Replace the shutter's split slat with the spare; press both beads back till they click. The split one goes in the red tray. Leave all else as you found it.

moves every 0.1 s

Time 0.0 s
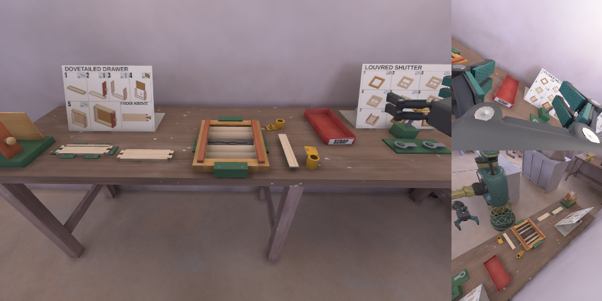C538 R619548369498507600595468504112e686573216 E509538

R499500500
B500500505
B500500516
B500500532
R498500502 B500500546
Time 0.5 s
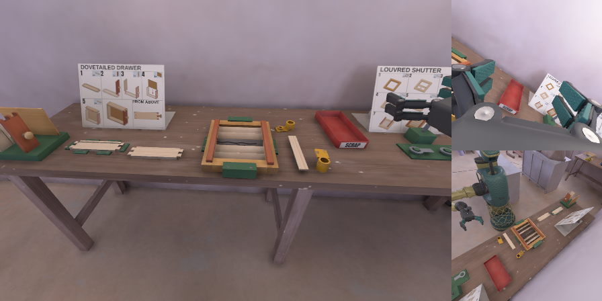C538 R619548369498507600595469504112e686573213 E509538

B500500558
R498499501 B500500566
B500500571
B500500570
B500500567
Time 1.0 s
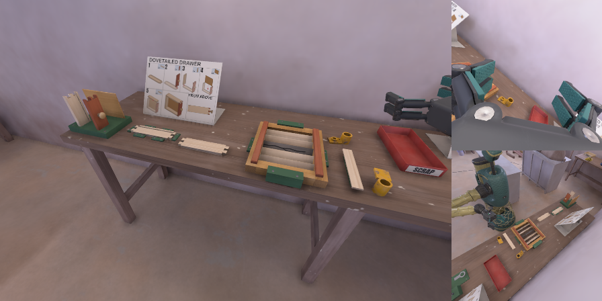C538 R618547369498507600595469504112e686572211 E509538

R499500500 B500500559
B500500548
B500500534
R500499498 B500500518
hold
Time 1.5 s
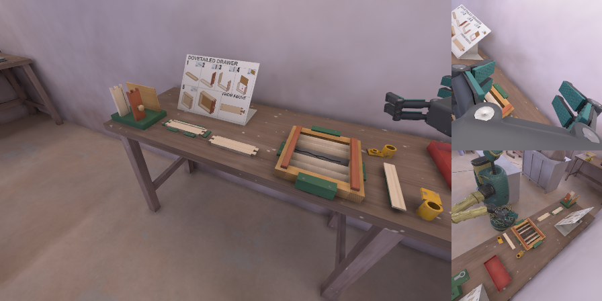C538 R619548369498507600595468504112e686572216 E509538

R501499498
hold
hold
hold
E497499
E479496
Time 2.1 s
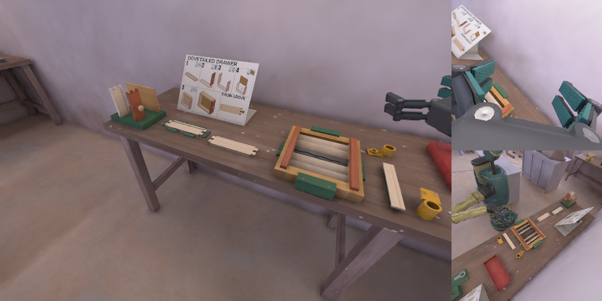C538 R618548370497507600595468505112e687573217 E509538

E449490
E415483
E390478
E379476
E387478
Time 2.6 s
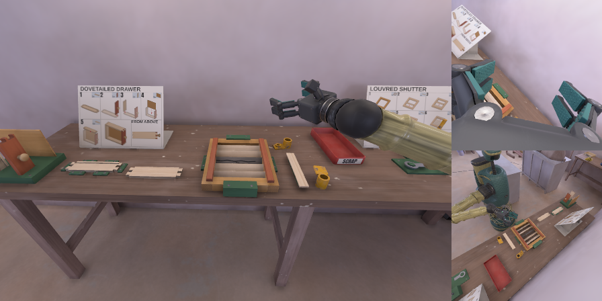C533 R550549405457507590585469543112e675574294 E484533

E413483
hold
hold
hold
hold
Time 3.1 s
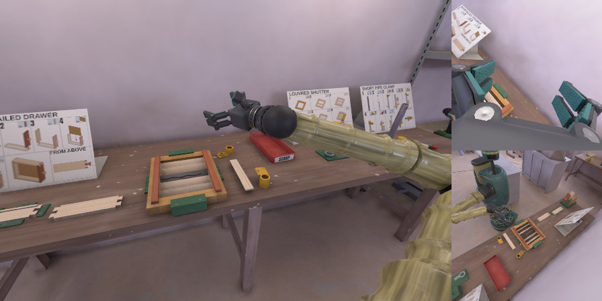C530 R496551411432507573568469566112e648576342 E467530

hold
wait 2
R497508502494503498493
R495517506489507497486
R493522507486508496500
R494523507485508496493
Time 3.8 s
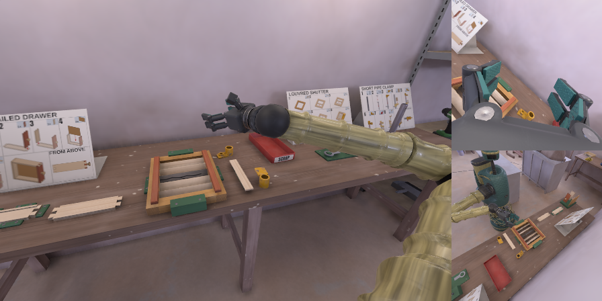C530 R494555413437517576571474565098e645568345 E467530

R495522507485509496500
R494522508485509496493
R493522507485509495500
R493522507485508495493
R493522507485508496500
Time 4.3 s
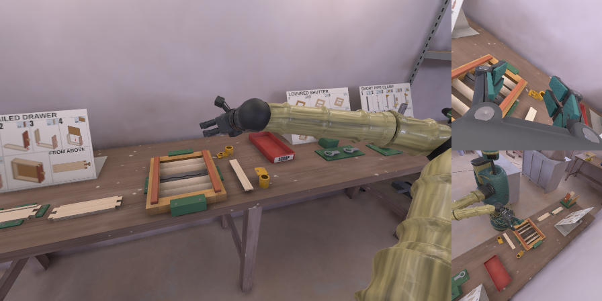C530 R491569417453545576580486558078e636553352 E467530

R494522507485509496492
R494522507485509496500
R493523506485508496493
R494522507485508496500
R495521507485508495493
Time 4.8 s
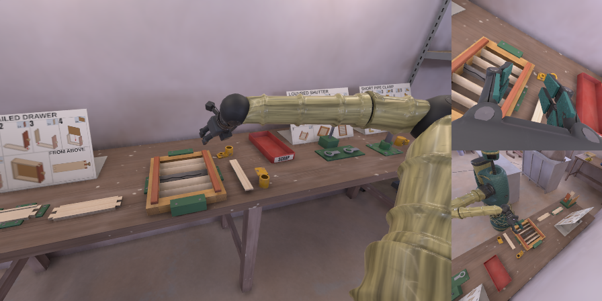C530 R488582421468568566588495547063e624539358 E467530

R494522506485509495500
R494522507486509496493
R494522507485508496500
R494522507485508496493
R494521506486508496500
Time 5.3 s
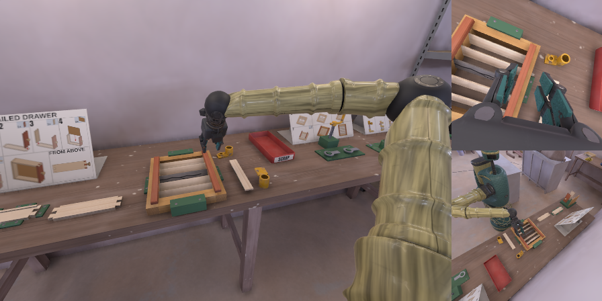C530 R485593425482585550594499535046e609530364 E467530

R494518505487507497500
R496510503492505498500
R499503501
hold
R499499499
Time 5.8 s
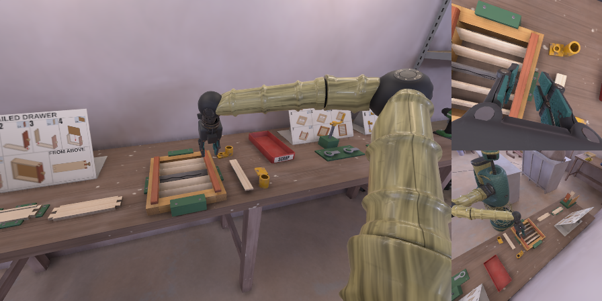C530 R484599427490592538596500526042e603528367 E467530

R499502499
R499510499500499500500
R500520498
R500528498
R500531498
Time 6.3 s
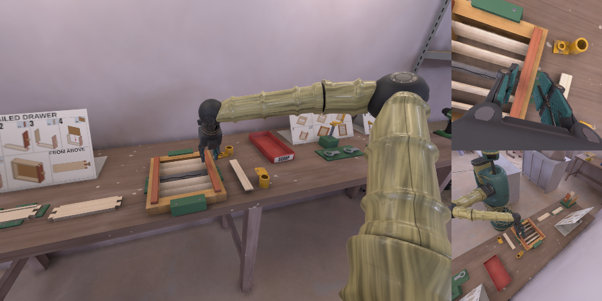C530 R483607426489592538596500527042e602530369 E467530

R499525498e500511505
R499518498
R500512499
R500507499
R499503499
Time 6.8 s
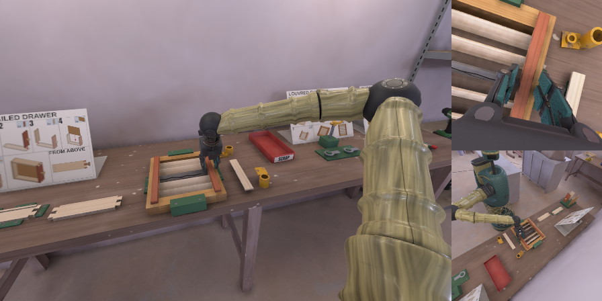C530 R483616426489592538596500527042e602534371 E467530

hold
R499501499500500500460
R499501499500500501460
R499501499500499501460
R498502500
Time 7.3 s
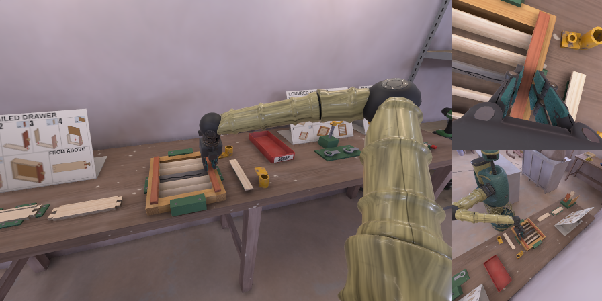C530 R483616426489592538596500528023e602534371 E467530

R498502500500500500500
hold
hold
R499496500
R499490500
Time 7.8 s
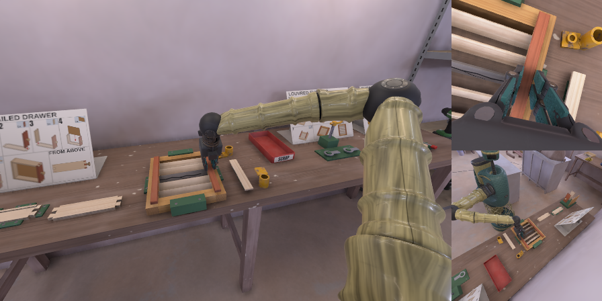C530 R483616425489592538596500527023e602534370 E467530

R499481500
R500477499
R500486499
hold
R500500500
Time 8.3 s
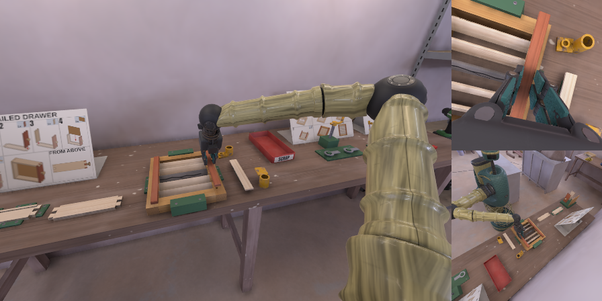C530 R483609426489592538596500527023e602532369 E467530

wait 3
R499500500
hold
R499499499
R499499499
hold
hold
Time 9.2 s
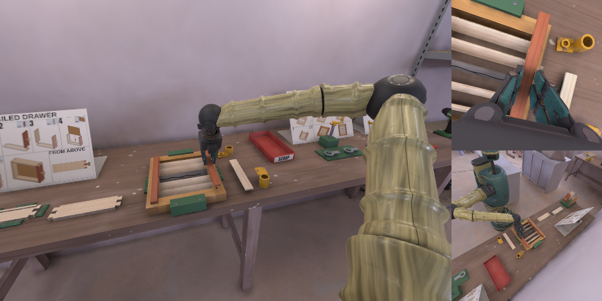C530 R483609425489592538596500527023e602531369 E467530

R485497501
R468494502
R454492503
R448491503
R446492504
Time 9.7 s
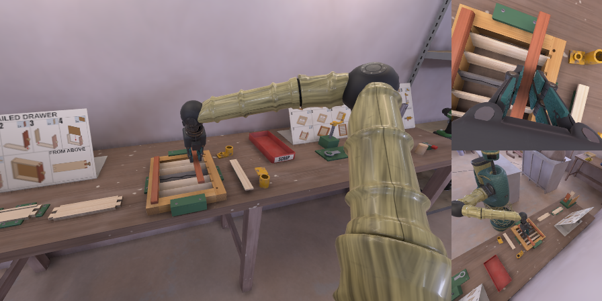C530 R469606427489592538596500527023e585524374 E467530

R446495504
R445496504
R444496503e447497509
R444497503
R445499504
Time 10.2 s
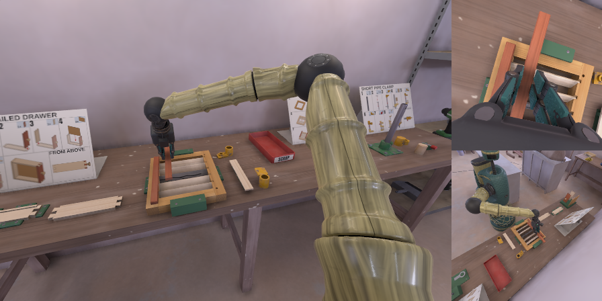C530 R436604429490592538596500527023e555521379 E467530

R445498504
R445498504
R445498504
R446499505
R448502505
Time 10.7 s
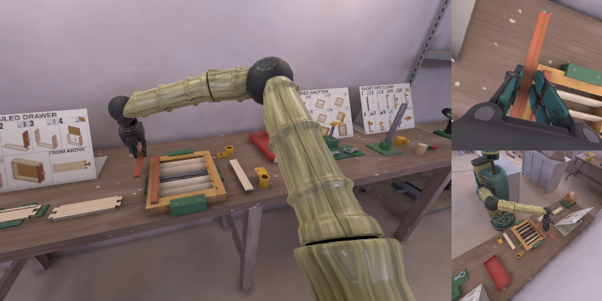C530 R409604431490592538596500527023e525523379 E467530

R452506504
R465518503
R479530503
R491534502
R497532501
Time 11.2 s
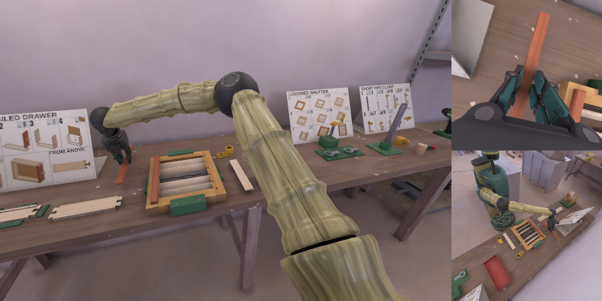C530 R390615433489592538596500527023e508532378 E467530

R500523500
R501513500500500500512
R501505500
R502501500
R501500500
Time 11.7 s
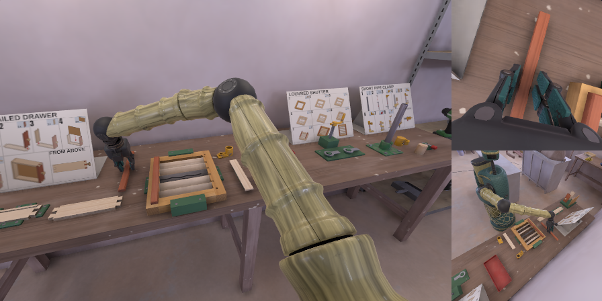C530 R390623433489592538596500528035e507535379 E467530

hold
hold
hold
hold
hold
R500485500
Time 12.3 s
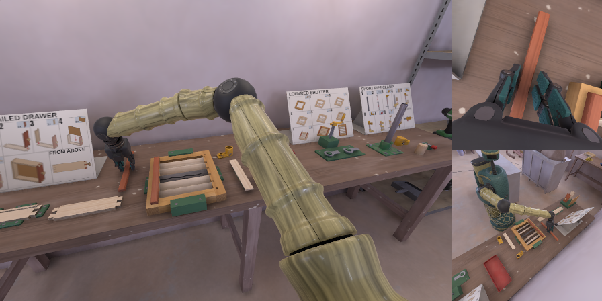C530 R390623433489592538596500527035e507535379 E467530

R502470499
R510460494
R519461488500500500505
R531470482
R540481476500500500506
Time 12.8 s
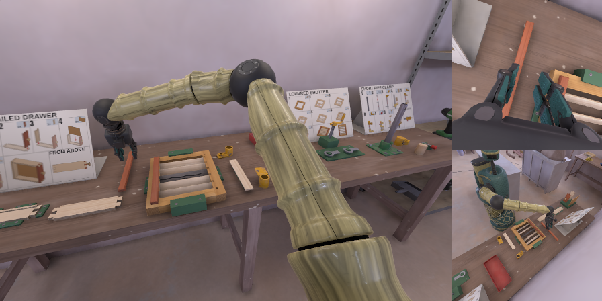C530 R400604427489591539596500528041e518524377 E467530

R544488474
R545492474500500500500
R545496474
R545499475500501499500
R538503479500501499500
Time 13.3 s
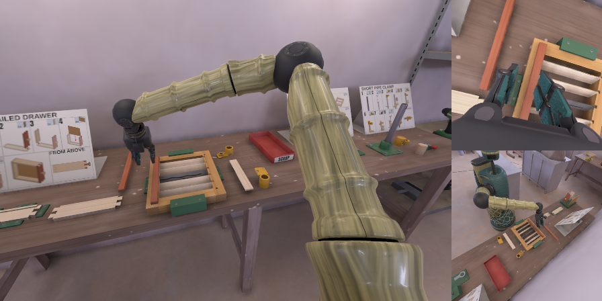C530 R424601413488591540596501527042e543515376 E467530

R527507484
R514507491e514503501
R505503497
hold
hold
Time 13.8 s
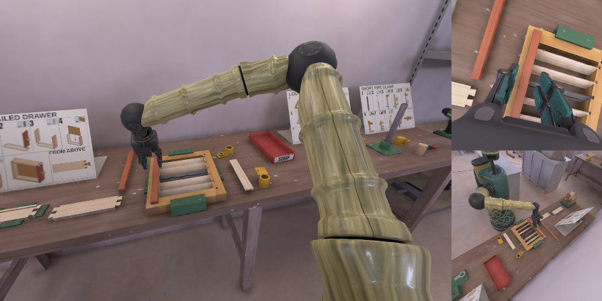C530 R429603410489591540596500527042e550515375 E467530

R499511500
R500523501
R500526501
R499522500
R499514499
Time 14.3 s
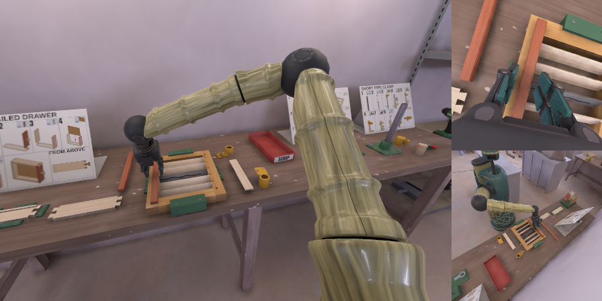C530 R429613411489591540596500527042e548518377 E467530

R499509499
R500505500
hold
hold
R500499499500500500460
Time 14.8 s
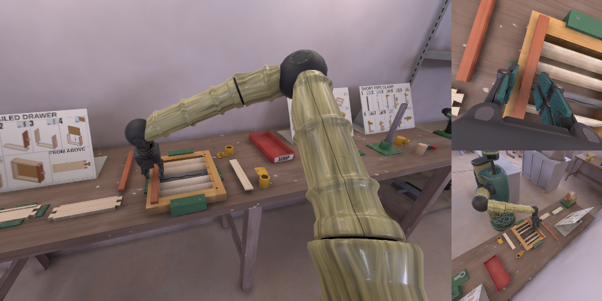C530 R429615411489591540596500527042e547519378 E467530

R501499500
hold
hold
R498500499
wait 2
R498494499
R498488499
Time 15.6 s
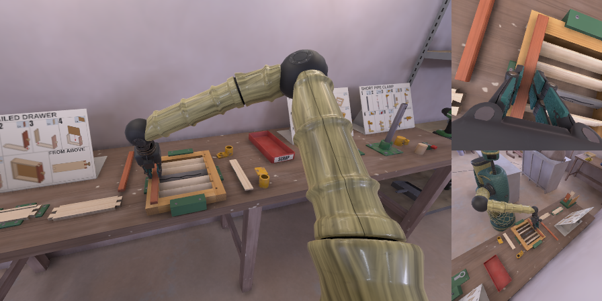C530 R429615411489591539596500527023e547519378 E467530

R498481499
R499479498
R501488500
R501496501
hold
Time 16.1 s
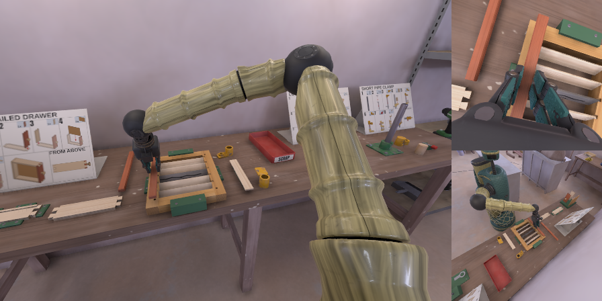C530 R429608411489591539596500527023e549516376 E467530

hold
R487499506
R475499514
R464499520
R461500522
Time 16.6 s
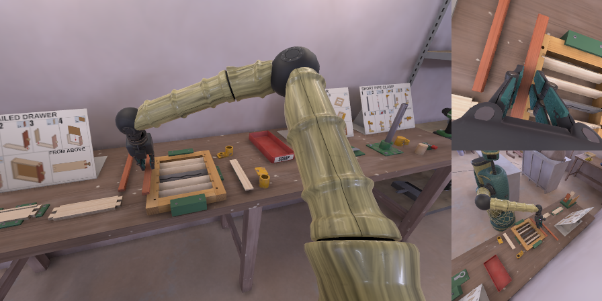C530 R420608416489591539596500527023e540518377 E467530

R465508520
R473518515
R485525508
R494527502
R498522499
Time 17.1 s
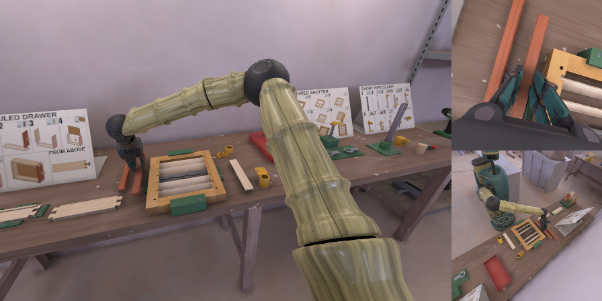C530 R408618423489591539596500527023e526525379 E467530

R499513499500499500512
R501505500
R501501500500500500500
hold
R501500500
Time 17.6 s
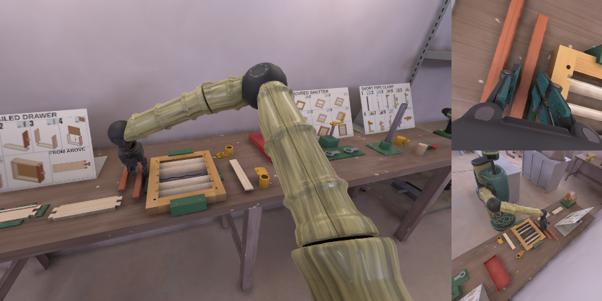C530 R408621422489591539596500527035e525526380 E467530

hold
hold
hold
hold
R500484499499503499500
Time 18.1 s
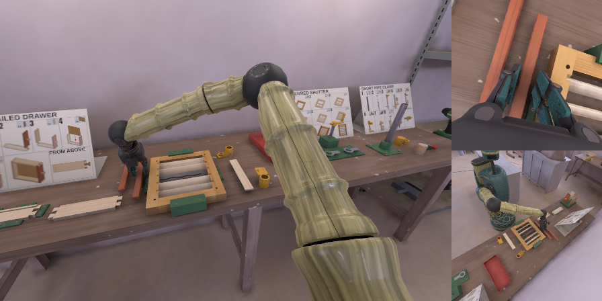C530 R408621423489591539596500527035e526526380 E467530

R501469500497506498497
R504464500495510497500
R509471501493514496497
R513482502492516496500
R515489502492517495497
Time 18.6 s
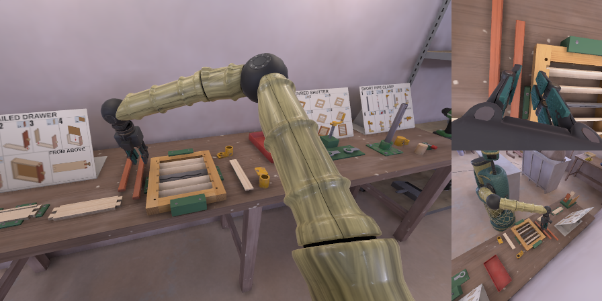C530 R413606423503596530600496504029e524521377 E467530

R516494501492517495500
R516498502492517495500
R516499502492517495500
R516499502492517495495
R516499502492517495500
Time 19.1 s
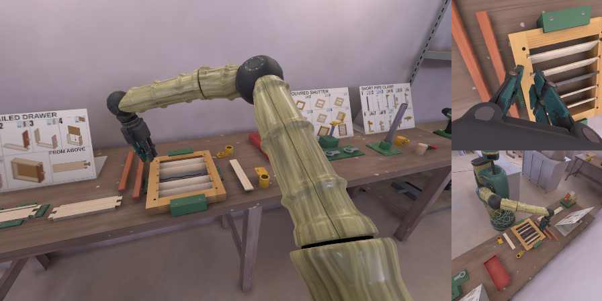C530 R422605424518598511596485474023e522522377 E467530

R516500502492516495500
R517501502492516495500e498510505
R517501502492517495497
R517500502492517495500
R516500502492516495500
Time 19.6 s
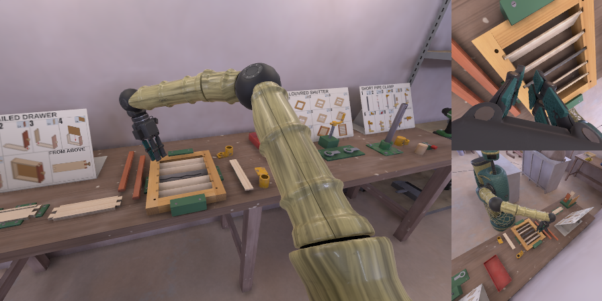C530 R431605425527596490582472450020e521526379 E467530

R516501502492516495500
R517502502491517495500
R517502502491517495500
R516502502492517495500
R516503502492516495500
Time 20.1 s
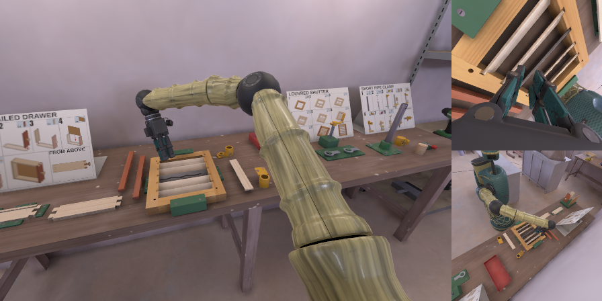C530 R440606427528590466559456433020e523532382 E467530

R518503502492516495500
R518503502492517495500
R517503502492517495500
R516504502492516495500
R516505502492516495500
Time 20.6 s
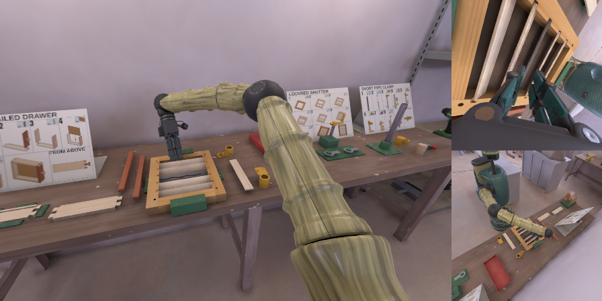C530 R448608428523582447535442426020e527537385 E467530

R514509500493513496500
R511512499495510497500
R506509499
R502502500499502500500
R499499499
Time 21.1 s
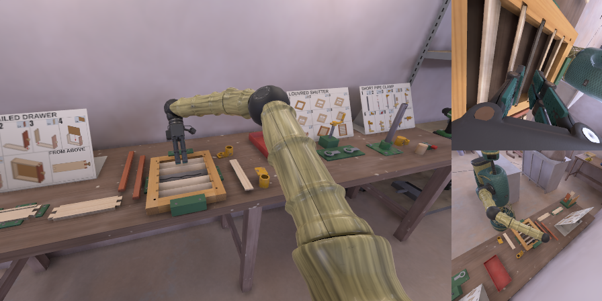C530 R453613428518576438521435427020e531541386 E467530

hold
R500501498
R502508493
R504515488501500500500
R504518486
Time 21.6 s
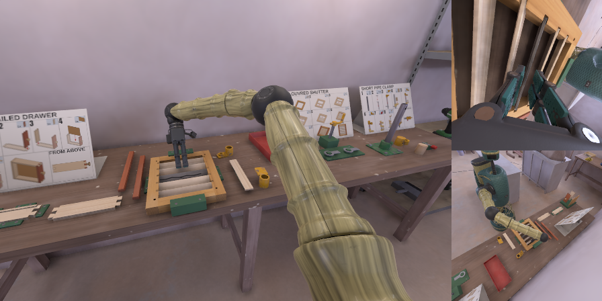C530 R454617424518577438521436426020e534541387 E467530

R503517486501500499500
R503514489
R502510492
R502505496
hold
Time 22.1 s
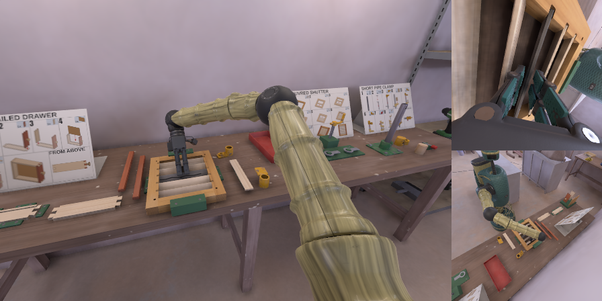C530 R455623420518577439520436426020e537541387 E467530

hold
R500499499500500501480
hold
R500499500500500500500
hold
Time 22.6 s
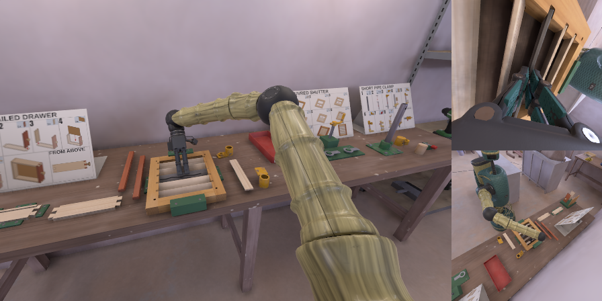C530 R456622420518577439521436426006e538541387 E467530

hold
hold
R498494505
R497486511
R496482514
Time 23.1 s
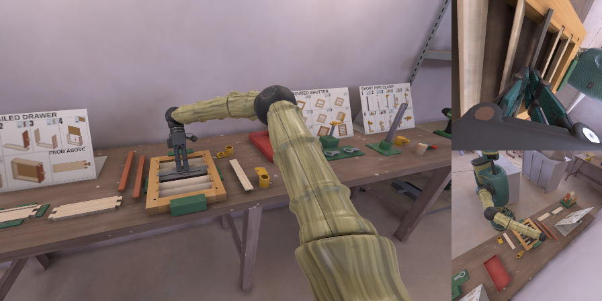C530 R455619423518577439521436426006e536541387 E467530

R495481514
R496480511
R497480508
R499487504
hold
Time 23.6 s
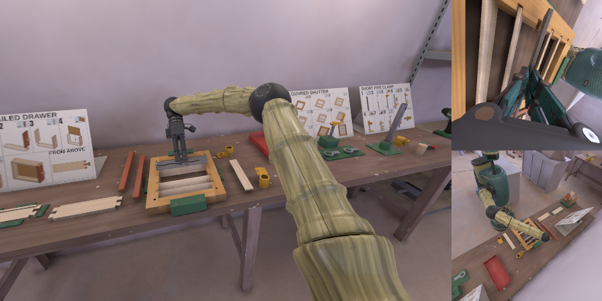C530 R453610428518577439521436426006e532539386 E467530

hold
R499500499
R499498499501499500500
R500495500503497501500
R502492501506493502500e507492498
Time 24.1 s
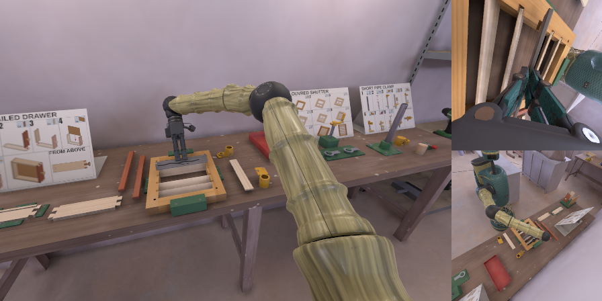C530 R454610428519579442524439425006e532538386 E467530

R510490505508489503500
R519490510508487505500
R529492515507485505500
R535494519506484505500
R538495520506483505500
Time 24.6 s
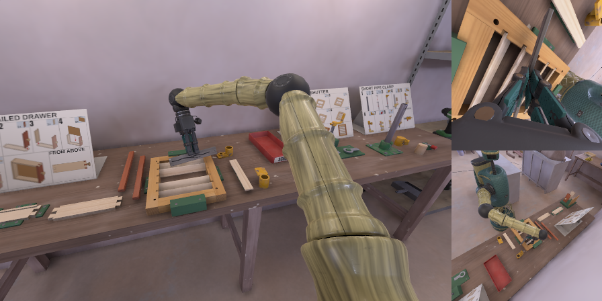C530 R467606435525588458549452427006e543533384 E467530

R539495520505483505500
R540494520505484504500
R539495520505484504500
R541495521505483504500
R542495521505483503500
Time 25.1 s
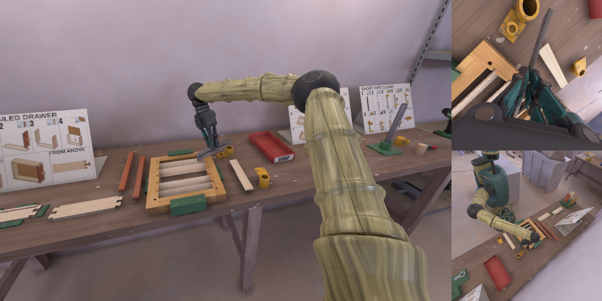C530 R489603447528593475573463443006e560531382 E467530

R542496522504483502500
R542497522503482500500
R543497522503482499500
R543497522502483498500
R544499522502483496500
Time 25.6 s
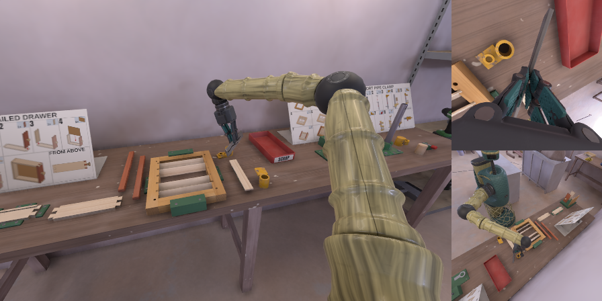C530 R512602459534594489588465468006e575531380 E467530

R543500522501483495500e519505497
R542500522501483494500e517505497
R542501521501484492500e514503497
R541501521500484491500
R540501520500485490500
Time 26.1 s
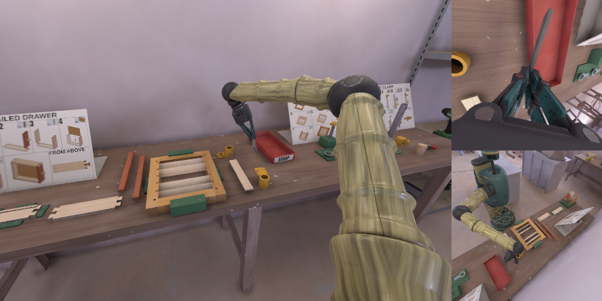C530 R535603471547588502588454495006e584533378 E467530

R540502520500485490500
R539501520500485490500
R539501520500485490500
R538502520500485490500
R532505516500487492500
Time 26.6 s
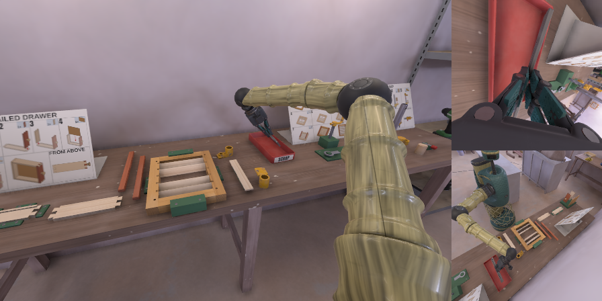C530 R555604481558580514578440517006e589534376 E467530

R522508512501491494500
R511505506501495496500
hold
hold
hold
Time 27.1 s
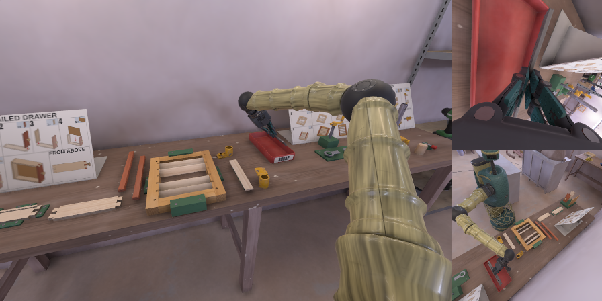C530 R561607484561576520573435524006e592535376 E467530

hold
R500499500
hold
R500498500
R498498500
hold
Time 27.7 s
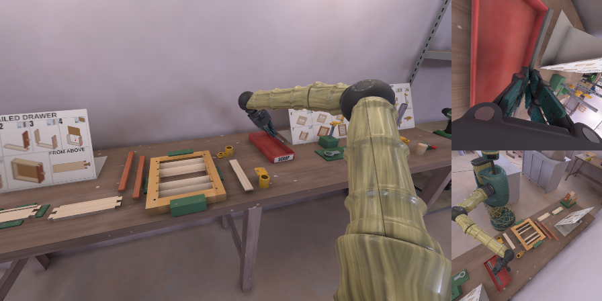C530 R561607485561576520573436524006e591535376 E467530

hold
R501499499
R502506499
R502517499
R501527499
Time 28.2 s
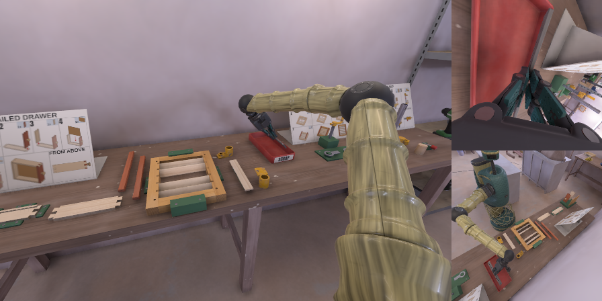C530 R562610485561576520573436523006e592536376 E467530

R501531500
R500527499500500501500
R499518499
R499509499
hold
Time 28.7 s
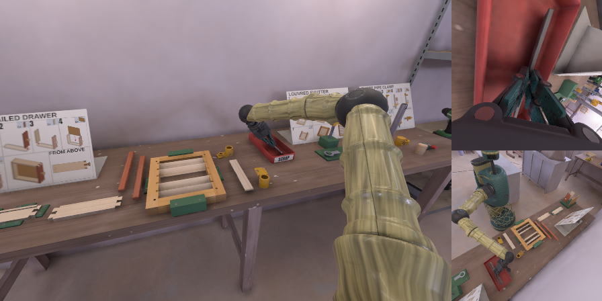C530 R562622485561577520573436524006e591541378 E467530

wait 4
R499499499
hold
R499499499
hold
hold
R499497499500500500510
R498496499500500500512
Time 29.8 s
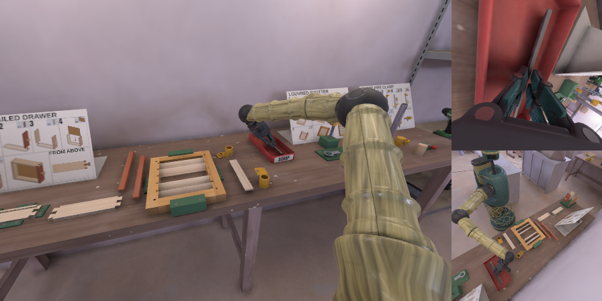C530 R562622484561577520573436524017e591541378 E467530

R498496499
R498495499
R493488497
R488479495500500500504
R488467495501499503500
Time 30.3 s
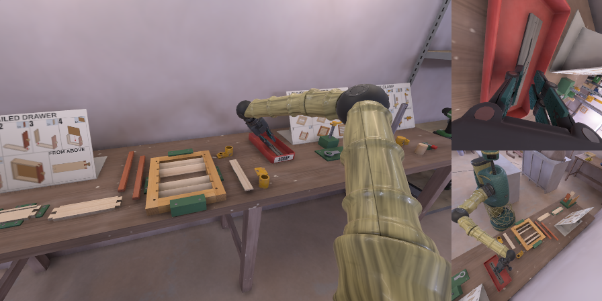C530 R558615483560577520574437524023e590538377 E467530

R490460494502499506506
R486465482502499510500
R477477470502498513508
R472488462503498515500e537504482
R470495458503499515507e537510483
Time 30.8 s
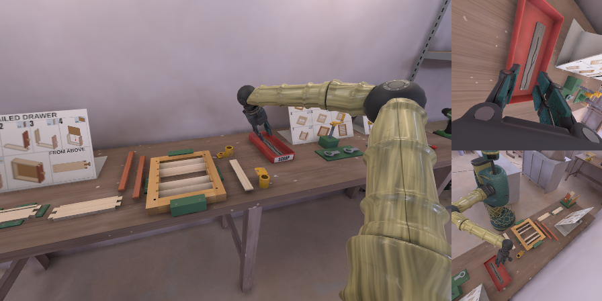C530 R549602472544586525584451524037e604534370 E467530

R471500456503499515500
R471501456503498515503
R470502455502498515500
R469504455502499515500
R469506456502499515500
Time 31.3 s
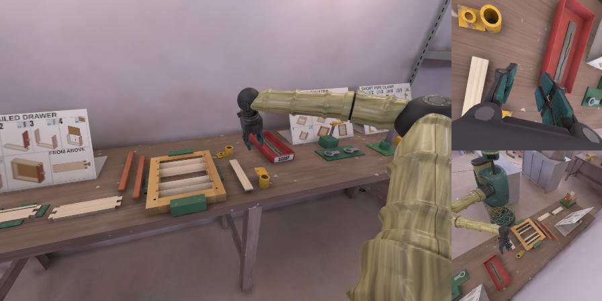C530 R531603446516593532594476524047e621541361 E467530

R470506456502498515500
R470507456503498515500
R470508458503498514500
R475510465502498512500
R481511475501499509500
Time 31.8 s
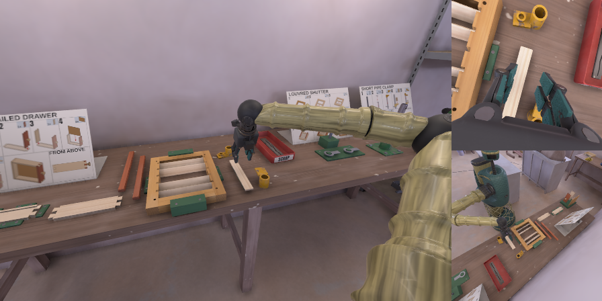C530 R517607426493592538596497526047e631551356 E467530

R490509487500500505500
R496504495
hold
R500500499
hold
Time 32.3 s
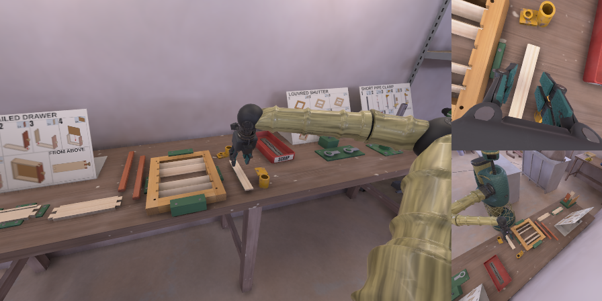C530 R515609423490592538597500526047e632553356 E467530

hold
R499500500
hold
hold
R501500499
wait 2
R500513500500499500500
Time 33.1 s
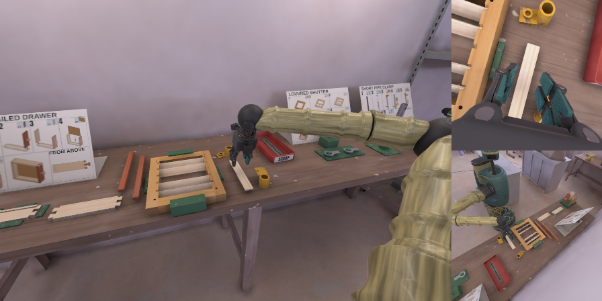C530 R516609423490592537597500526047e632553356 E467530

R500527499
R501530499
R500524499
R500517499
R500512500
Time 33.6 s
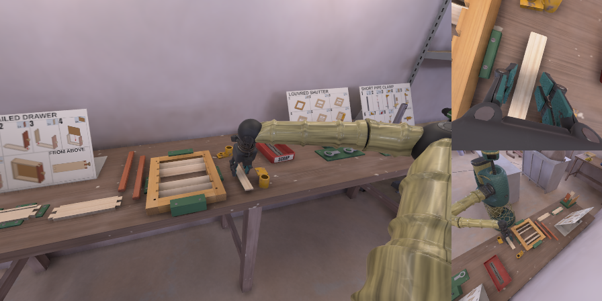C530 R516622423490592537596500527047e633556356 E467530

R500506500
hold
hold
hold
hold
R499500500500500500460
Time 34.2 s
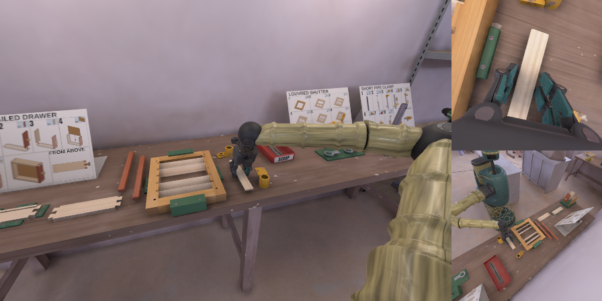C530 R516624423490592537596500527047e632557356 E467530

R499499500500500500460
R500499499500500500460
R500499499500500500466
hold
hold
R499492500
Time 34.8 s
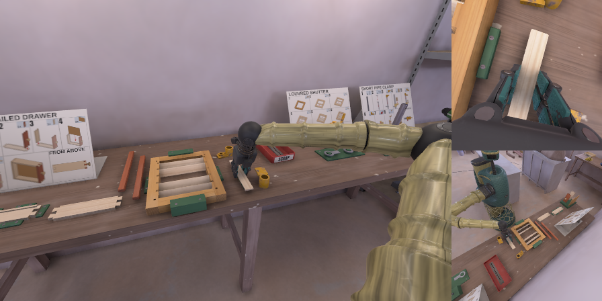C530 R516624423490592537596500527034e633556356 E467530

R500479500
R500470499
R499467499
R499474499
hold
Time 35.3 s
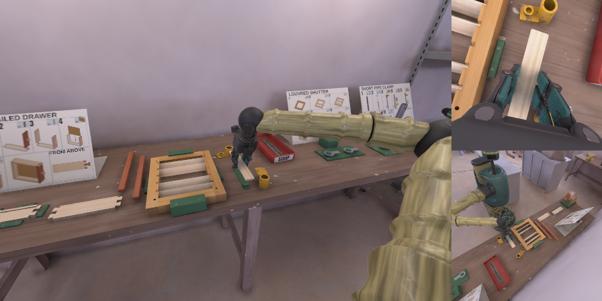C530 R516611423489592537596500527034e633553355 E467530

R500497500
hold
hold
hold
R493498499503495498500
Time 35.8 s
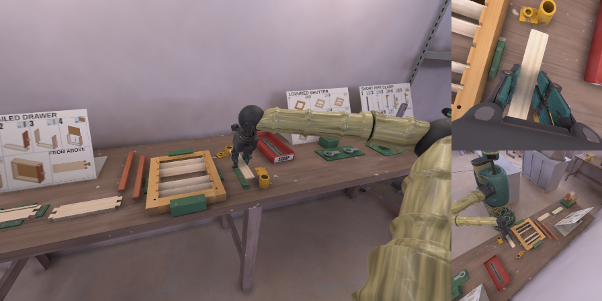C530 R516610423490592538596500528034e633553355 E467530

R487497500505490497500
R482495500507487495500e491492506
R480494501508485495500e489492507
R479495501508485495500
R479495501508485495500
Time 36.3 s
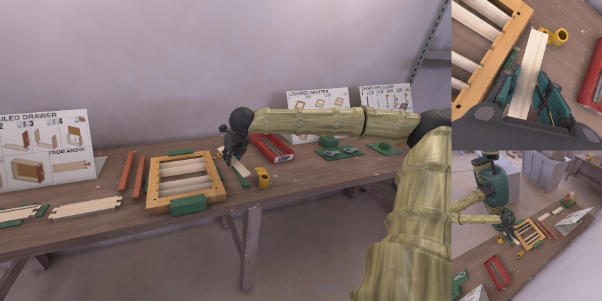C530 R506607424487588547585486550034e628548358 E467530

R479495501509484495500
R479496501509484495500
R479496501508484495500
R477496501508484495500
R477496500509484495500
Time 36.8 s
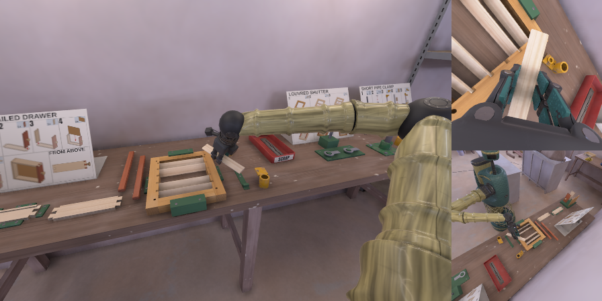C530 R494605425480581555565469570034e621543361 E467530

R479497500509485495500
R479497501508485495500
R478497501508484495500
R477498501508484495500
R477499500509485496500
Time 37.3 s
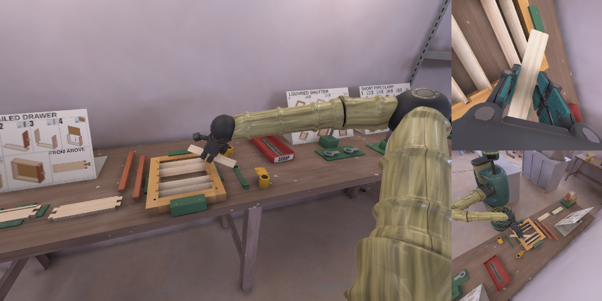C530 R482604425471575560539452579034e615538364 E467530

R477500501509485496500
R477500501508484495500
R476500500508484495500
R476502500509484495500e487498507
R475504501509484495500e486499508
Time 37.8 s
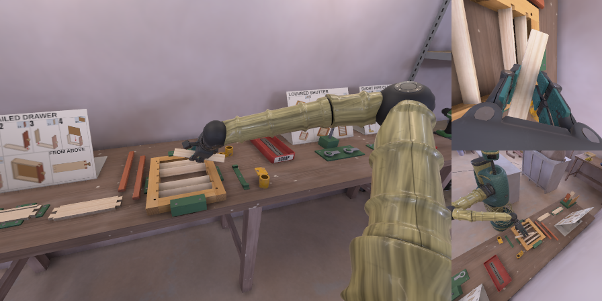C530 R469605426460568561511437577034e608535368 E467530

R475505501508484495500
R475505500508485495500
R475505500508485495500
R475505501508484495500
R476506500508485495500
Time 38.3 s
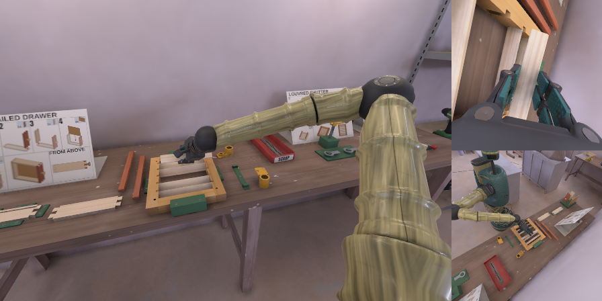C530 R456608427449564558483427566034e598532372 E467530

R482511495507488496500
R489514492505492498500
R496510494502496499500
R499504497
R498500498
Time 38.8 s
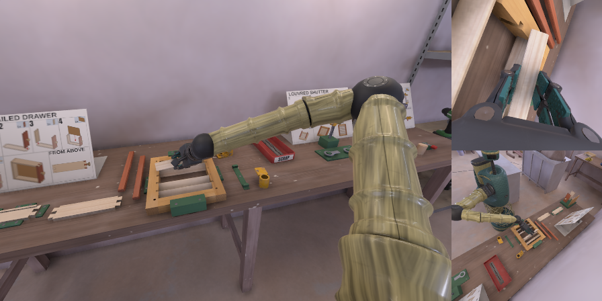C530 R452613424445562556474424559034e594533374 E467530

hold
R500500499
R503504497500500501500
R505507494
R504509493
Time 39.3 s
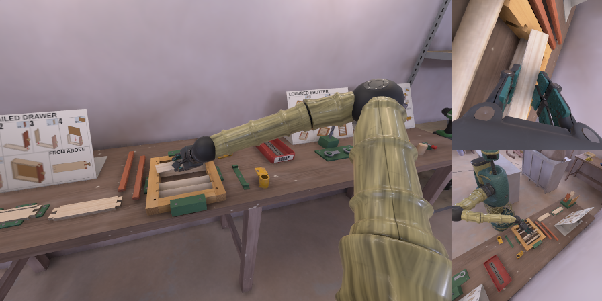C530 R453615422444562556475424559034e595535374 E467530

R502508493499500500500
R501508493
R502509493
R500506495
R497502498
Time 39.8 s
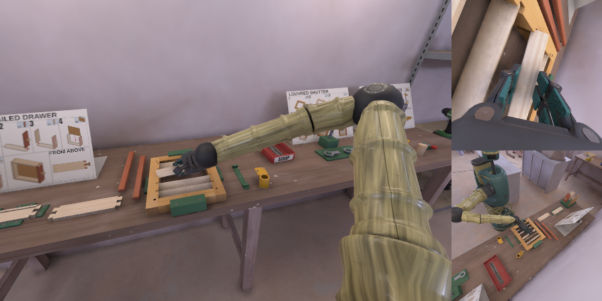C530 R453619419444562555475424560034e596537374 E467530

R498502498500502502500
R500504497499505505500
R500504497496504505500
R499502499495501502500
R498500500495500499500
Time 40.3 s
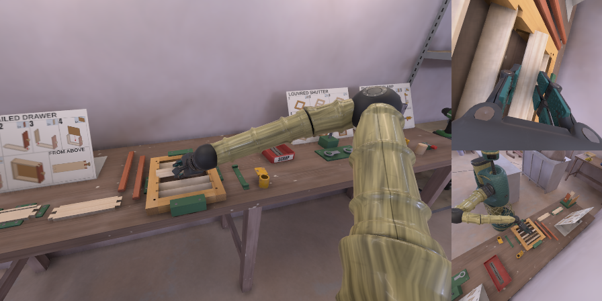C530 R454620418444563554480426565034e597539375 E467530

R499499500496500499500
hold
hold
hold
R499499500500500500510
R499499500500501500506
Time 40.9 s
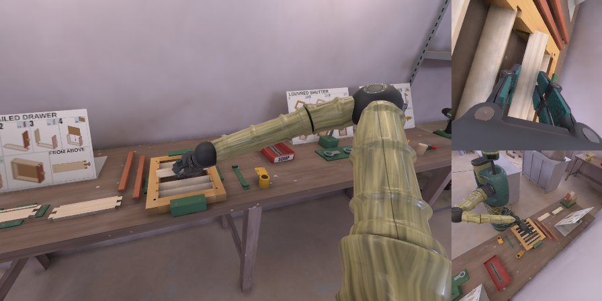C530 R454620418445565553480428567034e596537375 E467530

hold
R500500500
R501500500497500500500e502500499
R502500499492500498500e499492497
R502499498488500496500
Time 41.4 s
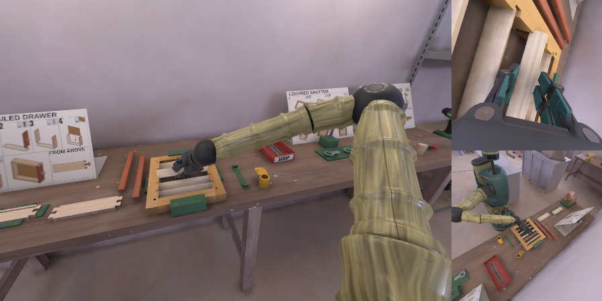C530 R454620418446568550480432571040e596536374 E467530

R502498497485499495500
R502499499483500495500
R502501499483500495500
R501502499484500495500
R501502498486500496500
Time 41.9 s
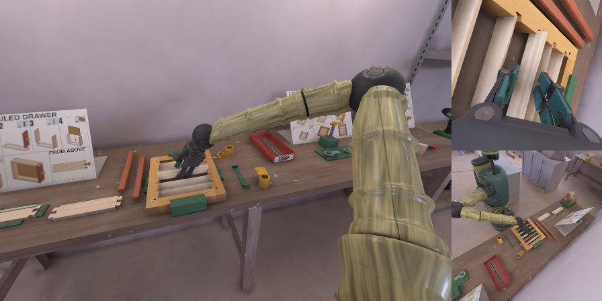C530 R455620418452584527475457587040e591527373 E467530

R501501498490500498500
R501500499495500499500
R499499500
hold
hold
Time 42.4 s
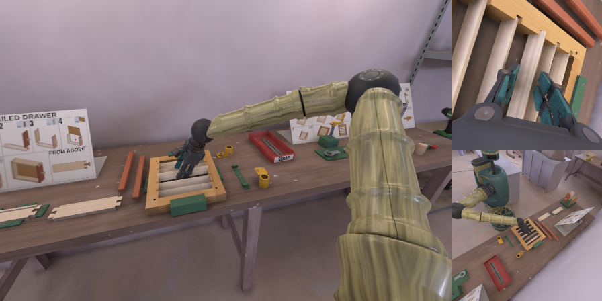C530 R455620418454587519474466590040e590529374 E467530

hold
R504489499499501500500
R507477498498503500500
R502470498497509501500
R494472499497514502500
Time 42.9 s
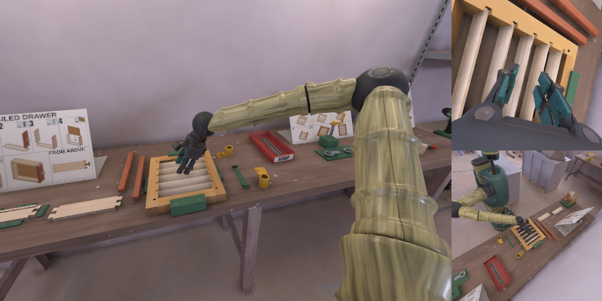C530 R457612417455587520480469593040e592526372 E467530

R486481501497517502500
R482491502497518502500
R480497502497518502500
R479498502497517503500
R479498501497517503500
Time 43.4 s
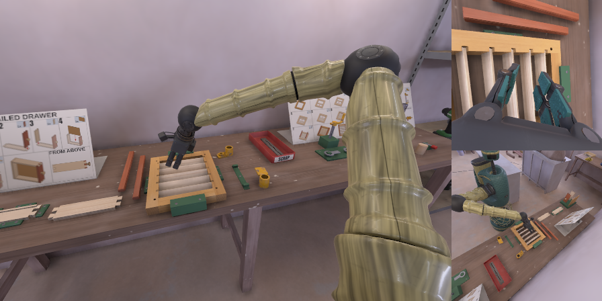C530 R448606418459586528512474596040e580516370 E467530

R480498501497518503500
R479498502497518503500
R478497502497517502500
R479498501497517502500e465483496
R479499501497518503500e465484495
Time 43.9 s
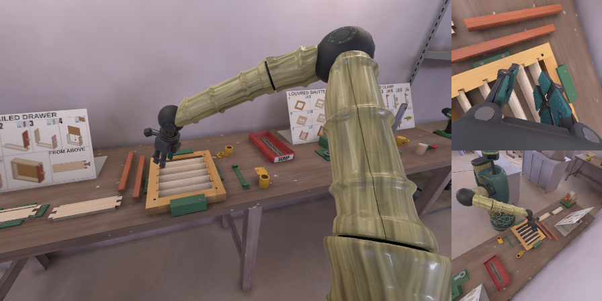C530 R436606419465587536544481588040e563507369 E467530

R479498501497518503500
R479499502497517503503
R479499502497517503500
R480499502497518502500
R479498502497518502500
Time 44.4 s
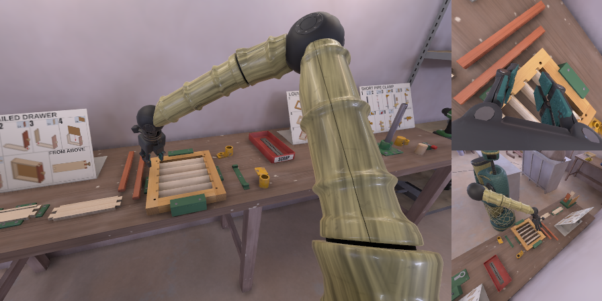C530 R426605420473587540569489572043e544502367 E467530

R478499501497518503500
R478500501497517503500
R479500502497517503500
R479500502497518503500
R479500501497517502500
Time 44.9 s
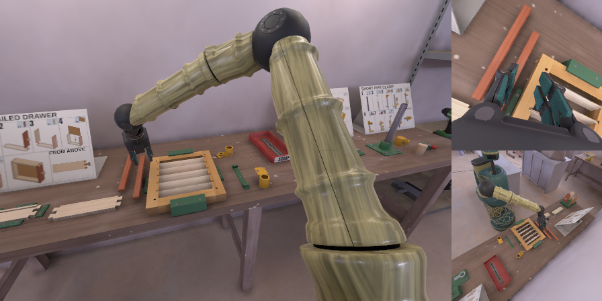C530 R414605422483589542590497543043e527501365 E467530

R482504501498514502500
R486507501498511502500
R493505501499506501500
hold
R499499499
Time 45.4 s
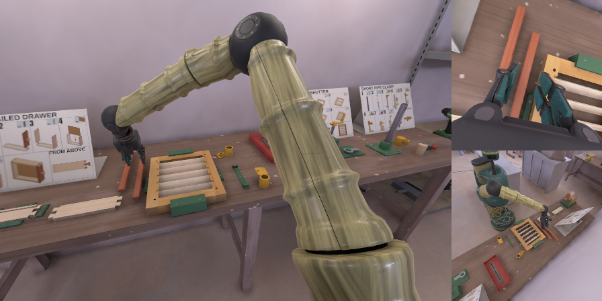C530 R408607422488590542596500527043e518503364 E467530

hold
R499502499500500500497
R500512500
R501522500500499500500
R500528500
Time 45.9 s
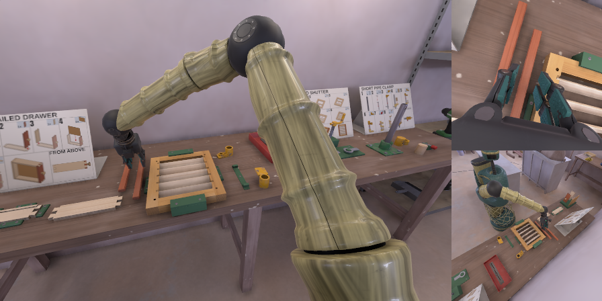C530 R408612422488590542596500528040e516505365 E467530

R500526500
R499519500
R500511500
R500505500
hold
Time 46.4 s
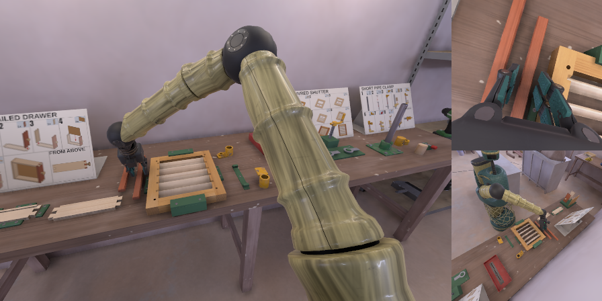C530 R408621422488590542596500528040e514508367 E467530

hold
hold
R500499499500500500460
hold
hold
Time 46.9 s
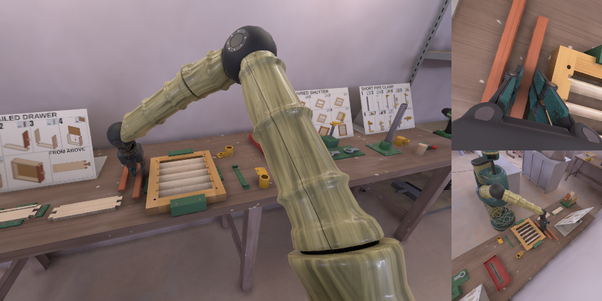C530 R408621422488590542596500528023e514508367 E467530

R500500500
R500493500
R500482500
R504472497
R513468492
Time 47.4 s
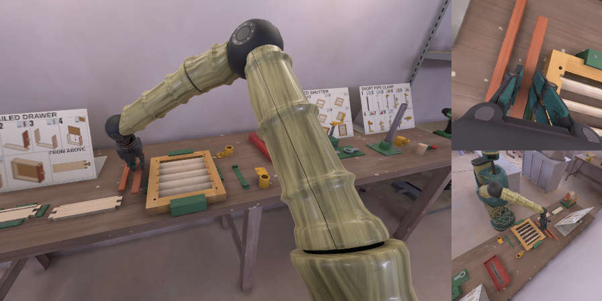C530 R409613421488590542596500528023e516505365 E467530

R523474487e525477489
R533487482e529478489
R537497479e531482491
R537501480
R529504485
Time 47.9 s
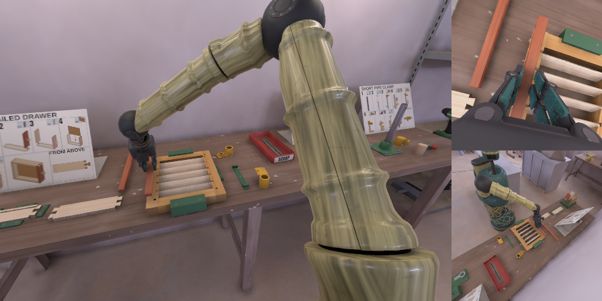C530 R426608412487590542596500528023e532495360 E467530

R517510492500501499500
R506511497
R501506499
hold
hold
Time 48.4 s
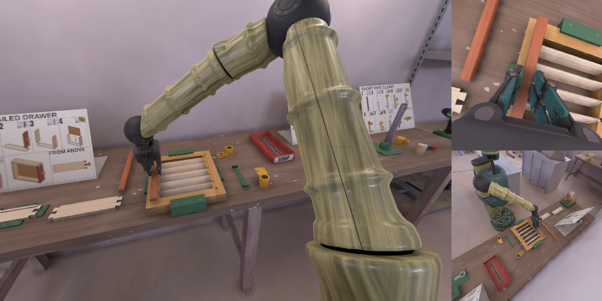C530 R429611411488590542596500527023e534494360 E467530

hold
R499502500
R499503500500499501500
R499504500
R500505500
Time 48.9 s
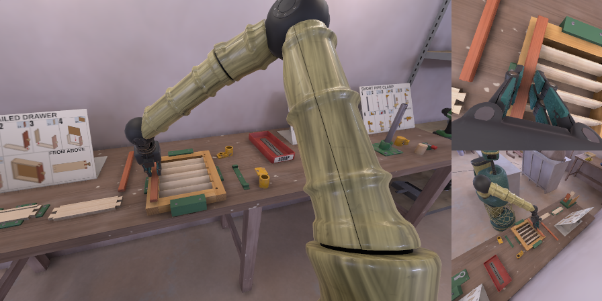C530 R429613411487590542596501528023e534495360 E467530

R500506499
R500507499
R500504500
R500501500
hold
hold
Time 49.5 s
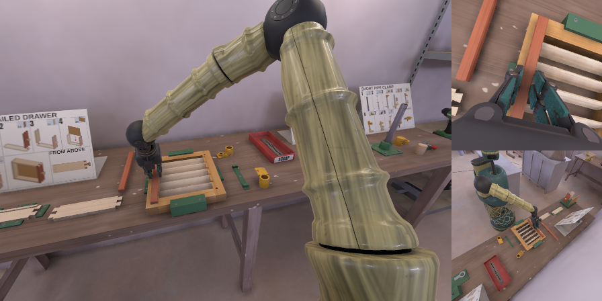C530 R429615411487590542596501528023e533495361 E467530

R500507500
R500513500
R499513500
hold
hold
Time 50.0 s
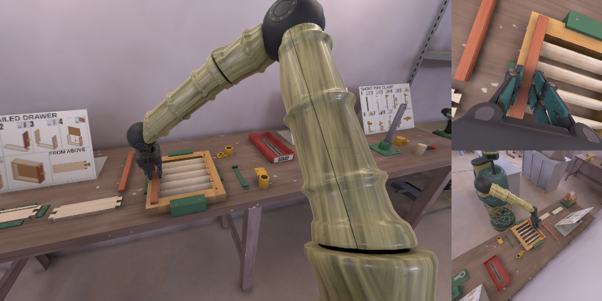C530 R429616411487590542596501528023e532496362 E467530

R499504500
R499498500
R498497500
R498497500500500499500
hold
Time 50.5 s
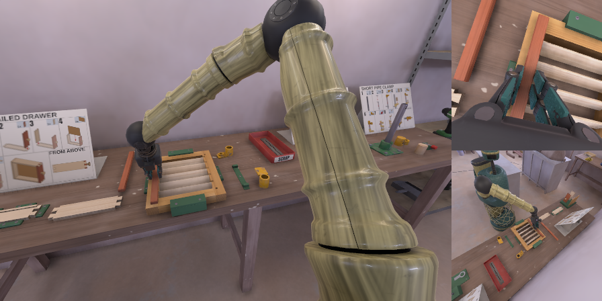C530 R429616410488590542596500528023e533496361 E467530

R499497500
R499497500500500500515
hold
R500498500
hold
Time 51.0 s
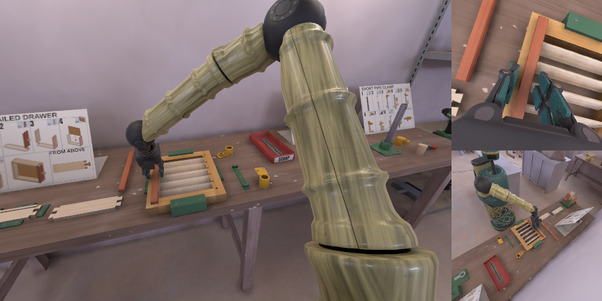C530 R429615411488590542596500528038e533496361 E467530

R500498500
R500487500
R497476501
R485474507501500500500
R471480515501500500503
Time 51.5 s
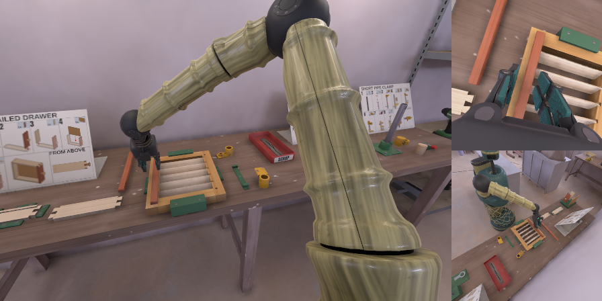C530 R425606413487590542596500528038e533494360 E467530

R462491520
R458497523
R457500523
R456500523501500501500
R457500523
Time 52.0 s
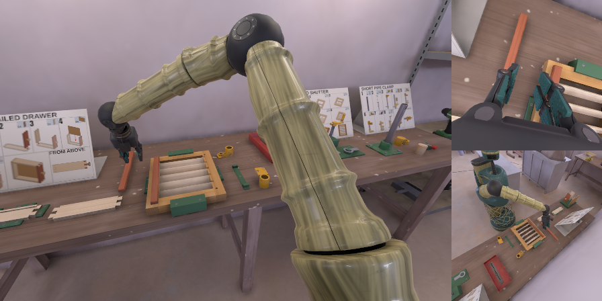C530 R403605425488590542596500527041e516503364 E467530

R459501522
R465505518502500500500
R474507512
R486505506501500501500
hold
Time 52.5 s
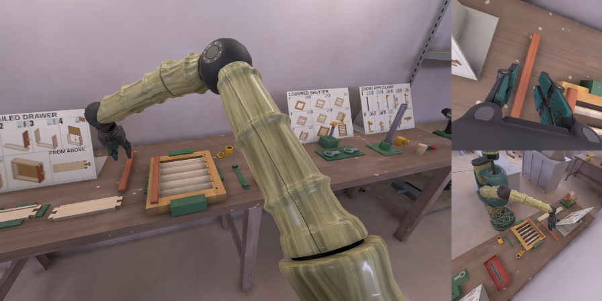C530 R389607432488589543596500527041e501513366 E467530

hold
hold
hold
hold
R502499501
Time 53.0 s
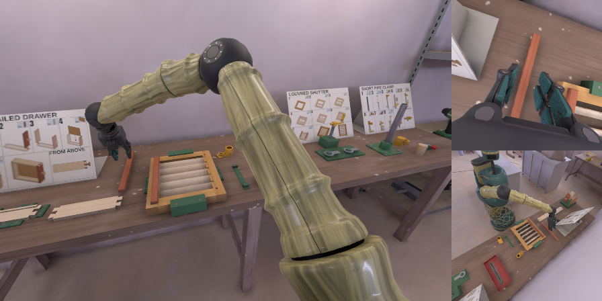C530 R389607432488589543596500527041e501513366 E467530

hold
R502500500
hold
hold
hold
R499511500
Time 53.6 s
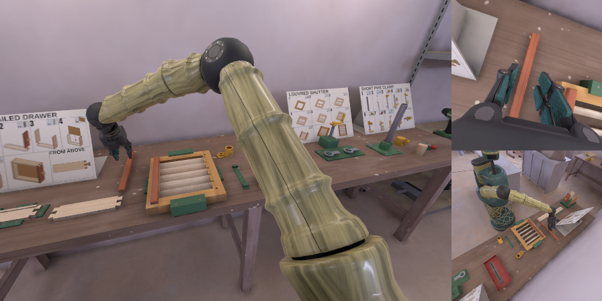C530 R390607432488589543596500527041e502513366 E467530

R499523500
R498530500
R499526500
R500518499
R500512500
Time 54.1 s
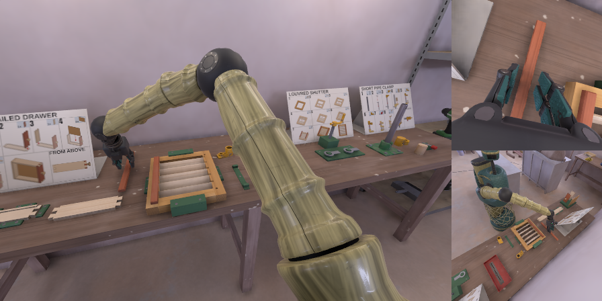C530 R389620432488589543596500527041e499518368 E467530

hold
R500501500
hold
hold
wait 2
R499499499
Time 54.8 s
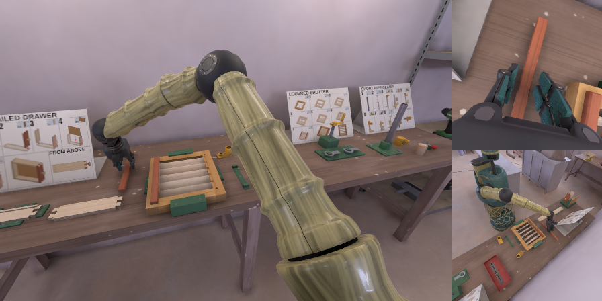C530 R389621433488589543596500527041e499519368 E467530

R498499499
hold
hold
hold
R500500500501500500460
hold
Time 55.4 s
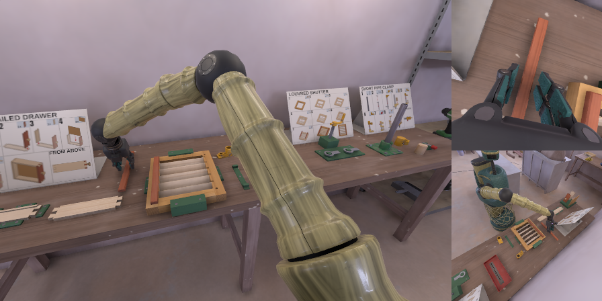C530 R389621432488589544596500527040e498519368 E467530

hold
hold
hold
hold
R500492499e500495497
R500478499e503490495
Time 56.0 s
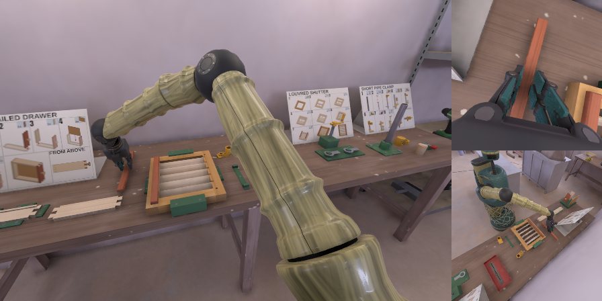C530 R389620432488589544596500527023e498518367 E467530

R504465499e510484494
R512458499
R525464498
R539478496
R548491496
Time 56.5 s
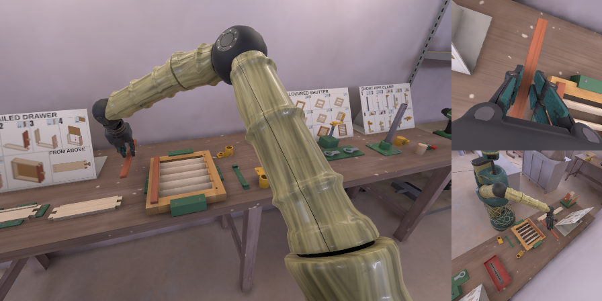C530 R399603431487589545596500527023e511507365 E467530

R551498496
R551501496
R552501496
R553501496
R553501496
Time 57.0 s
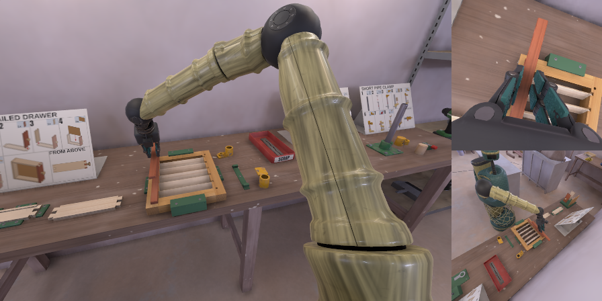C530 R427603429487589545596500527023e536499364 E467530

R552501496
R552501496e544493494
R552502497e544494492
R551502496
R551504496
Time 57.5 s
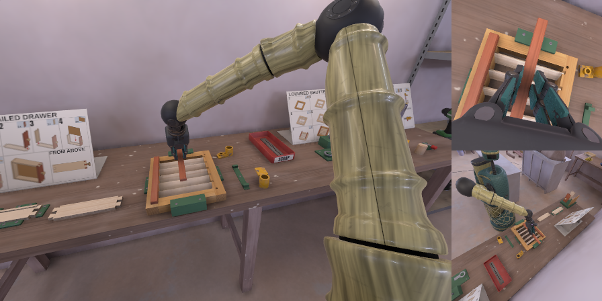C530 R455604427487589544596500528023e561496361 E467530

R551505496
R550507497
R549508497
R538510497
R522513498
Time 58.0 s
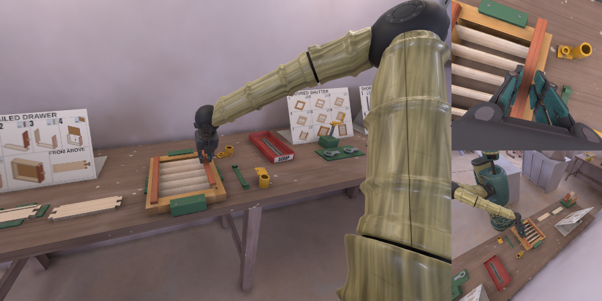C530 R481608426487589544596501528023e585499357 E467530

R508512500
hold
R500501499
R500499499
hold
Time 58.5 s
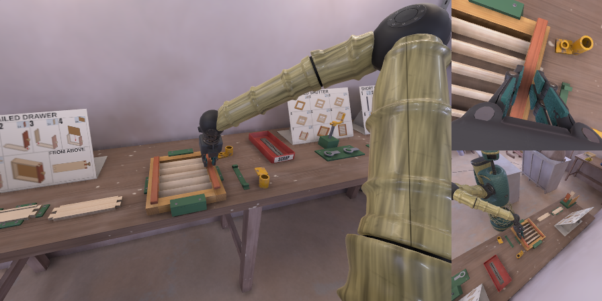C530 R483611426487589544596500527023e586500357 E467530

R500500500
R499502499499500500500
R499503499
R500505499500499500500
R500506499
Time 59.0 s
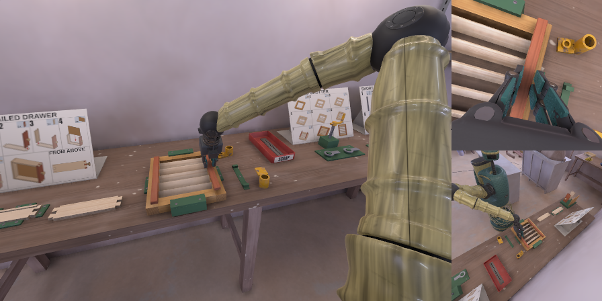C530 R483612425487589543596500528023e586501358 E467530

R500506500
R499505500
R500502500
hold
hold
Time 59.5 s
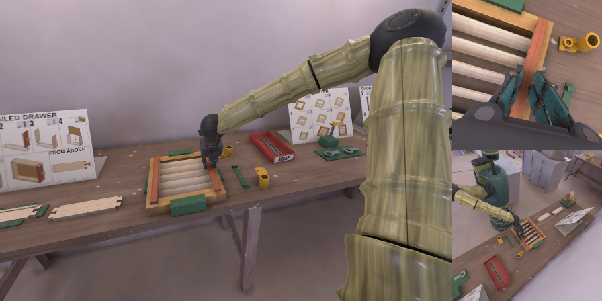C530 R483614426487589543596500528023e586502358 E467530

R500507500
R500513500
R500512499
hold
R499508500
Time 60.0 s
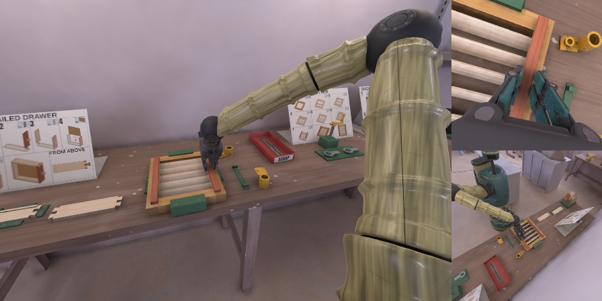C530 R483616426487589544596500528023e585502359 E467530

hold
hold
R499502500
R499497500
R499496500
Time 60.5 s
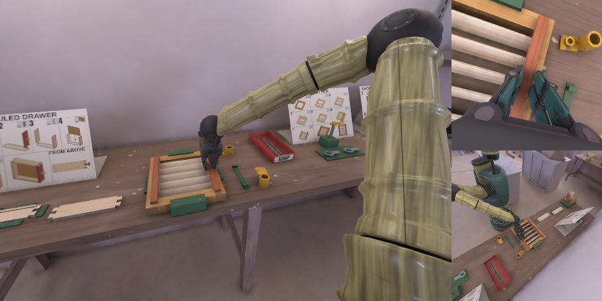C530 R483616425488589544596499528023e585501359 E467530

hold
R500496500
hold
R499497500500500501517
hold
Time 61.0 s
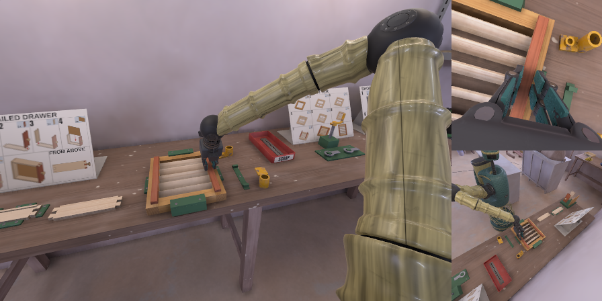C530 R483615426487589543596500528028e585502359 E467530

hold
R500499499
R501498499500500500505
R501485497
R502470492500500500520
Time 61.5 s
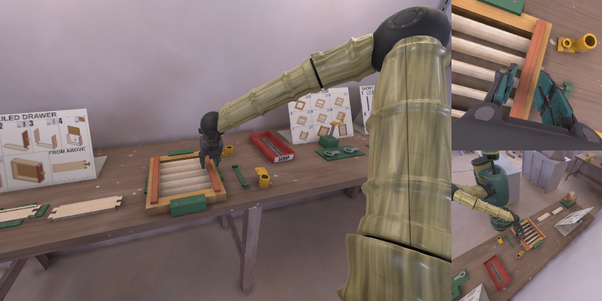C530 R483611425487589543596500528049e586501357 E467530

R505460483
R509456475500501500536
R511457469
R512460465500500500535
R512465467e528497478
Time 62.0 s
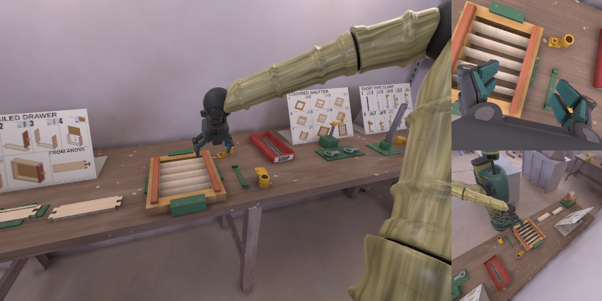C530 R489589410486589544596501528110e599494344 E467530

R511471473e530510489
R507484485499500499500e520513498
hold
hold
hold
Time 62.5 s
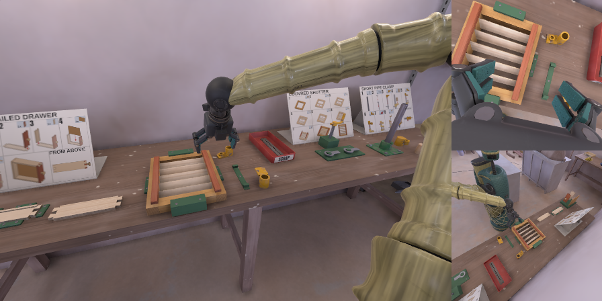C530 R491583405487589543596500528112e608498341 E467530

R500499499
hold
hold
R499500500
R499500500
hold
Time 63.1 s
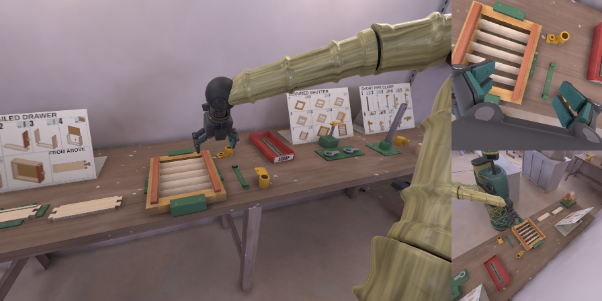C530 R491583404487589543596500528112e608497341 E467530

hold
hold
hold
hold
hold
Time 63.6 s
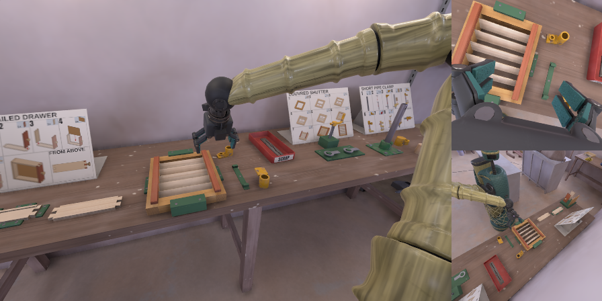C530 R491583404487589543596500528112e608497341 E467530

done
